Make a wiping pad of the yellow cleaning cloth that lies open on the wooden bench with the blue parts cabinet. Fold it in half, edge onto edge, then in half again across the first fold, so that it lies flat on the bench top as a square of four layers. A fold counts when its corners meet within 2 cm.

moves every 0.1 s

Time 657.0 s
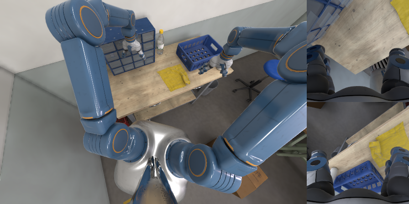C565 R589623357500600500403500525115t500428616i515570617m485570617e580537286 L465625391500600500597500475115t500572616i515429617m485429617e449540322

Li500501500m500501500
R499501501500499499500t500505500i500494500m500494500 L505501499500499499500t500495500i500506500m500506500
R498503505500497498500t500511500i500488500m500488500 L513502499500497498500t500488500i500512500m500512500
R496506510500495496500t500511500i500489500m500489500 L524505499500494496500t500488500i500511500m500511500
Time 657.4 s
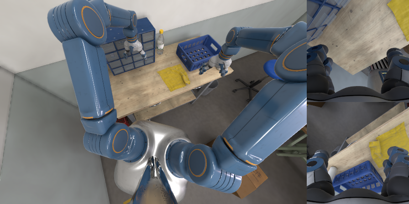C565 R588624358502600500402502522105t500435617i515562618m485562618e580538287 L469626391502600500598498479105t500565617i515438618m485438618e450540322

R495509514500493495500t500510499i500490499m500490499 L536509498501490495500t500490499i500511499m500511499
R494510517501491494500t500510499i500490499m500490499 L544511498501488494500t500490499i500511499m500511499
R493512517501490493500t500511500i500489500m500489500 L546512497501488493500t500489500i500511500m500511500
R492513517500490492500t500511500i500488500m500488500 L546512497501488492500t500488500i500512500m500512500
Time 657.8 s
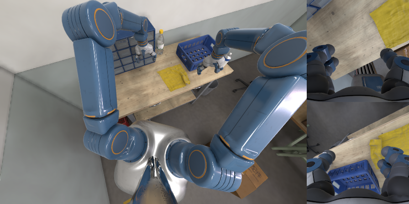C565 R585629365512599501401512508081t500447616i515551617m485551617e576542294 L488631390511599502599489496081t500553616i515450617m485450617e456542324

R492514518500490492500t500512500i500488500m500488500 L546513497501488492500t500488500i500512500m500512500
R493515518501490493500t500511500i500488500m500488500 L546514498501488492500t500488500i500512500m500512500
R493516517501490493500t500511500i500488500m500488500 L546515497501488493500t500488500i500512500m500512500
R493517517500490492500t500512500i500488500m500488500 L546517497501487493500t500488500i500512500m500512500
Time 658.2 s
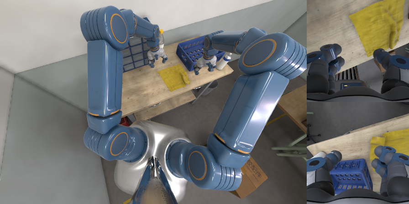C565 R582636373522597504403523493056t500459616i515538618m485538618e571548301 L508637389521597507596478514054t500539616i515463618m485463618e465545326

R493519517500490492500t500502499i500498499m500498499 L544519497501487492500t500497500i500502500m500502500
R493522517501490493500t500508498i500494499m500494499 L542521498501488492500t500492497i500507498m500507498
R494525515501490493500t500505500i500496500m500496500 L541523497501488492500t500496500i500503500m500503500
R495526513501491493500t500506499i500495499m500495499 L536524497501488493500t500494499i500505499m500505499
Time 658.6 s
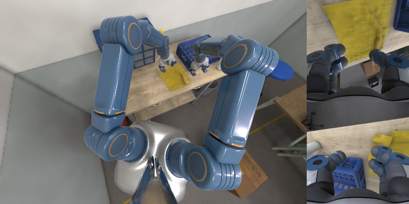C565 R579647380532594509408533479043t500467615i515532617m485532617e565555308 L527647388531594513589467532041t500532615i515468617m485468617e474550328

R496525510501492494500t500510497i500491498m500491498 L528524498501490494500t500500501i500501501m500501501
R496521507500494495500t500501500i500499500m500499500 L519520499501493495500t500497500i500502500m500502500
R497515504500496497500t500504499i500496499m500496499 L510515499501495497500t500501501i500500501m500500501
R499508501t500497502i500503501m500503501 L504508499
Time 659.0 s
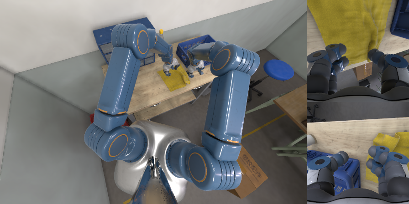C565 R578655383537592512412539472034t500471614i515528616m485528616e561562312 L534655388535592517583462540039t500531616i515470617m485470617e480556330

R500503499i500502501m500502501 Le497503502
Rt500497501 Lt500501500
hold
R500499500 L500499500
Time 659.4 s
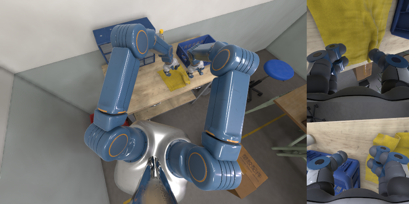C565 R578655383537592512412539472039t500469616i515530617m485530617e561562312 L534655388535592517583461540040t500532616i515469618m485469618e479557330

hold
hold
R500499499
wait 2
R501500499 L500500499
R501505497 L500505499
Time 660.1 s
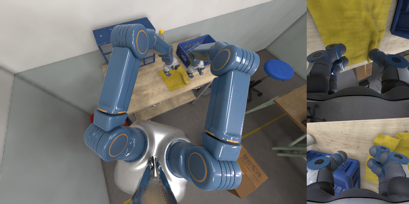C565 R578655383537592512412539472039t500468616i515530617m485530617e561562312 L534655388535592517583461540040t500532616i515469618m485469618e479557330

R502511493 L500511499500500499500
R503520489 L500520500
R504527487 L500527500
R503528489500500499500 L501528499
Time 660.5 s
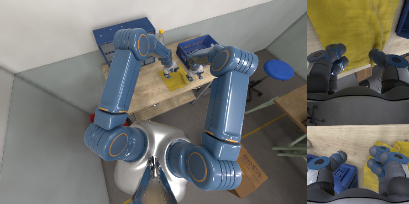C565 R580663379537592512412539472039t500468616i515530617m485530617e562564313 L534664388535592517583461540040t500532616i515469618m485469618e480562333

R503525492 L501526499
R501521494 L500521499
R501517496 L499516500
R500511498 L500511500
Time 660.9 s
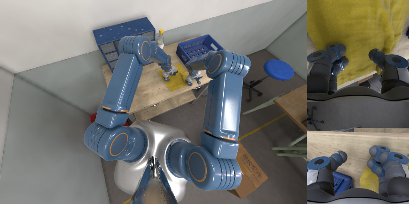C565 R580673377538592512413540472039t500468616i515530617m485530617e561569315 L534673388535592517583461540040t500532616i515469618m485469618e481569335

R500507499 L500507499
L500502499
hold
hold
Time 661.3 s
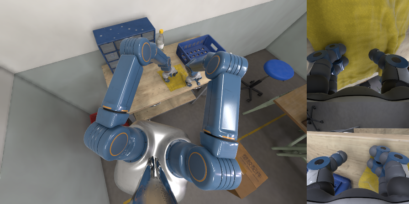C565 R581675377538592512413539472039t500468616i515530617m485530617e561570315 L534675388535592517583461540040t500532616i515469618m485470618e481570335

L500500500
hold
R499500500 L500501500
R499501500
hold
L500501499i500500499m500500499
Rm500502500
Lm500499500
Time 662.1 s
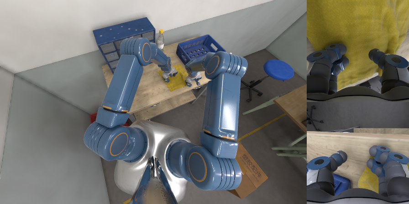C565 R580675377538592512412539472039t500468616i515530617m485529617e561571315 L534676388535592517583461540039t500532616i515470617m485470617e481571335

Rm500502501 Li500499500
L500501500
R500501499m500502501 Li500498501
hold
Rm500503501 Lm500498501
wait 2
Rm500504501 L496502499
L492502497
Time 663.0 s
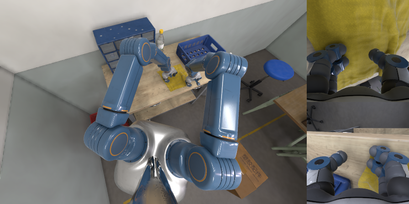C565 R580675377537592512412539472039t500468616i515530617m485529617e561571316 L533676388535592517583461540039t500532616i515470617m485471617e481571336

L485501495m500497501
R500501500m500504501 L479501493
Rm500505501 L476501492i500497501
L477502492
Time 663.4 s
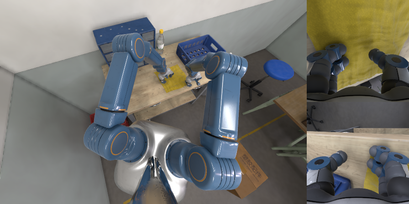C565 R580675377538592512412539472039t500468616i515530617m485530617e561571316 L525676385535592517583461540039t500532616i515470617m485470617e475567336

L482502494m500496501
L488502496
L494502498
hold
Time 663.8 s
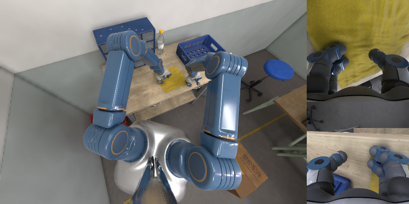C565 R580675377537592512412539472040t500468616i515530617m485530617e561571316 L521676384535592517583461540039t500532616i515470617m485471617e471566336

Li500496501m500495501
Rm500504502
R500500500
R500495500
R500488499500500500500 L498502499m500495501
R499483499500499501500m500501500 L494501498
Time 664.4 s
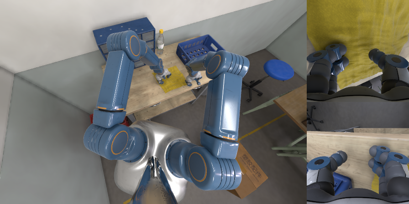C565 R580673376537592512412539472041t500468616i515530617m485533619e561569315 L521676384535592517583461540040t500532616i515470617m485470617e471566336

R496481499499498503500m500498499 L489501495i501495501
R489477497498498505500 L481502492m501495501
R482475495497497507500m500497499 L474502489
R475477493497496508500 L470502487
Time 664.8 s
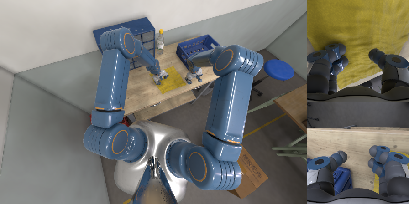C565 R576663375530595511411532468040t500468616i515530617m485532618e564561311 L514675381535592517583461540041t500532616i515469617m485469617e465563336

R471482492497497508500 L471502487
R469486492497497507500 L478502490
R467489492497497506500 L485501494m500496501
R466492491497497506500 L492493497499499501500
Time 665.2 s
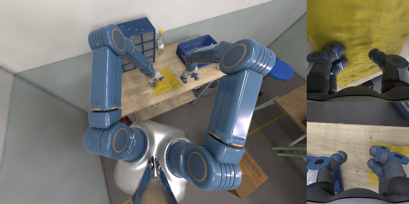C565 R562657372520598508410521462040t500468616i515530617m485531618e564555308 L505675377535592517583461540041t500532616i516469617m485469617e458561335

R466493491497497506500 L497483501498499504500
R466495490497498506500 L502469509496500508500i500501500m499501500e521477488
R467496490497498506500 L504459517494499511500i499503500m499503500e528477487
R466497491498498506500 L504461529493499514500e535490491
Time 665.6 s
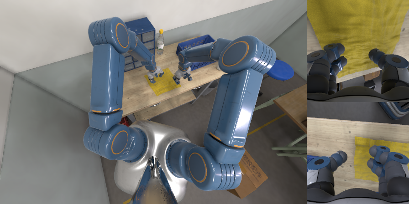C565 R548655368511599504410511458040t500468616i515530617m485531618e562553308 L505664380525596512586472543043t500532616i516467618m485467618e465553331

R465498491498497506500 L506470539492499515500
R467499491498498505500 L507482541493499514500
R469499492498498505500 L507490538494499512500
R476499494498498504500 L504495528496499509500
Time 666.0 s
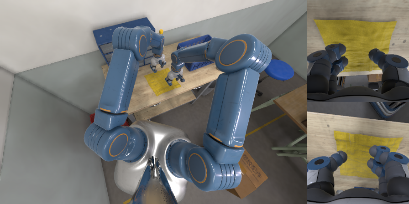C565 R533654364503600502411503455040t500468616i515530617m485531618e559552308 L507655397505600501589495546041t500532616i515469618m484469618e480563333

R484499496 L502497518498499505500
R493499497 L501499508499500502500
R497500498500500501500 L500500502
R500500500
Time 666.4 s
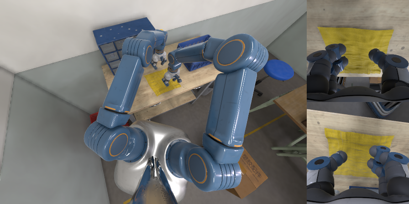C565 R529654363500600500411501454040t500468616i515530617m485531618e558553308 L508654402500600499589500546041t500532616i515469618m484469618e483571335

hold
R500500500 L500500500
R499506500 L500506499501500500500
R498515501 L499515499
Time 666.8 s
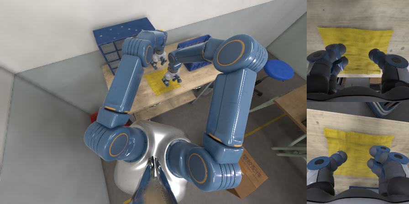C565 R529655363500600500411500454040t500468616i515530617m485531618e558553309 L508655402500600500589500546041t500532616i515469618m484469618e483571335

R497526503 L499526499
R496534503 L498534499501501500500
R497535503 L498535499
R497531502500500500500 L498531499
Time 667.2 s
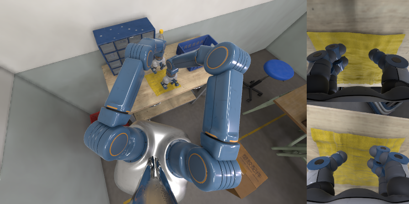C565 R527669364500600500411500454040t500468616i515530617m485531618e555562313 L508669402500600500589500546041t500532616i515469618m484469618e483579337

R498525500 L500525499
R499520500 L500520499
R500514500 L499513499
R500508499 L499508500
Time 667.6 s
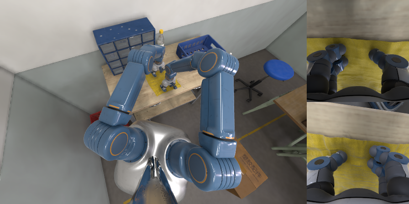C565 R527678365500600500411500454040t500468616i515530617m485530618e553569316 L507678401500600500589500546041t500532616i515469618m484469618e484585338

R500503499 L500503500
Lm501501500
Ri500501500 Li501500500
Li501500499
Rt500502500i500498500m500497500 Lt500497500i501504500m501503500
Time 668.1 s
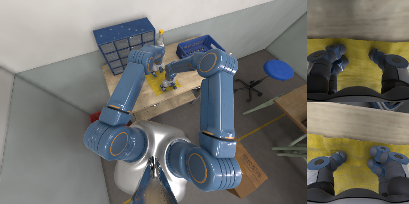C565 R527678365500600501411500454039t500468615i515530617m484530617e553569317 L507678402500600501589500546040t500532616i515470617m484470618e484586338

Rt500507500i500492500m500492500 Lt500492500i500509500m500509500
R500504499t500511500i500489500m500488500 Lt500488500i500512500m500512500
Rt500511500i500489500m500488500 L500504499t500488500i500513500m500512500
Rt500511500i500489500m500488500 Lt500488500i500512500m500512500
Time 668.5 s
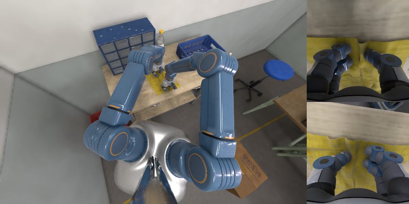C565 R527678365500600501411501454020t500478615i515520617m484520617e553569317 L507678402500600501589499546019t500521616i515480618m485480618e484586338

Ri500495500m500495500 Lt500496498i500504498m500504498
Ri500495500m500495500 Lt500493497i500507497m500507497
Ri500498500m500499500 Lt500491495i500509496m500508496
Rt500502499i500498499m500497499 Li500508497
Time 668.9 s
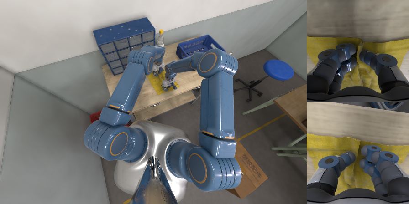C565 R527678365500600501411500454008t500484615i515515617m484514617e553569317 L507679402500600501589499546002t500512613i515489615m485488615e484586338

Rt500505497i500495497m500495497 Li500505498
Rt500507496i500494497m500493496 L500500500t500498499
hold
hold
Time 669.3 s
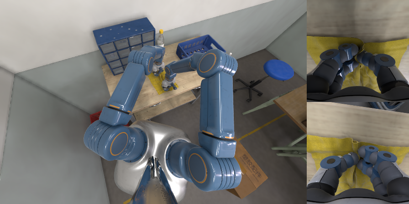C565 R527679365500600500411500454000t500490611i515509614m485508614e553570316 L507679402500600501589500546000t500510611i515491614m485491614e484587338

Rt500501500m500498500
hold
Lt500500501
Lm500500501
Rt500496501i500504501m500505501
R500500500t500487503i500512503m500513503
Rt500484504i500514503m500517503
Rt500482504i500516503 Li500500501
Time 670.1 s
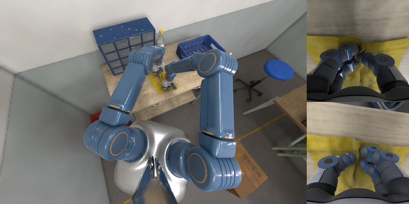C565 R527679365500600500411500454009t500484613i515515615m484515615e553570317 L507679402500600501589500546000t500510612i515491614m485491615e484587338

R500501499t500484503i500516502m500517502 Lt500501501m500499501
Rt500485503i500514502m500514502 Li500499501
Rt500488502i500511501m501512501
Rt500491502i500508501m501509501 Lt500502501
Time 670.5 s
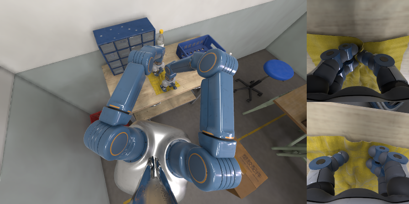C565 R527678365500600501411501454037t500470615i515529617m485529617e553569317 L507679402500600501589500546000t500510613i515491615m485491615e484587338

Rt500499500i500501500m501500500 Li500499501m500499501
Rt500506499i500495499m500494499 Lm500498501
Rt500510497i500491498m500490498 Lt500502501i500499501
Rt500511497i500490498m500490498
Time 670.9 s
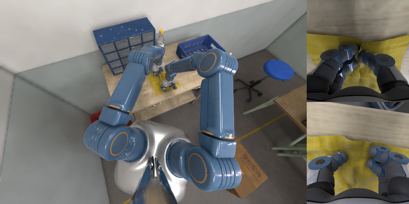C565 R527678365500600501411501454033t500472615i515528616m485527617e553569317 L507679402500600501589500546000t500511613i515491616m485490616e484586338

Li500498501
Rt500503499i500496499
Rt500500501i500499500m500499500 Lt500502501
Ri500501501
Rt500498502m500501501 Lt500500501i500499500
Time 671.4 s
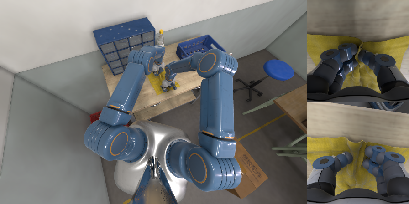C565 R527678365500600500411500454020t500479613i515522615m485521615e553570317 L507678402500600501589499546000t500512614i515490616m485490616e484586338

Rt500494502i500505502m500505502 Lt500497499i500503499m500502499
Rt500487503i500511502m500512502 L500502500t500494496i500506497m500505497
Rt500483503i500515502m500516502 Lt500494496
Rt500483502i500515501m500515501
Rt500485501i500513501m499513501
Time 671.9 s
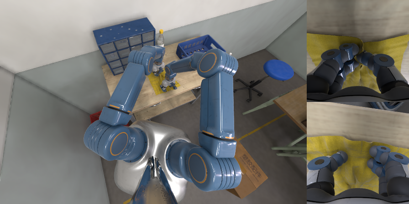C565 R527678365500600501411500454042t500467615i515532617m485532617e553569317 L507679402500600501589500546000t500509612i515492615m485492614e484587338

Rt500488500i500511500m499511500 Lm500503498
Rt500490500m499509500
Ri500507500m499508500
Rt500497501i500503501m500503501
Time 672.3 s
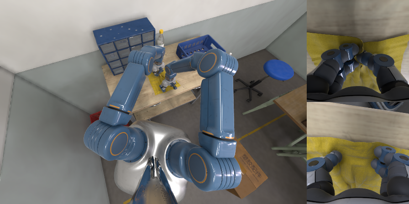C565 R527678365500600500411500454058t500458615i515539616m485539617e553569317 L507679402500600501589500546000t500509612i515492615m484492614e484587338

Rt500504500i500498500m500497500
Rt500509499i500494500m500494500
Rt500513498i500491499m500491499
Rt500509498i500493499m500493499
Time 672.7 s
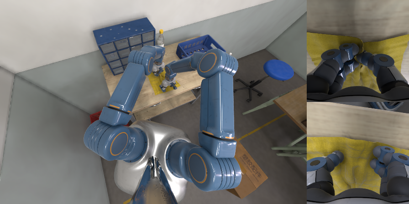C565 R527678365500600500411500454049t500464615i515535616m485535616e553569317 L507679402500600501589500546000t500509612i515492615m484492614e484587338

Rt500505500i500495500
Rm500497500
Rt500500501i500499501m500499501
Rt500499501
Lt500497498i500502498m500502499
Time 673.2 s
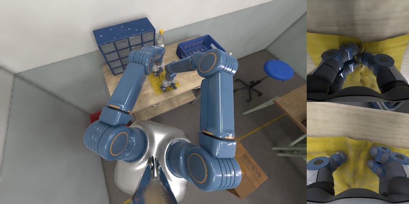C565 R527678365500600500411500454040t500468614i515531616m485530616e553569317 L507679402500600501589500546000t500509612i515492615m484492614e484587338

Ri500501501 Lt500507502i500492501m500492502
Rt500498501m500501501 Lt500519504i500478504m500477504
Lt500531504i500470503m500473504
Lt500530503i500472502m501471502
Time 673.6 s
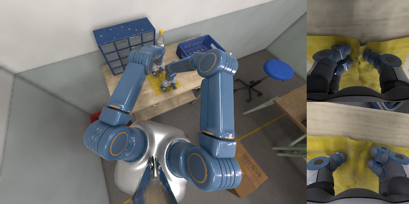C565 R527678365500600500411500454040t500468615i515531617m485530617e553569317 L508678402500600501589499546028t500526615i516475617m484476617e484586338

Lt500526500i500477499m501475499
Lt500520498i499481498m501479498
Lt500515498i499485498m500484498
Li500488499m500488499
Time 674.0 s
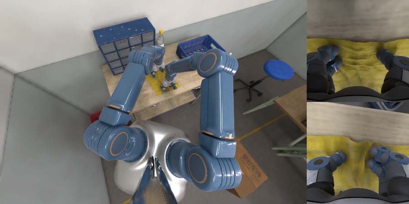C565 R527678365500600500411500454040t500468615i515531617m485530617e553569317 L508678402500600501589500546070t500548614i515456616m485456615e484587338

Lt500501501i500497501m500497501
Lt500490501i500507501m500507501
Lt500484500i500512501m500512501
Lt500484499i500513500m500513500
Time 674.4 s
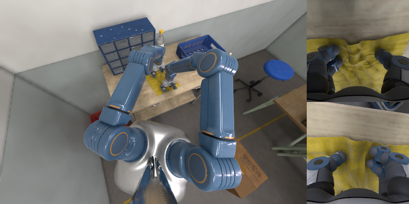C565 R527678365500600500411500454040t500468615i515531617m485530617e553569317 L508678402500600501589500546059t500541615i515460616m485460616e484587338

hold
Lt500493499i500508500m500508500
Lt500497500
Lt500499501m500503501
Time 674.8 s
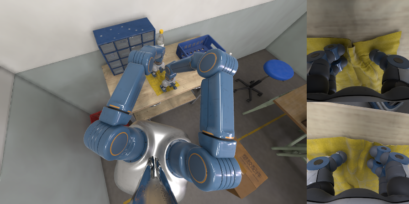C565 R527678365500600500411500454040t500468615i515531617m485530617e553569317 L507678402500600501589500546042t500532614i515468616m485468616e484587338

Li500501501
Lt500501501
Lt500502501i500499501m500499501
Rt500496501i500504501m500504501 L500503500499500502500t500509502i500492502m500492502
Rt500493501i500507501m500508501 L500504500498500503500t500519502i500481502m500481502
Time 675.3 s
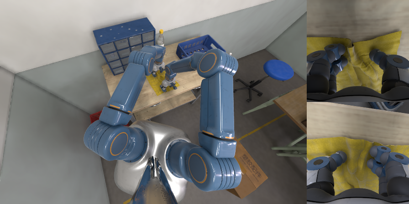C565 R527678365500600500411500454041t500467615i515531617m485530617e553569317 L508678402498600500589501546046t500534615i515466618m485466618e485587338

Rt500491501i500509501m500509501 L502504500498500502500t500525501i500477501m500477501
Rt500492501i500509501m500509501 L502505501t500524500i500478499m499478499
Rt500493500i500508500m500509500 L503506501t500521498i500486498
Rt500494500i500507500m500508500 L503505500t500516497i500493498m500493498
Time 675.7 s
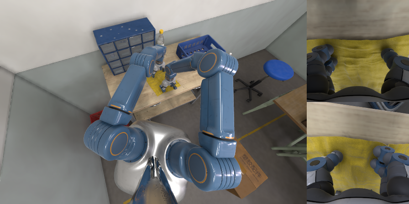C565 R527678365500600500411500454056t500460616i515538617m485538617e553569317 L508678403498600499589502546091t500558616i515445618m485444618e485590338

Ri500506500m500507500 L503504500t500512497m500498499
Ri500505501 L503503501t500508498
Ri500505501 L503503501i500498500
Rm500505501 L503503501t500501500
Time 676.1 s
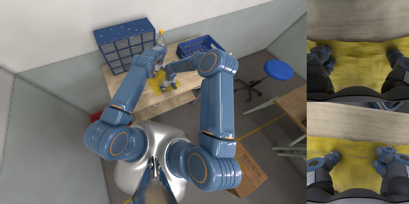C565 R527678365500600500411500454060t500458615i515540617m485540617e553569317 L509679403497600499589503546100t500565614i515444617m485443617e486592338

Rt500500501i500502501m500502501 L504504501t500499500
R500504499t500504500i500498500m500498500 L504504501t500499501
Rt500506500i500496500m500495500 L503504501t500495502i500503501m500503501
Rm500496500 L503504501t500493502i500505501m500505501
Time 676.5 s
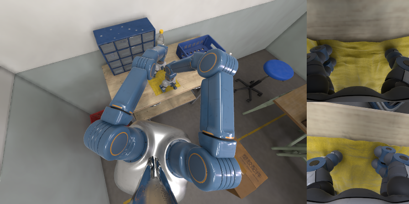C565 R527678365500600500411500454056t500460616i515538617m485539617e554569317 L511678404498600499589502546096t500562615i515444617m485443617e487595338

L503504501
Rm500498500 L503505501
L501505500m500502500
R500504500t500501500 Li500502500
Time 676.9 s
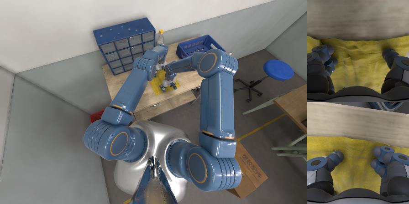C565 R527678365500600500411500454052t500462616i515537617m485537617e553569317 L512678405498600499589502545090t500558616i515446618m485446618e487596338

hold
Lt500499500i500501500
R499503500t500500501
R497503499499502500500 L499504499499502501500
R493502498499505500500 L498504499499504501500
R486502495500508501500t500501500i500500501 L497504499499508501500
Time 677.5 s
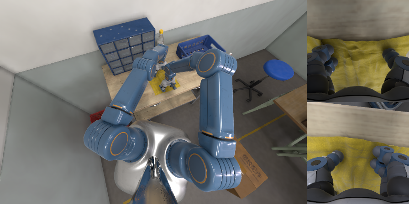C565 R526678365501600500410501457053t500461616i515536617m485536617e552569317 L511678404498600499590502543090t500559616i515446618m485447618e487596337

R480503494500510501500 L496504498499511501500
R476503494499513500500 L495504497499513501500
R474503494499515500500 L494504498499515501500
R474502495500514501500 L494504499499515500500
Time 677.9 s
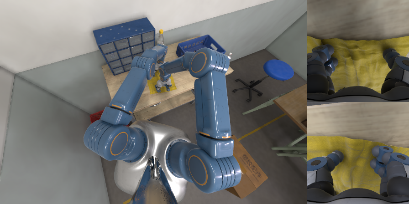C565 R516678362501600500403501474052t500461616i515535617m485536617e544568317 L510678404498600499597502526090t500559615i515446618m485447618e486594338

R476502496500513501500 L494504498499513500500
R480502498500511500500 L495504498500511501500
R486501499499508500500 L496503499500508501500
R493498499 L497499499
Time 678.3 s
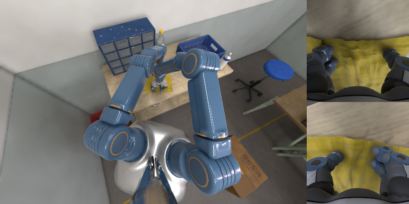C565 R508678361501600500400501490051t500462616i515535617m485536617e538568317 L509678404498600500599502510090t500559615i514447618m485447618e485592338

R497492500 L498493499
R499484500 L500485500
R499481499t500497500i500504500m500503501 L500481500i500497500m500496500
R500488499 L500487499
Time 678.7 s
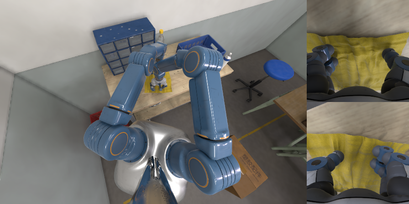C565 R507672361500600499400500491052t500462616i515536618m485536617e538564315 L508673404497600499600503509089t500558616i515446618m485446618e484587338

R500496500m500503500 Lm500497500
hold
R500500500
hold
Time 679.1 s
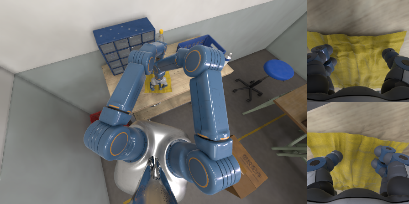C565 R507671361500600499400500491057t500459616i515539618m485539617e538564315 L508672403497600499600503509091t500558616i515444618m485444618e484586337

hold
R500500499
hold
hold
R500495500501497500500t500501500i500499500m500499500 L496494499500497499500t500499500
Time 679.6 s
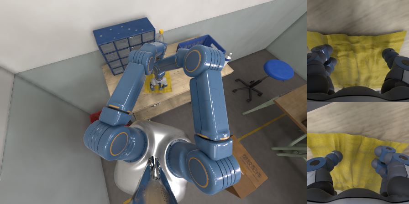C565 R507671361500600499400500490058t500459616i515539618m485539617e538564315 L508672403497600499599503510091t500558616i515444618m485444618e484586338

R501490501501493500500t500505500i500495500m500495500 L491488498500493499500t500493500i500506500m500506500
R504485501500488500500 L485483498500488499500t500488500i500511500m500511500
R508482502500484500500t500505500i500495500m500495500 L482481497500484498500t500488500i500511500m500511500
R512482503501481501500t500505500i500494500m500495500 L480481497501482498500t500488500i500511500m500511500
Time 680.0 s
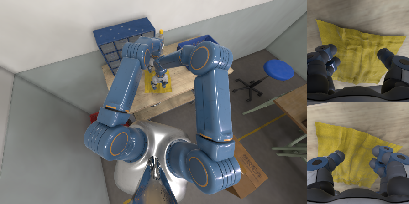C565 R510665362500600500404500471048t500464616i515535618m485535617e542560313 L501665403500600500596500529072t500547616i515453618m485453618e480577337

R514484503500481500500t500505500m500495500 L479482496501481499500t500488500i500511500m500511500
R516486503500481500500t500504499i500497499m500498500 L480484496500481500500t500488500i500512500m500512500
R517487504500481500500t500502500i500498500m500499500 L480487496499482500500t500490500i500512500m500512500
R516489505500482500500m500499500 L482489495500482500500t500495500i500506500m500506500
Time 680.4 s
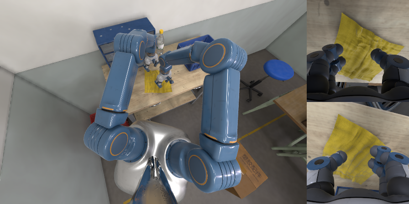C565 R517659364500600500417500444041t500468616i515531617m485532617e550558312 L492659401500600500584500555047t500535616i515465618m485465618e476567336

R514490506500482500500 L484490494500481500500t500496500i500506500m500506500
R512492507500481500500 L487492491500481500500t500497499i500503499m500503499
R511494509500481500500 L489494490500481501500t500498500m500503500
R508495510500482500500 L491495489499482500500
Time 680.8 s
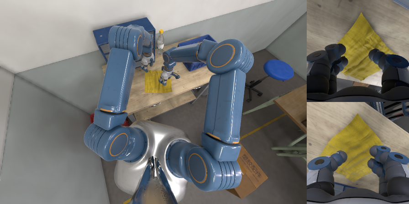C565 R522656367500600500436500423040t500468616i515531618m485531617e556558312 L487655397500600500564500577041t500532616i515469617m485469617e475560333

R507496511500482500500 L492495488500482500500m500501500
R506496511500481500500 L494496487500481500500
R505496512500481500500 L495496486500481500500
R504497513500481500500 L496497485499482500500e510489491
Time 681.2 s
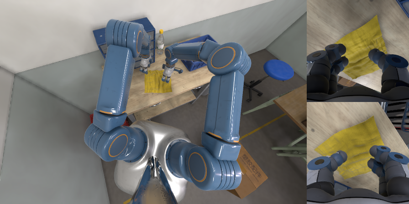C565 R525654373500600500460500408040t500468616i515531618m485531617e558562313 L484654392500600500540500592040t500532616i515469617m485469618e475554330

R503499513501481500500 L497498485500482500500e517491490
R503499513501482500500 L497499485500481500500e520492489
R502499513500482499500 L498498485500481500500e520493489
R501498513500483499500 L499499485499483501500e519495490
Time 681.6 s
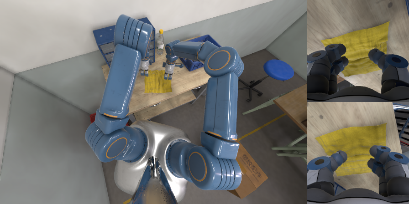C565 R526654379500600500487500401040t500468616i515531618m485531617e558567315 L483653385500600500513500599040t500532616i515469617m485469617e483550325

R500499511500485500500 L499500486499485501500e516496491
R501499509500489500500 L499499490500489500500e512498493
R501500505500492500500 L500499493500493500500e509499495
L500500496500497500500e505500498
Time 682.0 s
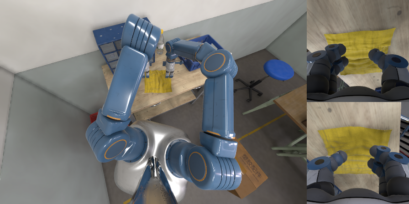C565 R526653382500600500503500400040t500468616i515531618m485531617e556571316 L483653381500600500498500600040t500532616i515469617m485469617e489549322

L500500499500499500500
R500500500 L499500500
hold
R500501500 L500501499
R501506501 L501506500e505506502
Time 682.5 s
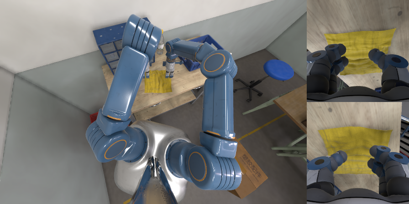C565 R526654382500600500503500400040t500468616i515531618m485531617e556572317 L483654381500600500498500600040t500532616i515469617m485469617e489549322

R502515502501499500500 L502515501e511514504
R503527504 L505527503500499500500e515524507
R504535505500499500500 L506535503e518532508
R504536505 L504536503500499500500e515532508
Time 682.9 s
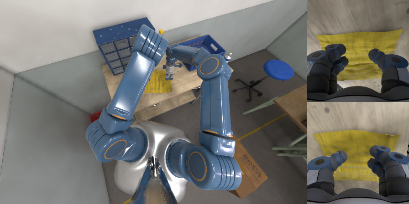C565 R527664384500600500504500400040t500468616i515531618m485531617e555579318 L485664382500600499497501600040t500532616i515469617m485469617e495559325

R503532504 L503532501e508526508
R502526502 L501526500501499500500
R501520500 L501520500
R500513500 L501514500
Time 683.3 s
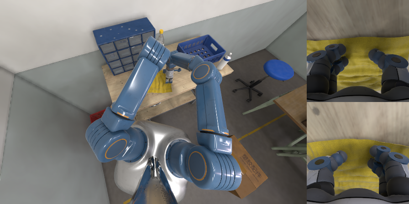C565 R528677385500600500504500400040t500468616i515531618m485531617e554589320 L486676383500600500496500600040t500532616i515469617m485469617e497569328

R500508500 L500508499
R500504499500499500500 L500504499
L500503499
hold
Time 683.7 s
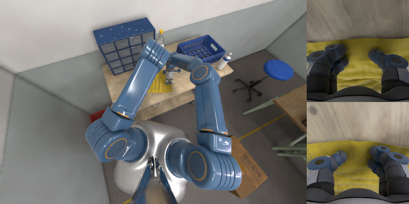C565 R528678386500600501505501400040t500468616i515530617m485531617e553590320 L486678383500600501496499600040t500532616i515469617m485470617e497570329

hold
hold
Rt500499500 L500504499t500501500
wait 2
Rt500505500i500495500m500496500 Lt500496500i500504500m500504500
hold
Rm500496500 Lm500504500
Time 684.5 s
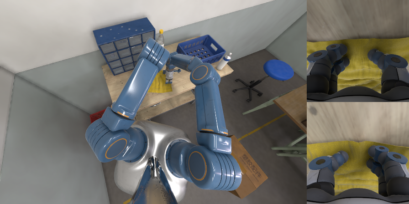C565 R528678386500600501505501400034t500471616i515527617m485528617e553590320 L486678383500600501496499600035t500530615i515472617m485472617e497570329

Rt500505500i500495500m500496500 Lt500496500i500504500m500504500
Rt500504500m500496500 L500504499t500496500i500504500m500504500
Rm500496500
Rt500503499i500498499m500498499 Lt500499500i501500500m501500500
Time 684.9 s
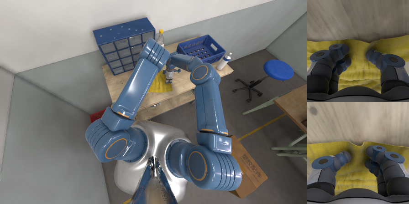C565 R528678386500600501505501400026t500475616i515523617m485524617e553590320 L486678383500600501496499600028t500526615i515476617m485476617e497570329

Rt500506497i500495498m500495498 Lt500496499i500502499m500503499
Rt500507497i500494498m500494498 Lt500493497i500505498m500505498
R499503499 Lt500492497i500506498m500506498
Rm500497499
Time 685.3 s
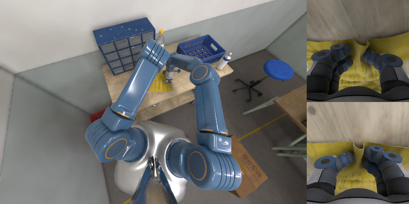C565 R528679386500600501505501400015t500481613i515518615m485519615e553590320 L486679383500600501496499600018t500520613i515480615m485480615e497570329

Rt500501500m500499500 Lm500504499
Rt500499501i500500501m500501501 Li500502500
Rt500498502i500501501 Lm500501500
Rt500497502i500502501m500502501 Lt500501501i500500501m500500501
Rt500500501i500500501m500500501 Lt500499500i500501500m500501500
Rt500503499i500498499m500498499 Li500502500m500502500
R500502499t500504499i500497499m500497499 Lt500498500
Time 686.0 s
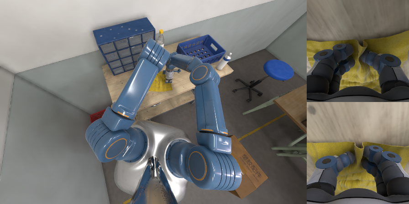C565 R528679386500600501505501400012t500483613i515517615m485518615e553590320 L486679383500600500496500600011t500517612i515483614m485484614e497570329

Ri500497499m500496499
Ri500497499 Lt500498500i500501500m500501500
Rt500502500 Li500501500m500501500
Ri500498500m500498500 Li500501500m500502500
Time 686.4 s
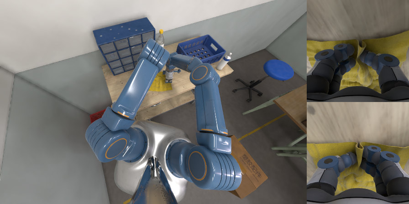C565 R528679385500600501505501400006t500486612i515514614m485515614e553590320 L486679383500600500496500600008t500515612i515485614m485485614e497570329

Lt500499500i500501500
Rt500501500i500498500 Li500501500
Rt500501500m500498500 Lt500499500i500501500m500501500
Rt500504498i500496498m500496498 Lt500496499i500504499m500503499
Rt500504498i500496498m500496498 Lt500496498m500503498
Rt500504498i500496498 Li500504499m500504499
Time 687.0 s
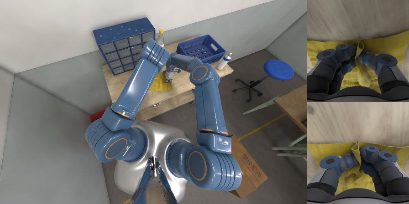C565 R528679385500600500505500400000t500490611i515510613m485511613e553590320 L486679383500600500496500600000t500511611i515488613m485489613e497570329

R500500500m500497499 Lt500497499i500503499m500503499
Rt500502499
Ri500498500
Li500502500m500502500
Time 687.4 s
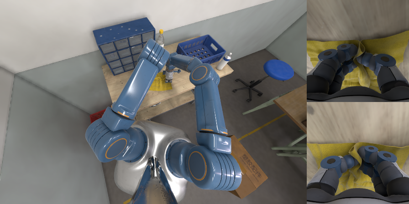C565 R528679385500600500505500400000t500491610i515509613m485509613e553591320 L486679383500600500496500600000t500509610i515490613m485491613e497570329

Lt500499500
Rt500502499i500498499 Lt500498500
Rm500499500 Li500502499m500502499
Ri500498499
Lt500498499i500502499m500503499
R500498499t500501500 L500498500i500502500m500502500
R500494499i500499500 L500494500t500499500i500501500m500501500
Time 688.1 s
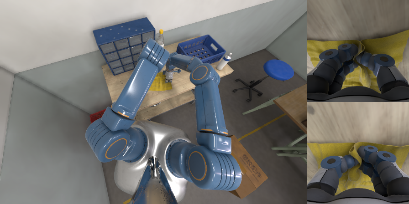C565 R528679385500600500505500400000t500491611i515508613m485509613e553590320 L486679383500600500496500600000t500509611i515491613m485492614e497570328

R501487500m500500501 L499487500
R500480501501500500500t500500501 L499479501501500500500
R500473503503501500500i500499500 L499472503502500500500i500501500
R500467505504501500500 L499467506504500500500
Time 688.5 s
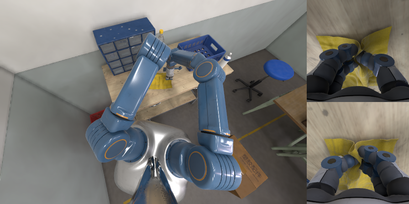C565 R529669386500600503504503400000t500491612i515509614m485510614e555584319 L486669384500600502496498600000t500509611i515491614m484492614e497564326

R501464510506500501500t500501500 L499464510507500500500t500500501
R500464514509500501500 L499465514509500501500m500501500
R499467516511500500500 L499468517511500501500
R499472518512500500500 L499473518512500500500t500499500
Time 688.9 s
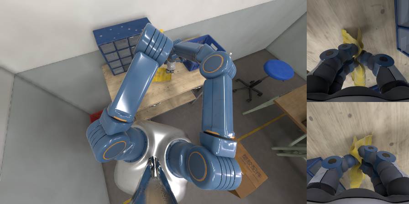C565 R528654393499599517504517402000t500491612i515509614m485510614e557573317 L485654391499599517496483598000t500509612i515491614m484492614e497555321

R499480516511500501500 L499479516510500500500t500499499
R499487512508500501500 L499487512507500501500
R500493507504500500500 L500494506505500501500
L500497502
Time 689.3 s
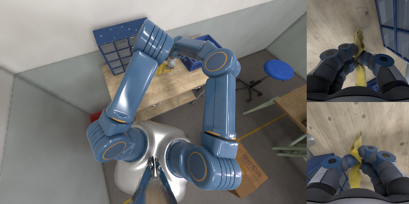C565 R528649397499596527504527404000t500491612i515509614m485510614e557570316 L485649395498596527496473596000t500509612i515491614m484492614e497551319

hold
hold
hold
hold
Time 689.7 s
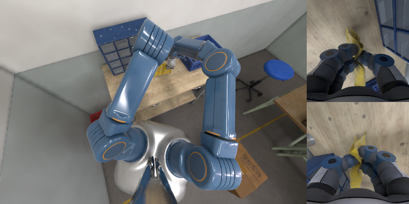C565 R528649397499596527504527404000t500491612i515509614m485510614e557570316 L485649395498596527496473596000t500509612i515491614m484492614e497551319

hold
hold
hold
hold
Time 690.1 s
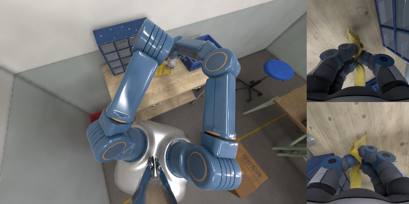C565 R528649397499596527504527404000t500491612i515509614m485510614e557570316 L485649395498596527496473596000t500509612i515491614m484492614e497551319

hold
hold
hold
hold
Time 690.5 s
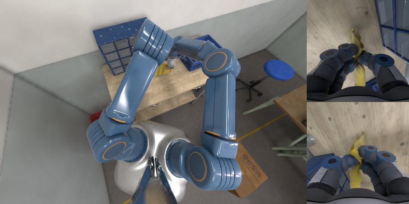C565 R528649397499596527504527404000t500491612i515509614m485510614e557570316 L485649395498596527496473596000t500509612i515491614m484492614e497551319

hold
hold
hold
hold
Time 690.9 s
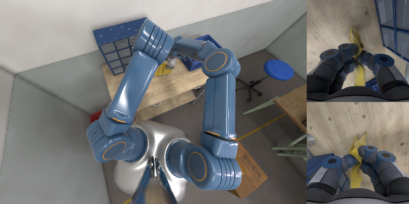C565 R528649397499596527504527404000t500491612i515509614m485510614e557570316 L485649395498596527496473596000t500509612i515491614m484492614e497551319

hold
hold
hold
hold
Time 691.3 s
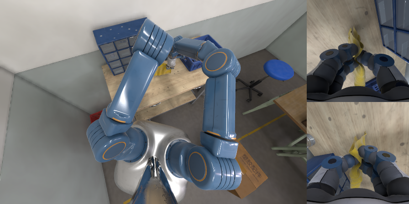C565 R528649397499596527504527404000t500491612i515509614m485510614e557570316 L485649395498596527496473596000t500509612i515491614m484492614e497551319

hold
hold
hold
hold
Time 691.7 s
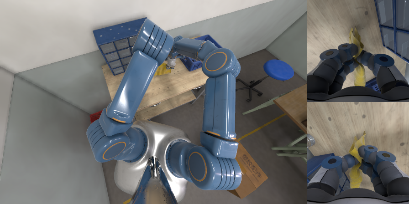C565 R528649397499596527504527404000t500491612i515509614m485510614e557570316 L485649395498596527496473596000t500509612i515491614m484492614e497551319

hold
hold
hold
Re494494498
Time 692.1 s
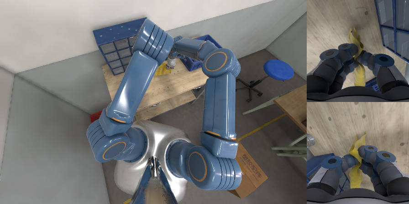C565 R528650397499596526504527404000t500491612i515509614m485510614e557570316 L485649395498596527496473596000t500509612i515491614m484492614e497551319

Re488491499
Re488491498
R500500499501500500500e490491498 L500500499
R500502495503500500500 L501503495503500500500
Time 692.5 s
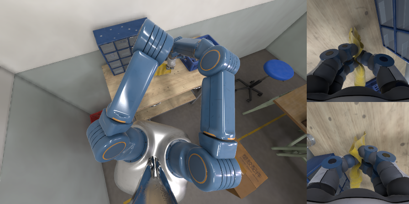C565 R528650397499596528504528404000t500491612i515509614m485510614e552566315 L485650395498596527496473596000t500509612i515491614m484492614e497551319

R500505490506500500500 L501506490506500500500
R501509485509500500500 L500509485508500500500
R501511482510500500500 L501511482510500500500
R500512481511500501500 L500513481511499500500
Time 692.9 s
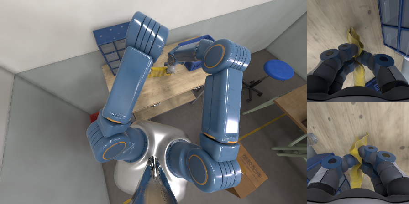C565 R529654390499591540504540409000t500491612i515509614m485510614e551558312 L486654388499592540496460592000t500509612i515491614m484492614e493546317

R500513481511499501500 L499514481511499500500
R499515480510499500500 L499513481510500501500
R498516480510500501500 L500512482510500501500
R500515481510501501500e414511488 L501513482511500500500
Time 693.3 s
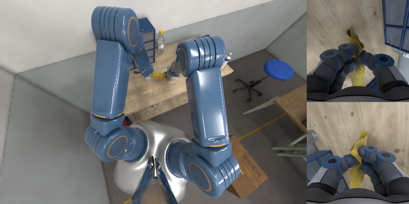C565 R528661381497584554504554416000t500491612i515509614m485510614e530552308 L486660380497585553496447584000t500509612i515491614m484492614e474543323

R503513482511501500500e424523487 L502515482512500500500e475517517
R503515483512500500500 L503517481512500500500e482523519
R502516482512500500500 L502518480511500500500e487528519
R502518479512500500500 L501519478511500501500e489534520
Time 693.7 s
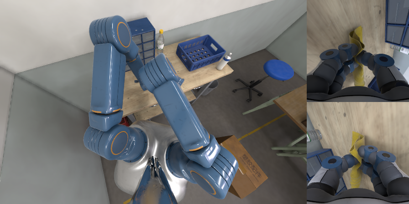C565 R529668373497574567503567426000t500491612i515509614m485510614e502564303 L486668371497574567496433574000t500509612i515491614m484492614e465552330

R501518477512500500500 L501519477511500501500e489539520
R501517479510500500500 L501517478510500500500e492539517
R501514481508500500500 L501514480508500500500e493536514
R501510485506500501500 L501509486506500500500e496528509
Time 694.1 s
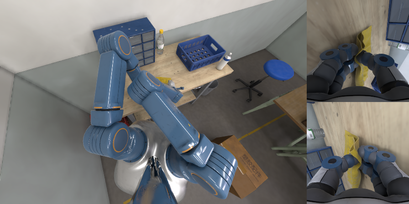C565 R530675364496564577503577436000t500491612i515509614m485510614e490579299 L487675362496565576496424565000t500509612i515491614m484492614e461568338

R501506490504500501500 L500505491504500500500e498518505
R500504495 L500503495e497508503
hold
hold
hold
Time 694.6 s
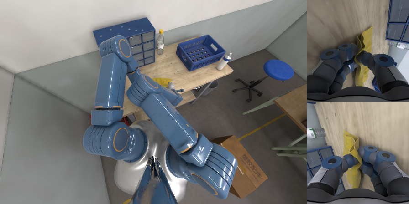C565 R530676363496562578503579438000t500491612i515509614m485510614e488582299 L487676361496563578496422563000t500509612i515491614m484492614e460573339

hold
hold
R500498499t500498500i500501500m500502500 L499498500501501501500t500501501i500499501m501499501
R500496499t500488503i500511502m500511502 L498497500t500512503i500489503m501489503e494502500
R500496500500500499500t500477504i500521503m500518503 L499497499t500519504i500480503m500480503e488503501
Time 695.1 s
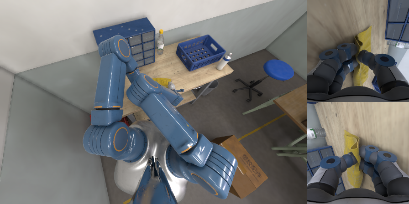C565 R530675363496562578503578438005t500486613i515513615m485514615e488582299 L486675361496562578498422562004t500514614i515487616m485488616e459573339

R500496499499500499500t500476504i500523503m500521503 L499496498t500525503i500477503m500476503e489503500
R500494494497500500500t500482502m500518502 L500494494498500500500i500483501m500482501e487499499
R500492489493500500500i500517501m500518501 L500492489494500500500i500484501m500485501e482492497
R500488488488500500500i500515501m500516501 L500488489488500500500i500486500m500486500e482477492
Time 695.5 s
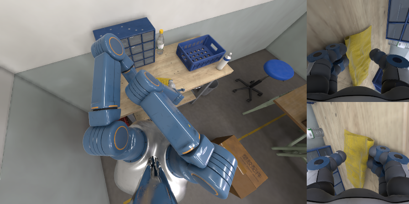C565 R530672360497568573503574432044t500466616i515532617m485532617e489576298 L486672358496567574498426567043t500534616i515469617m485469617e453572339

R499483491485501500500i500509500m500509500 L500483492484500500500i500492500m500492500e484463486
R500483496483501499500i500502500m500502500 L500482496483500499500i500498500m500498500
R500484500481500499500i500498500m500498500 L500483500482500499500
R500485503480499500500 L500484505481500500500i500502500
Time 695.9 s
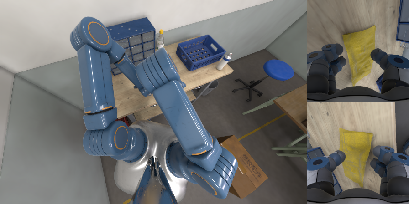C565 R530665359498585553503553415049t500465616i515536617m485537617e501556298 L486665357497584554497446584049t500536616i515464617m485465617e447556332

R500486504482499500500m500498500 L501485507482501500500
R502485504486500499500 L503487508484504500500
R504484502489500499500 L504488508486507501500
R505483499492500499500 L505490508489511502500
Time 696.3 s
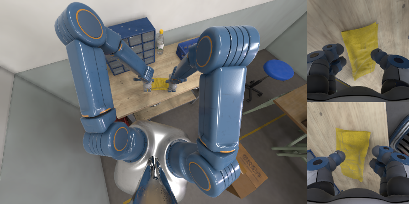C565 R531659360499594535504535407048t500464616i515535617m485535617e538542302 L488659361499594534504466594048t500536616i515465617m485465617e448544325

R507483496495500499500 L507492509491515502500
R504487491496499500500 L507493508493516502500
R503490489 L507494507494517503500
R505491488 L508495507495518503500
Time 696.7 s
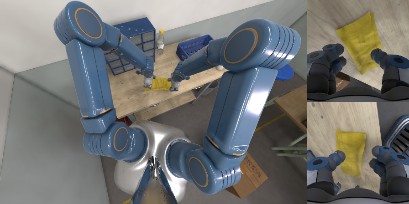C565 R533653356499595531505531405048t500464616i515535617m485535617e553539299 L491656364503597524528476593048t500536616i515465617m485465617e448544324

R506491488 L508496507496518503500
R505491488 L507497507496517503500
R504491488501500500500 L507497506496517503500
R505491488 L508497506497518502500
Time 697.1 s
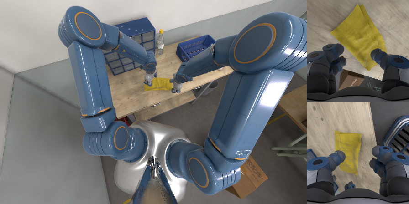C565 R535649351499595532505532405048t500464616i515535617m485535617e554534294 L495655368504598517553483583048t500536616i515465617m485465617e446547327

R506491487502500500500 L508497506498518502500
R506492487502500500500e489488488 L508497507498518502500
R505492487502500500500e485488488 L508497507498518503500
R505492487502501500500 L508498506497517503500
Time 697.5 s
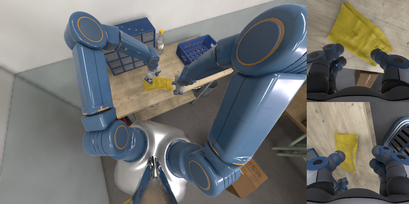C565 R538646346499594535504535406048t500464616i515535617m485535617e550529289 L498654371504599512574488567048t500536616i515465617m485465617e445552329

R506492488503501500500 L508498506497517502500
R506493487503500500500 L508498506498518502500
R505493487503499500500 L507498506498518502500
R505493487503500500500 L508498506498517502500
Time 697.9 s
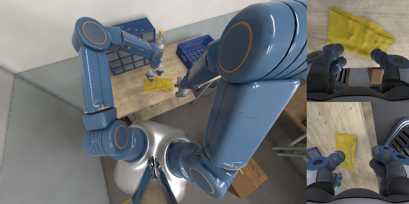C565 R541642340498592539504539408048t500464616i515535617m485535617e538525283 L501653374504600507589493545048t500536616i515465617m485465617e446556332

R506493487504500500500 L509498506498517502500
R506493487504500500500 L509499505498517502500
R506492487504500500500 L508499505498517502500
R506493488503500500500 L508498506498517502500
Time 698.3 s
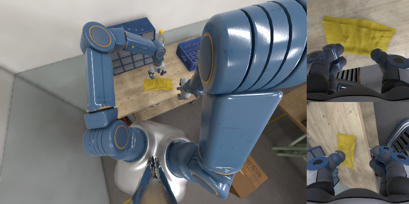C565 R543639335498589545504545411048t500464616i515535617m485535617e527523278 L505653376502600503598497521048t500536616i515465617m485465617e448561335

R505494489503500500500 L507499505498515502500
R504496491503500500500 L506499504498512502500
R502497493 L504499503499508502500
R501498496501500500500 L502499502500504501500
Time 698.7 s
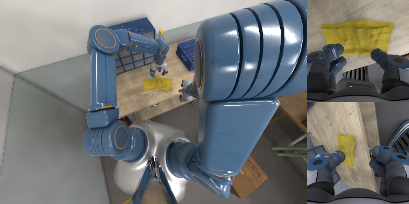C565 R545637331498588548504548412048t500464616i515535617m485535617e524522275 L507652378499600501600501505048t500536616i515465617m485465617e451564336

R501499498
hold
hold
L499507497
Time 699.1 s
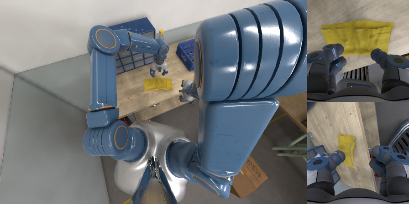C565 R545637331498588548504548412048t500464616i515535617m485535617e523522275 L508653378499600501600500505048t500536616i515465617m485465617e452564336

L499516495500501500500
L499528492499501500500
L498537491
L498538492500500499500
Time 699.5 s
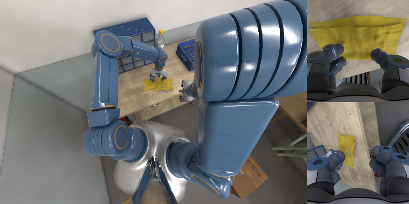C565 R545637331498588548504548412048t500464616i515535617m485535617e523522275 L507666375499600500600501504048t500536616i515465617m485465617e452570338

L499533494
L499527495
L499522497
L500514499
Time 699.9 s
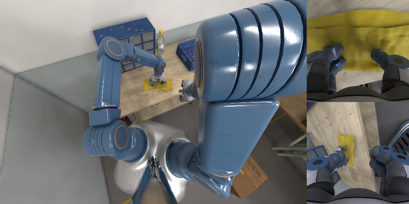C565 R545637331498588548504548412048t500464616i515535617m485535617e523522275 L507677373500600500600500504048t500536616i515465617m485465617e453577340

L500508500
L500504499
hold
hold
Lt500498500i500502500m500503500
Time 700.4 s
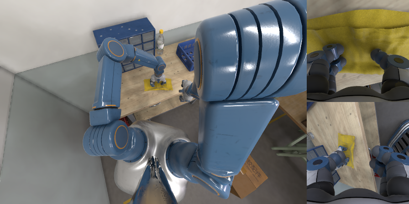C565 R545637331498588548504548412048t500464616i515535617m485535617e523522275 L507678373500600500600500504048t500536616i515465617m485465617e454578340

Lt500492500i500508500m500508500
Lt500494500i500505500m500505500
Lt500496499m500503499
L499503500t500492497i500506498m500507498
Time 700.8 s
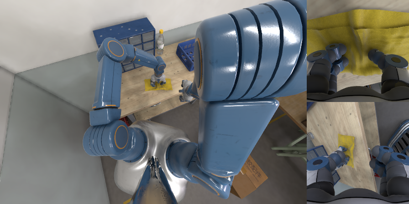C565 R545637331498588548504548412048t500464616i515535617m485535617e523522275 L507678373501600500600499504038t500530615i515470617m485470617e453578340

Lt500490496i500508497m500509497
hold
Li500506499m500505499
Lt500496500m500503500
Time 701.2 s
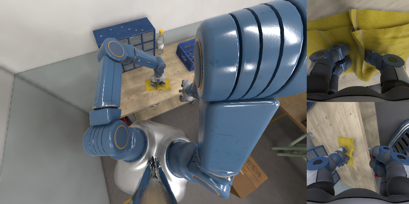C565 R545637331498588548504548412048t500464616i515535617m485535617e523522275 L507679373500600500600500504021t500522612i515478615m485478615e454578340

Lt500497500i500503500m500503500
Lt500497500i500503500m500503500
Lt500497500i500503500m500503500
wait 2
Lt500500501
Lt500499500i500502500m500502500
Lt500495498i500505498m500505498
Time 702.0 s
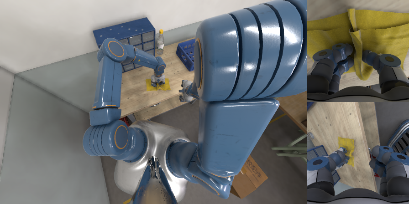C565 R545637331498588548504548412048t500464616i515535617m485535617e523522275 L507679373500600500600500504013t500518612i515482615m485482615e454578340

L500501500t500494497i500506498m500506498
hold
Lt500496499i500504499m500504499
L500500499
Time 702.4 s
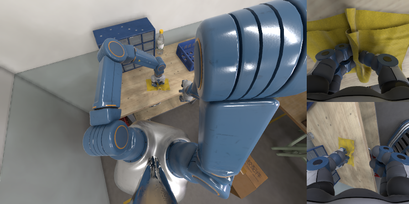C565 R545637331498588548504548412048t500464616i515535617m485535617e523522275 L507679373500600500600500504003t500512610i515487613m485487613e454578340

Lt500498500i500502500m500502500
Lt500498500i500502500m500502500
Lt500498499i500503499m500503499
Lt500498499
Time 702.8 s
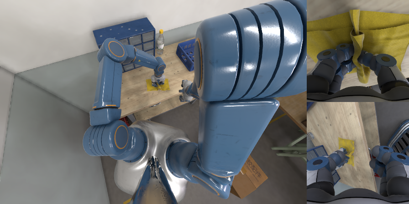C565 R545637331498588548504548412048t500464616i515535617m485535617e523522275 L507679373500600500600500504000t500510610i515489613m485489613e454578340

Lt500498499
hold
Li500502500m500502500
L500498500t500499500i500501500m500501500
L500495500t500500501
L500490500500501500500
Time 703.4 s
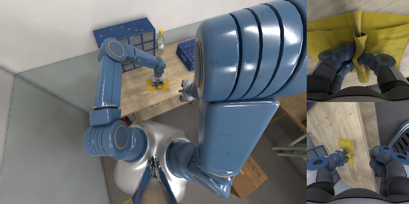C565 R545637331498588548504548412048t500464616i515535617m485535617e523522275 L507678373500600500600500504000t500510610i515490613m485490613e454578340

L501483500499501499500i500500501m500500501
L502476500499500498500
L504469500500500497500
L507465500500500494500t500499500i500501500m500501500
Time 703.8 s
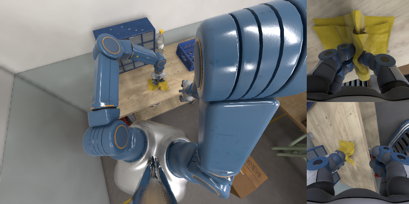C565 R545637331498588548504548412048t500464616i515535617m485535617e523522275 L508668373503600500600497503000t500510611i515490614m485490614e451572339

L511463500500500491500
L513466500500500490500
L514471501500500489500
L514477500500500489500
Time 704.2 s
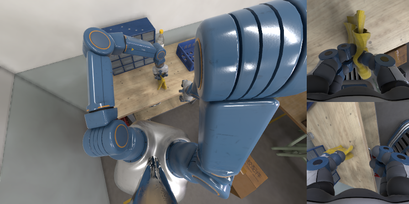C565 R545637331498588548504548412048t500464616i515535617m485535617e523522275 L513654374518598500598482503000t500510611i515490614m485490614e445566336

L510485500500500491500
L506491500501500494500
L503496500
hold
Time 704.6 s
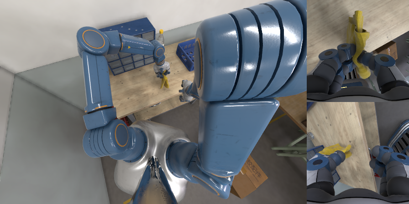C565 R545637331498588548504548412048t500464616i515535617m485535617e523522275 L516649374527596501596473503000t500510611i515490614m485490614e442565335

hold
hold
hold
hold
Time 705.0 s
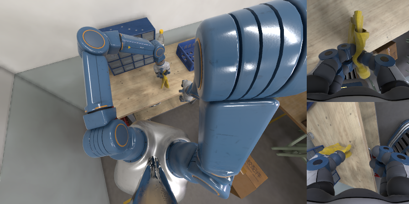C565 R545637331498588548504548412048t500464616i515535617m485535617e523522275 L516649374527596501596473503000t500510611i515490614m485490614e442565335

hold
hold
hold
hold
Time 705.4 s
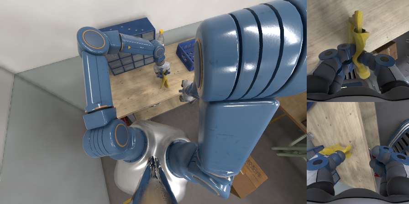C565 R545637331498588548504548412048t500464616i515535617m485535617e523522275 L516649374527596501596473503000t500510611i515490614m485490614e442565335

hold
hold
hold
hold
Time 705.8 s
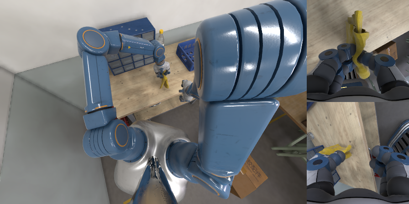C565 R545637331498588548504548412048t500464616i515535617m485535617e523522275 L516649374527596501596473503000t500510611i515490614m485490614e442565335

hold
hold
hold
hold
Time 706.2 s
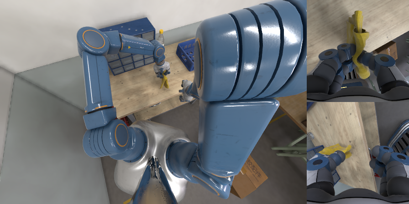C565 R545637331498588548504548412048t500464616i515535617m485535617e523522275 L516649374527596501596473503000t500510611i515490614m485490614e442565335

hold
hold
L494504499500500496500
L487509499500500492500
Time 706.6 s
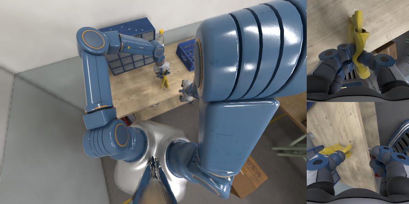C565 R545638331498588548504548412048t500464616i515535617m485535617e523522275 L515650374529596501596471503000t500510611i515490614m485490614e440566335

L479513499500500488500
L475516499500500485500
L474519499500500484500
L473521498500500484500
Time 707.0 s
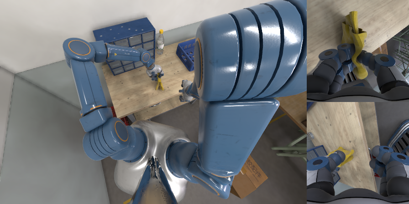C565 R545637331498588548504548412048t500464616i515535617m485535617e523522275 L506657373548588501588452503000t500510611i515490614m485490614e424575332

L473523498501500484500
L472524499501499485500
L472525499500499485500
L472525499500500486500
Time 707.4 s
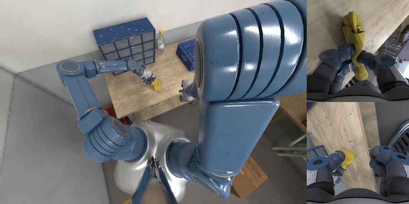C565 R545637331498588548504548412048t500464616i515535617m485535617e523522275 L493667373567574502574433503000t500510611i515490614m485490614e406595323

L474522498501500488500
L477517498501500490500
L483512499500500493500
L489507500500500496500
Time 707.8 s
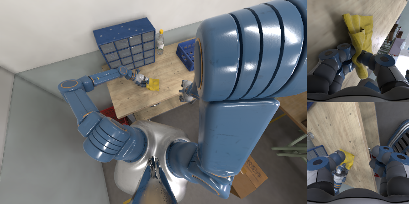C565 R545637331498588548504548412048t500464616i515535617m485535617e523522275 L483675372577563503563423503000t500510611i515490614m485490614e398611314

L495503500500500498500
hold
hold
hold
L501498499t500502501i500498501m500498501
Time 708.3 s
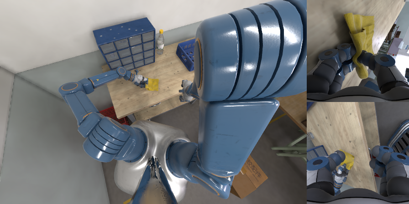C565 R545637331498588548504548412048t500464616i515535617m485535617e523522275 L482676372578562503562422503000t500510611i515490614m485490614e398613313

L501497499t500516505i500485504m500485504
L500497500500501500500t500528505i500472504m500473504
L499496500500501501500t500533503i500471502m500471502
L493494500500500503500i500474501m500474501
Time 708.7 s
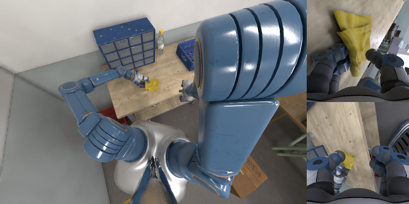C565 R545637331498588548504548412048t500464616i515535617m485535617e523522275 L482674373578562502562422502033t500531617i515476617m485476617e397612313

L485490500500500506500t500516499i500476500m500476500
L480476500500500511500i500476499m500476499
L481461499499500515500
L486456498499500516500i500495500m500495500
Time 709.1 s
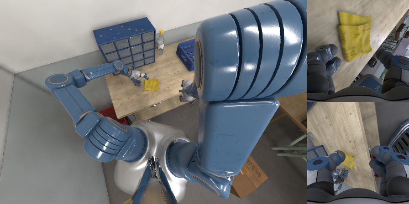C565 R545637331498588548504548412048t500464616i515535617m485535617e524522275 L476664372568573502573432502073t500546616i515451617m485451617e396595313

L491461499500500514500i500502500m500502500
L495472500500500509500i500505501m500505501e508460501
L497482500499500505500e507474501
L499491500500500503500e503489500
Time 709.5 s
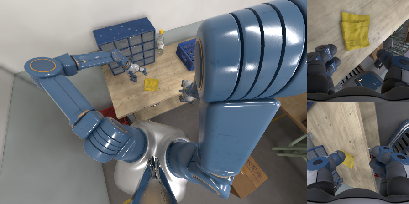C565 R545637331498588548504548412048t500464616i515535617m485535617e523522275 L473651372556583502583444503072t500547616i515453617m485453617e398577314

hold
hold
hold
hold
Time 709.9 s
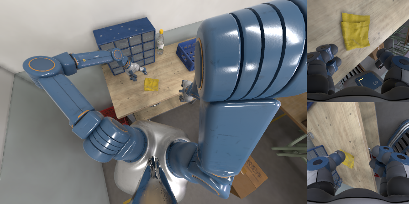C565 R545637331498588548504548412048t500464616i515535617m485535617e523522275 L473650372555584502584445502070t500547616i515454617m485454617e398576314

R495501507t500504499i500497500m500498500 L501500499499497500500t500497500i500503500m500503500
R489503516499499500500i500496500m500496500 L502501498499493501500t500491500i500508500m500508500
R482506526t500503500 L504502498499488502500t500488500i500512500m500512500
R478508533499498499500t500502500i500499500m500499500 L505503498498484502500t500488500i500512500m500512500
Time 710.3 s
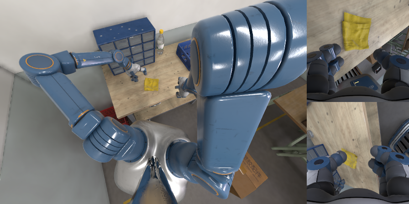C565 R539639340497588547505547412042t500468616i515532617m485532617e523524278 L474651371553585508583447515055t500539616i515462618m485462618e399573314

R475509537498497499500t500504499i500497499m500498499 L506504497498482503500t500499500i500502500m500502500
R474509538498497500500t500501500i500499500m500500501 L505505497498482503500t500495499i500504499m500504499
R476510538498497500500t500502500i500498500m500498500 L506504497499482503500t500496500i500504500m500504500
R476511537t500498501i500500501m500499501 L506505497498482503500t500496499i500503499m500503499
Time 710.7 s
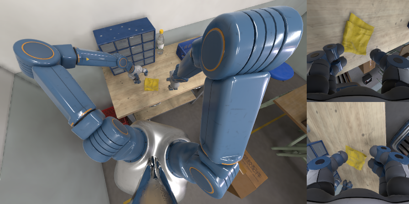C565 R528644356497590544509544411039t500470616i515530617m485531617e533529289 L476653370545587519578451538045t500534616i515467617m485467617e406562315

R476509538499498500500 L507505497498482503500t500499500i500502500m500501500
R474511536498497500500 L506506497498482503500t500499500i500501500m500501500
R475512535499497501500t500499500 L505506497498481503500t500496499i500504499m500504499
R476514533499497501500 L505506497498482503500t500500501i499500500m500500501
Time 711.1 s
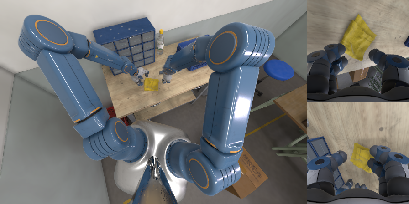C565 R517649372495591542513542410040t500468616i515531618m485531618e545542302 L479656369535589527567455560040t500531615i515469617m485469617e422549319

R480513527499497500500 L504505498498485503500t500497499i500503499m500503499
R485511521499498500500 L503506498498487502500t500501501i500500501m500500501
R487510518 L502505498499489502500m500501500
R487512518499498500500 L502504498499489503500
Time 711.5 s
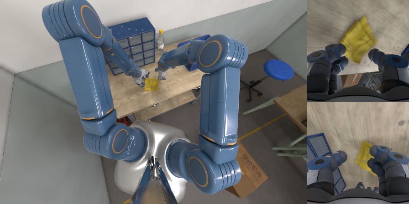C565 R511655382494592540515540410041t500468616i515531618m485531618e545553310 L481658368528591531556459572040t500532616i515469617m485469617e449539321

R486516519 L502507499499487503500
R488516516499498500500 L501508500499488503500
R493513511 L501506500500492502500
R497507505 L501503499500495501500
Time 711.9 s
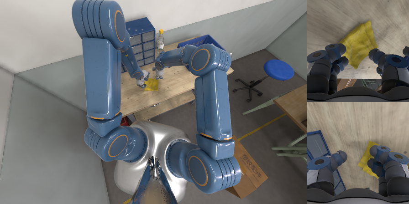C565 R507661388493592538517538409041t500468616i515531618m485531618e544564315 L481661368520592534546461580041t500532616i515469618m485469617e466539321

hold
R499500499 L499500499
hold
R500500500
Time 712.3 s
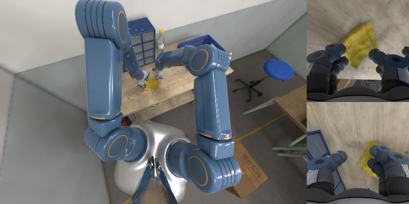C565 R506661388493592538517539409041t500468616i515531618m485531618e543564315 L481661368519592534545461580041t500532616i515469618m485469617e467539321

R501499498501500501500t500505500i500494500m500494500
R502498493503499503500
R503497487506499506500t500505500i500494500m500494500
R504498480508498509500t500505500i500494500m500494500
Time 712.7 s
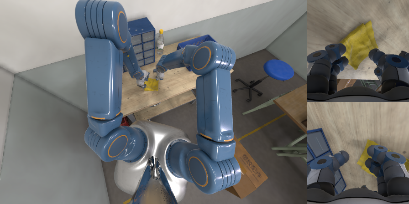C565 R507661384487589544515546412031t500472616i515526618m485526618e543560313 L481661368519592534545461580041t500532616i515469618m485469617e467539321

R505501474508497511500t500505500i500494500m500494500
R506500474507498511500t500501499i500498499m500498499e435479480
R505496479508499510500t500504498i500496498m500496498
R508496481510499510500t500501499i500498499m500498499
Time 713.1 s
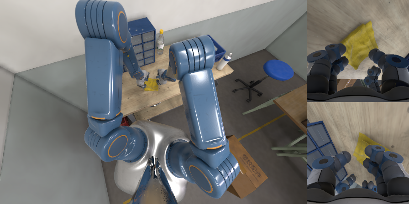C565 R510661374472580553510558419023t500476615i515521617m485521617e523551306 L482661368519592534545461580041t500532616i515469618m485469617e468539321

R510499479511498512500t500504499i500496499m500497499
R510502476511497513500t500506498i500495498m500495498
R508503475511497513500t500507497i500494497m500494497
R508505476512497513500t500505498i500495498m500495498
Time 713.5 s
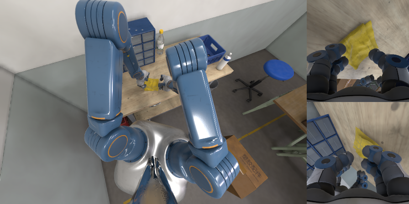C565 R514662363456563564501571430012t500482613i515516615m485517615e520554307 L482661368519592534545461580041t500532616i515469618m485469617e468539321

R508506476512497513500t500502499i500498499m500498499
R508508476511497513500t500495502i500504502m500504502
R508509477511497514500t500495503i500506503m500505503
R507510479511497513500
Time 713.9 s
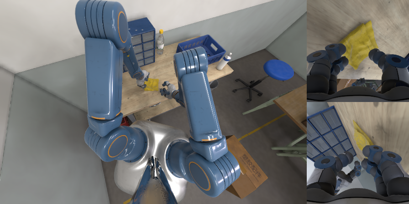C565 R518665353443542571488581443017t500479615i515518616m485519616e528566314 L482661368519592534545461580041t500532616i515469618m485469617e467539321

R507509483510498512500t500498502
R505508487507498509500
R503506490505499506500
R502503494503499504500
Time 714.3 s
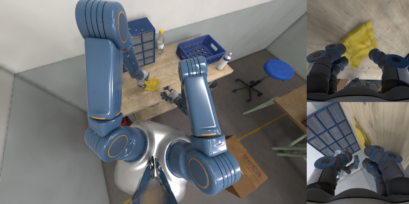C565 R520669348438528573479584451020t500478616i515520617m485520617e535578319 L481661368519592534545461580041t500532616i515469618m485469617e467539321

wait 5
R499500500
hold
hold
R500499500
hold
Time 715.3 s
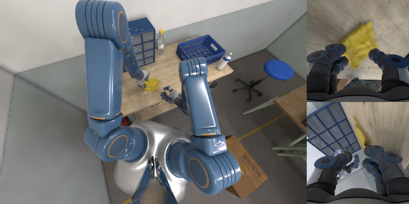C565 R520669348437527573479584451020t500478616i515521617m485520617e536580319 L482661368519592534545461580041t500532616i515469618m485469617e467539321

R501500499 L501500501
R504500493 L505501505500501500500
R509500484500498500500 L511503510500502500500
R515500472500497500500 L518505516500503500500
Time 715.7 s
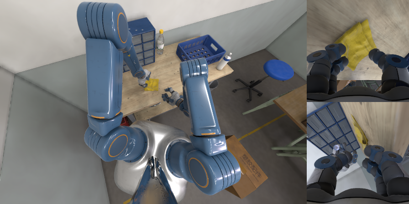C565 R523669343436527572480584450020t500478616i515521617m485520617e537581319 L485662371520592533547461580041t500532616i515469618m485469617e467541322

R521500463500496500500 L525506522500504500500
R523499459500496500500 L525507523500504500500
R522500460500496500500e526513502 L522508521501504500500
R519500465501496500500e538509500 L514513513
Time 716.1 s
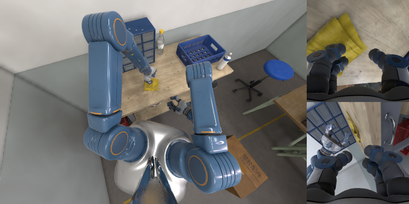C565 R532669326432527568483584449020t500478616i515521617m485520617e545586320 L495666380522592532551461577041t500532616i515469618m485469617e464548328

R517499472501497500500e542504497 L507517505500501500500
R511499482e532501496 L503518501
R504500491e518500497 L499519500
R500500498500499500500 L499515500
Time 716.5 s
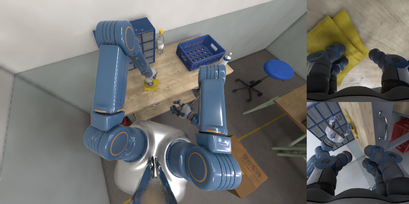C565 R536668319431527567484585449020t500478616i515521617m485520617e558587319 L496674381522592532551461577041t500532616i515469618m485469617e468554332

R500500500 L500510500
hold
hold
hold
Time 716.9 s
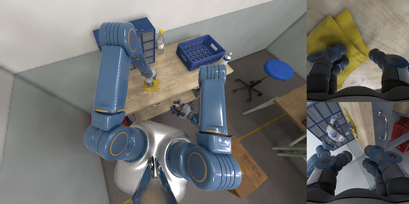C565 R536668320430527566484585449020t500478616i515521617m485520617e558587319 L496675381522592532552461576039t500532616i516471617m485471617e470556332

L500502500
L500502499m500498501
L502502496i499497501
L504502492
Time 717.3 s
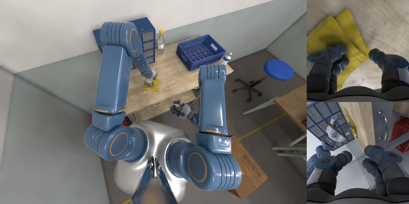C565 R536668320430527566484585449020t500478616i515521617m485520617e558587319 L497675380522592532552461576039t500532616i516471617m486471617e471556332

L507502483
L510502476i499496501m499497502
L512502471m498496502
L513502468i499495502
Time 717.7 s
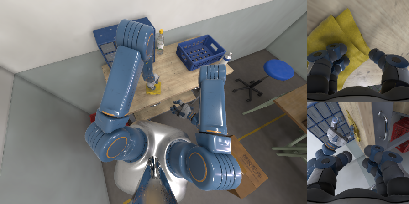C565 R536668320430527566484585449020t500478616i515521617m485520617e558587319 L501675370522592532552461576038t500532616i516471617m485472617e484553327

L514502467i498495501m498495501
L513502468
L512503470i498494501m498494501
L511503473
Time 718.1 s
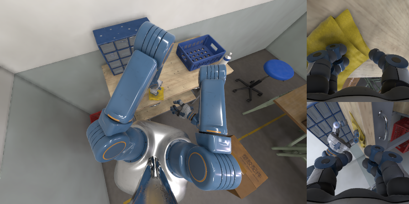C565 R536668320430527566484585449020t500478616i515521617m485520617e558587319 L506675358522592532552461576039t500532616i515471617m485471617e498551318

L508502479
L505502486i499494502m499494502
L502503493m499494502
hold
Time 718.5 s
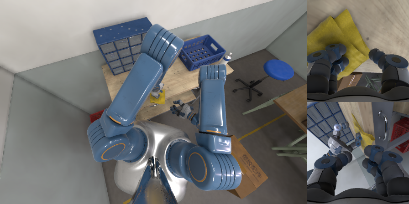C565 R536668320430527566484585449020t500478616i515521617m485520617e558587319 L508675353522592532552461576040t500532616i515470617m485470617e504551314

hold
Li499494502
Lm499493502
hold
L499502500
L498502502
L496502507i499494502
R499500501 L494502512
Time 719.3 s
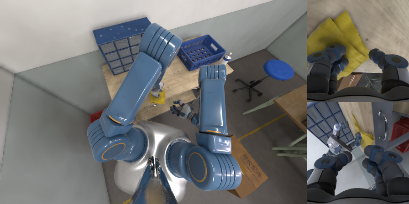C565 R536668320430527566484585449020t500478616i515521617m485520617e558587319 L508675355522592532552461576041t500532616i513469618m483469618e502551316

R497500504 L492503515i501495502
R496500507500501500500 L492503517i502495501m502495501
R494500509 L491503518i503496501m503496501
R492500512500502500500 L491503520
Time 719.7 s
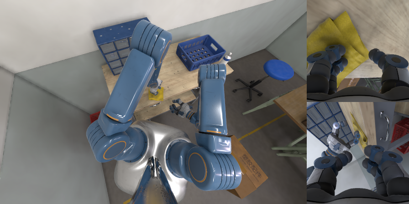C565 R534668322431527567484585450020t500478616i515521617m485520617e557586320 L505675362522592532552462577042t500532616i513468618m483467618e495551320

R490500516499502500500 L490503521i503497501
R488500519499502500500 L490504521i503497501m503497501
R487500521500503500500 L490504521
R486500522500504500500 L489503522i503497501m503498501
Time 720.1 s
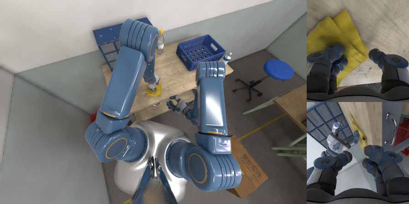C565 R529668330433527569482585450020t500478616i515521617m485520617e554583320 L501675370522592532552462577042t500532616i515468618m484468618e486552326

R486500522500503500500 L490503522i503498501
R487500520500503500500 L490503520m502498500
R490499516 L492503516m502498500
R493499511500502500500 L494503512
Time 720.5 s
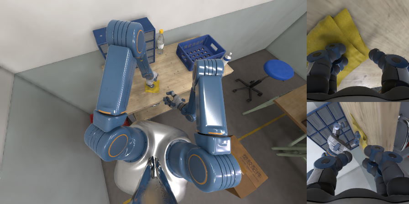C565 R524668338436527572479584451020t500478616i515521617m485520617e550580319 L498675378522592532551462577041t500532616i516469618m486469617e476554330

R497500506 L496503508
Li501497501m501498501
Lm500499501
hold
Rm500501500 L499502501
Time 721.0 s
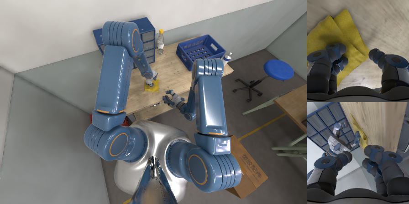C565 R523668340437527573479585451020t500478616i515521617m485520617e549579319 L497675380522592532552462577040t500532616i516470618m486469617e473555331

R498498503498500498500t500494500i500506500m500507500 L499500501i500497501
R497495508496501495500t500490500i500510500m500510500 L499496501i500497500m500499500
R495491514494501492500 L498490500m499499500
R492488520491502489500 L498483498i500499500m499500500
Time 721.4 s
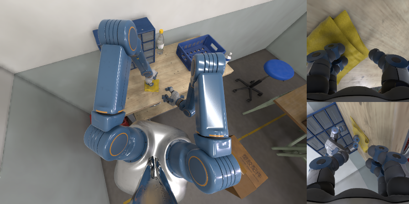C565 R522666344441537571486582445036t500470616i515528617m485528617e546572317 L496672380522592532551461577042t500532616i516467618m485468618e471553330

R491487524488503486500 L497480497i499501500m499501500
R490488526488503485500m500502500 L496482496i499502500
R490489527488503486500 L495485496500499500500
R490491528488503486500 L494487494
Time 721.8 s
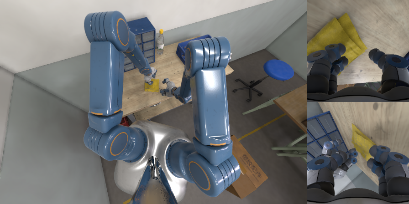C565 R517661356454561565499573431040t500468616i515530617m485530617e534554310 L495665378522592532551461577041t500532616i515469618m485469618e465548328

R490494529488503485500 L492489492500499500500
R489496531488503485500 L489492491500498500500
R488500532487503486500 L487496489500498500500
R488504534487503486500 L485500487500497500500
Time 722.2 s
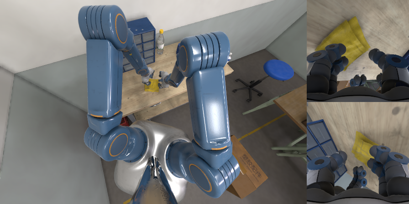C565 R512660370471580553510558419040t500468616i515530617m485530617e528548305 L490662374521592533549461578041t500532616i515469618m485469618e466543324

R489507535488503485500 L484503485500497500500
R489507536489503485500 L484505484500497500500
R492511531491503487500 L486511487e515504501
R495519522493502491500 L489519491500498500500e517513507
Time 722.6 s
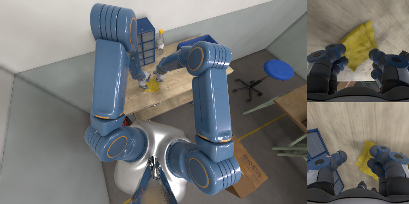C565 R507665385490591541517542411040t500468616i515530617m485530617e539559313 L483666368520592534546461580041t500532616i515469618m485469618e473542322

R495526511495501495500 L493524495e518521511
R498526504 L497525498e517522511
R500520500 L500520499e512519509
R501514499 L500513499e508513506
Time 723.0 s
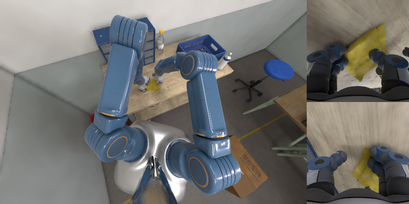C565 R507675387493592538517538409040t500468616i515530617m485530617e537570317 L482675367519592534545461580040t500532616i515469618m485471617e480551327

R500507499 L500507499e504507503
Le503504502
Li500499500m500496501
hold
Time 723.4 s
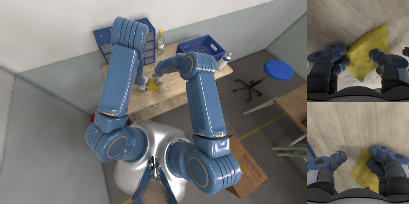C565 R507676387493592538517539409039t500468616i515530617m485529616e537572318 L482676367519592534545461580038t500532616i515471617m485473616e480552328

Rm499503501 L500503501501500500500i500498500m500494502
R501502501m499503502
R502501503m499504502 Lm499493503
R503501504m499504502 Li500498501
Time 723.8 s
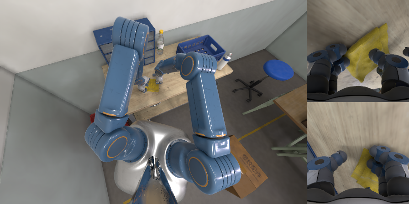C565 R507675388493592538517539409039t500468616i515530617m484529617e537572318 L482676367519592534545461580038t500532616i515470617m485473616e481552328

R504502505 Lm500492503
R505502504m500504501 Lm500491503
R505502504 Li501498501
Lm500490503
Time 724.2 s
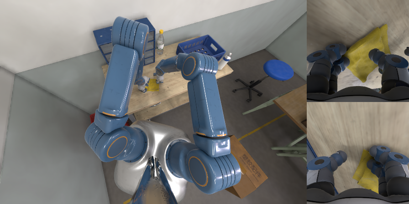C565 R508675389493592538517539409040t500468616i515530617m483530617e539573318 L482676367519592534545461580039t500532616i515470617m485472617e481552328

Rm502504501
Rm503504501 Lm500490503
L500504501m500489503
Rm504504502
R503503502 Li500498500m499488503
R505502503m504504502
R506502503m504504501 Lm499488503
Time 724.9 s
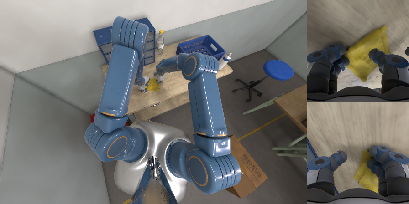C565 R509675390493592538517539409040t500468616i515530617m483530618e540573319 L482676367519592534545461580040t500532616i515469617m485471617e481552328

R506502503m505504501 Lm499487503
R505503503
hold
Lm500486503
Rm505503501 Li501500500
hold
R502502501m506503501 Lm500485503
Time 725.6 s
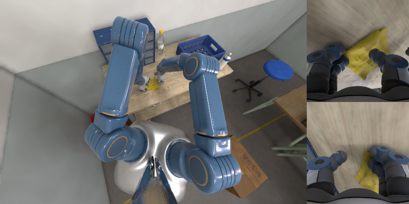C565 R510675390493592538517539409040t500468616i515530617m484531618e541574319 L482676368519592534545461580040t500532616i516469617m485471617e480552328

hold
R502501501
R502500501 Li499501500
R502498501 L500504500m499484503
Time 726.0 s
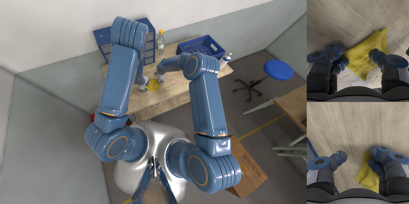C565 R510675390493592538517539409041t500468616i515530617m487532618e541574319 L482676367520592534545461580040t500532616i516469617m485471617e480552328

R502494500m502502500 L500502500
R501489500 L499497500
R500484500m498499500 L499489500
R502477497499499500500m497498499 L499477505500501500500m500488502
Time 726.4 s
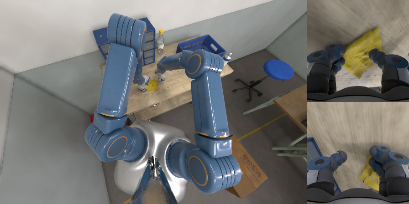C565 R511669390493592538517538409041t500468616i515530617m488533618e542570317 L482672367519592534545461580046t500532616i515469617m484459620e479550326

R507469493498500499500m497498499 L499464514500502500500m500498501
R510472491497500499500 L497464519500502500500m501509498
R510481492496500499500 L496475520500502500500m501512498
R510488493496500500500m499499500 L496483522501502500500m501510498
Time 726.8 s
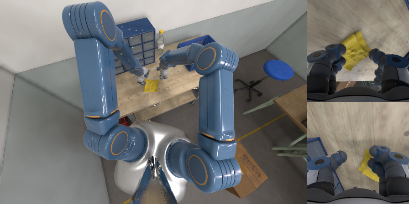C565 R515659387494594533518534408040t500468616i515530617m486531617e548562314 L481660376520592533548461579043t500532616i515469617m485465619e458541324

R510490493496500500500 L496483523501502500500e444511501
R512491491496500499500 L496483525500502500500m500503499e455514501
R515491488495500498500 L497484529500503500500m500502499e464519504
R515493488495500499500 L497487528500503500500e475518505
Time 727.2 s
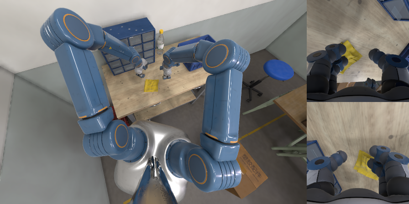C565 R521655383496596527518527406040t500468616i515530617m485531617e553559312 L479653388520592533551461577041t500532616i515469617m485469618e437547324

R511496492497500500500 L498492521500502499500e486513504
R506498495498500500500 L500496512
R503499498 L500498504
hold
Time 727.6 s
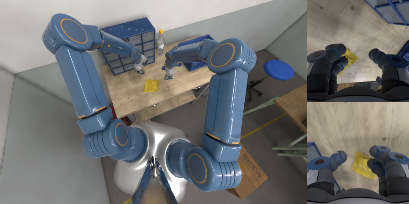C565 R523654381496597525518525405040t500468616i515530617m485530617e556557311 L478651392522592532551461576041t500532616i515469617m485469617e433551326

hold
hold
R493502495498501499500t500495500i500506500m500506500
R485506490495503499500t500489500i500511500m500511500
R475511484492506499500t500488500i500512500m500512500
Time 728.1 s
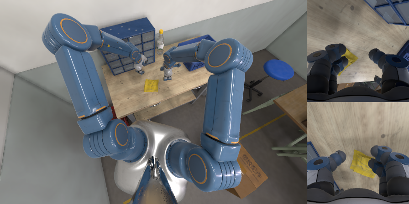C565 R520655379497598521517522404048t500464616i515534617m485534617e553558312 L478651392522592533551461576041t500532616i515469617m485469617e433551325

R468515480489507499500
R467520479488508499500i500506500
R471525481488508499500m500503500
R483529489492506499500
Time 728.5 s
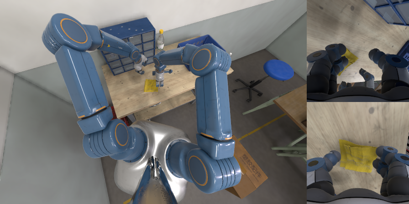C565 R507664370500600505505505400064t500456616i515543617m485542617e543566316 L478651392522592533551461576041t500532616i515469617m485469617e433551325

R494531496495503500500
R499527499498502500500
R501521500
R501514500500500500500
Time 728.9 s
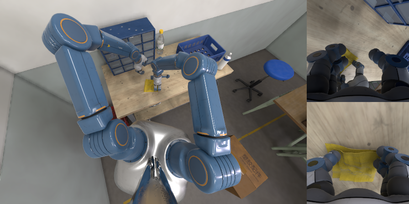C565 R505676370501600500502500400065t500455616i515543617m485543617e540575318 L478651392522592533551461576041t500532616i515469617m485469617e433551325

R500509499
R500504499
Rt500499500
hold
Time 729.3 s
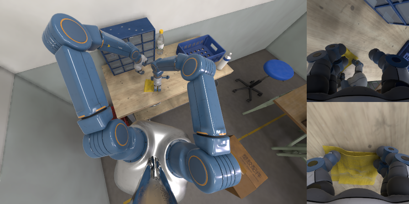C565 R505677370500600500502500400065t500455616i515543617m485543617e540576319 L478651392522592533551461576041t500532616i515469617m485469617e433551326

hold
R500503500t500496500i500503500m499503500
R500503502t500493500i500505500m499506500
R500503502t500493500i500504500m499507500
R500503502t500493500
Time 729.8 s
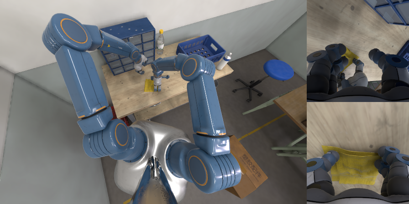C565 R505677371500600500502500400072t500452616i515547618m485546617e540577319 L478651392522592533551461576041t500532616i515469617m485469617e433551326

Rm499505501
Rm499505501
Rt500495500m499505501
hold
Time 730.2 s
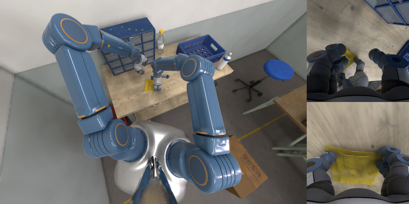C565 R505678371500600500502500400077t500448616i515547617m485548617e540578319 L478651392522592533551461576041t500532616i515469617m485469617e433551325

Rt500499500
R500502498t500502500i500499500m500499500
R500501498t500506500i500496500m500496500
R500500499t500508500i500495500m500495500
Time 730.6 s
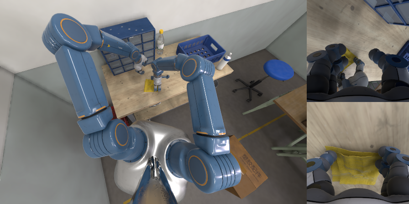C565 R505677371500600499502499400075t500450616i515546617m485547617e540578319 L478651392522592533551461576041t500532616i515469617m485469617e433551325

R500499500m500495500
R500495500i500497500
R500491500i500497500m500496500
R501487500502499500500m500497500
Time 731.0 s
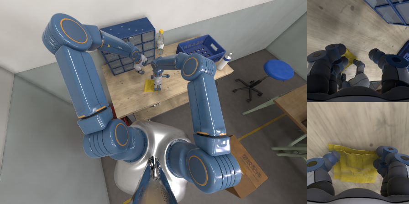C565 R505675371501600500502500400066t500455616i515542618m485543617e540576319 L478651392522592532551461576041t500532616i515469617m485469617e433551325

R502483500503498500500t500498500i500503500m500503500
R507475503505497501500t500496500i500506500m500506500
R513467507508495501500
R522467511510493501500e517468488
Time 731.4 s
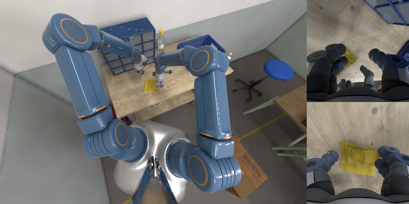C565 R510663373499600510508510401073t500452616i515546618m485547617e544566316 L478651392522592532551461576041t500532616i515469617m485469617e433551325

R527471514510493501500
R527478515509494501500
R524485513508494501500
R518492509506496501500
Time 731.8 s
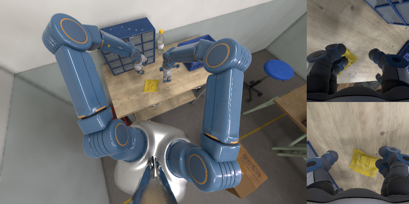C565 R521655379496597523517523404074t500451616i515548618m485548617e552557312 L478651392522592532551461576041t500532616i515469617m485469617e433551325

R511495506503498501500
R505497503501499500500
hold
hold
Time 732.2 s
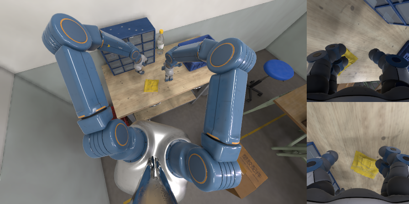C565 R523654380495597524518524405075t500451616i515548618m485548617e555557311 L478651392522592533551461576041t500532616i515469617m485469617e433551325

hold
hold
hold
hold
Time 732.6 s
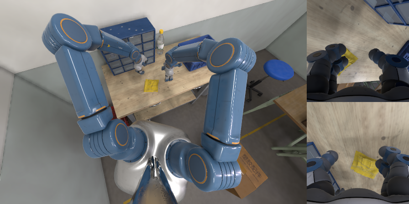C565 R523654380496597524518524405075t500451616i515548618m485548617e555557311 L478651392522592533551461576041t500532616i515469617m485469617e433551325

hold
hold
hold
hold
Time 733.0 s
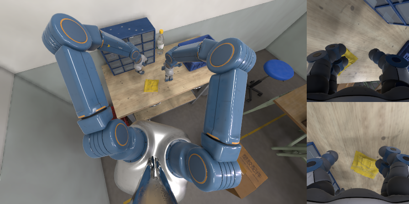C565 R523654380496597524518524405075t500451616i515548618m485548617e555557311 L478651392522592533551461576041t500532616i515469617m485469617e433551325

done
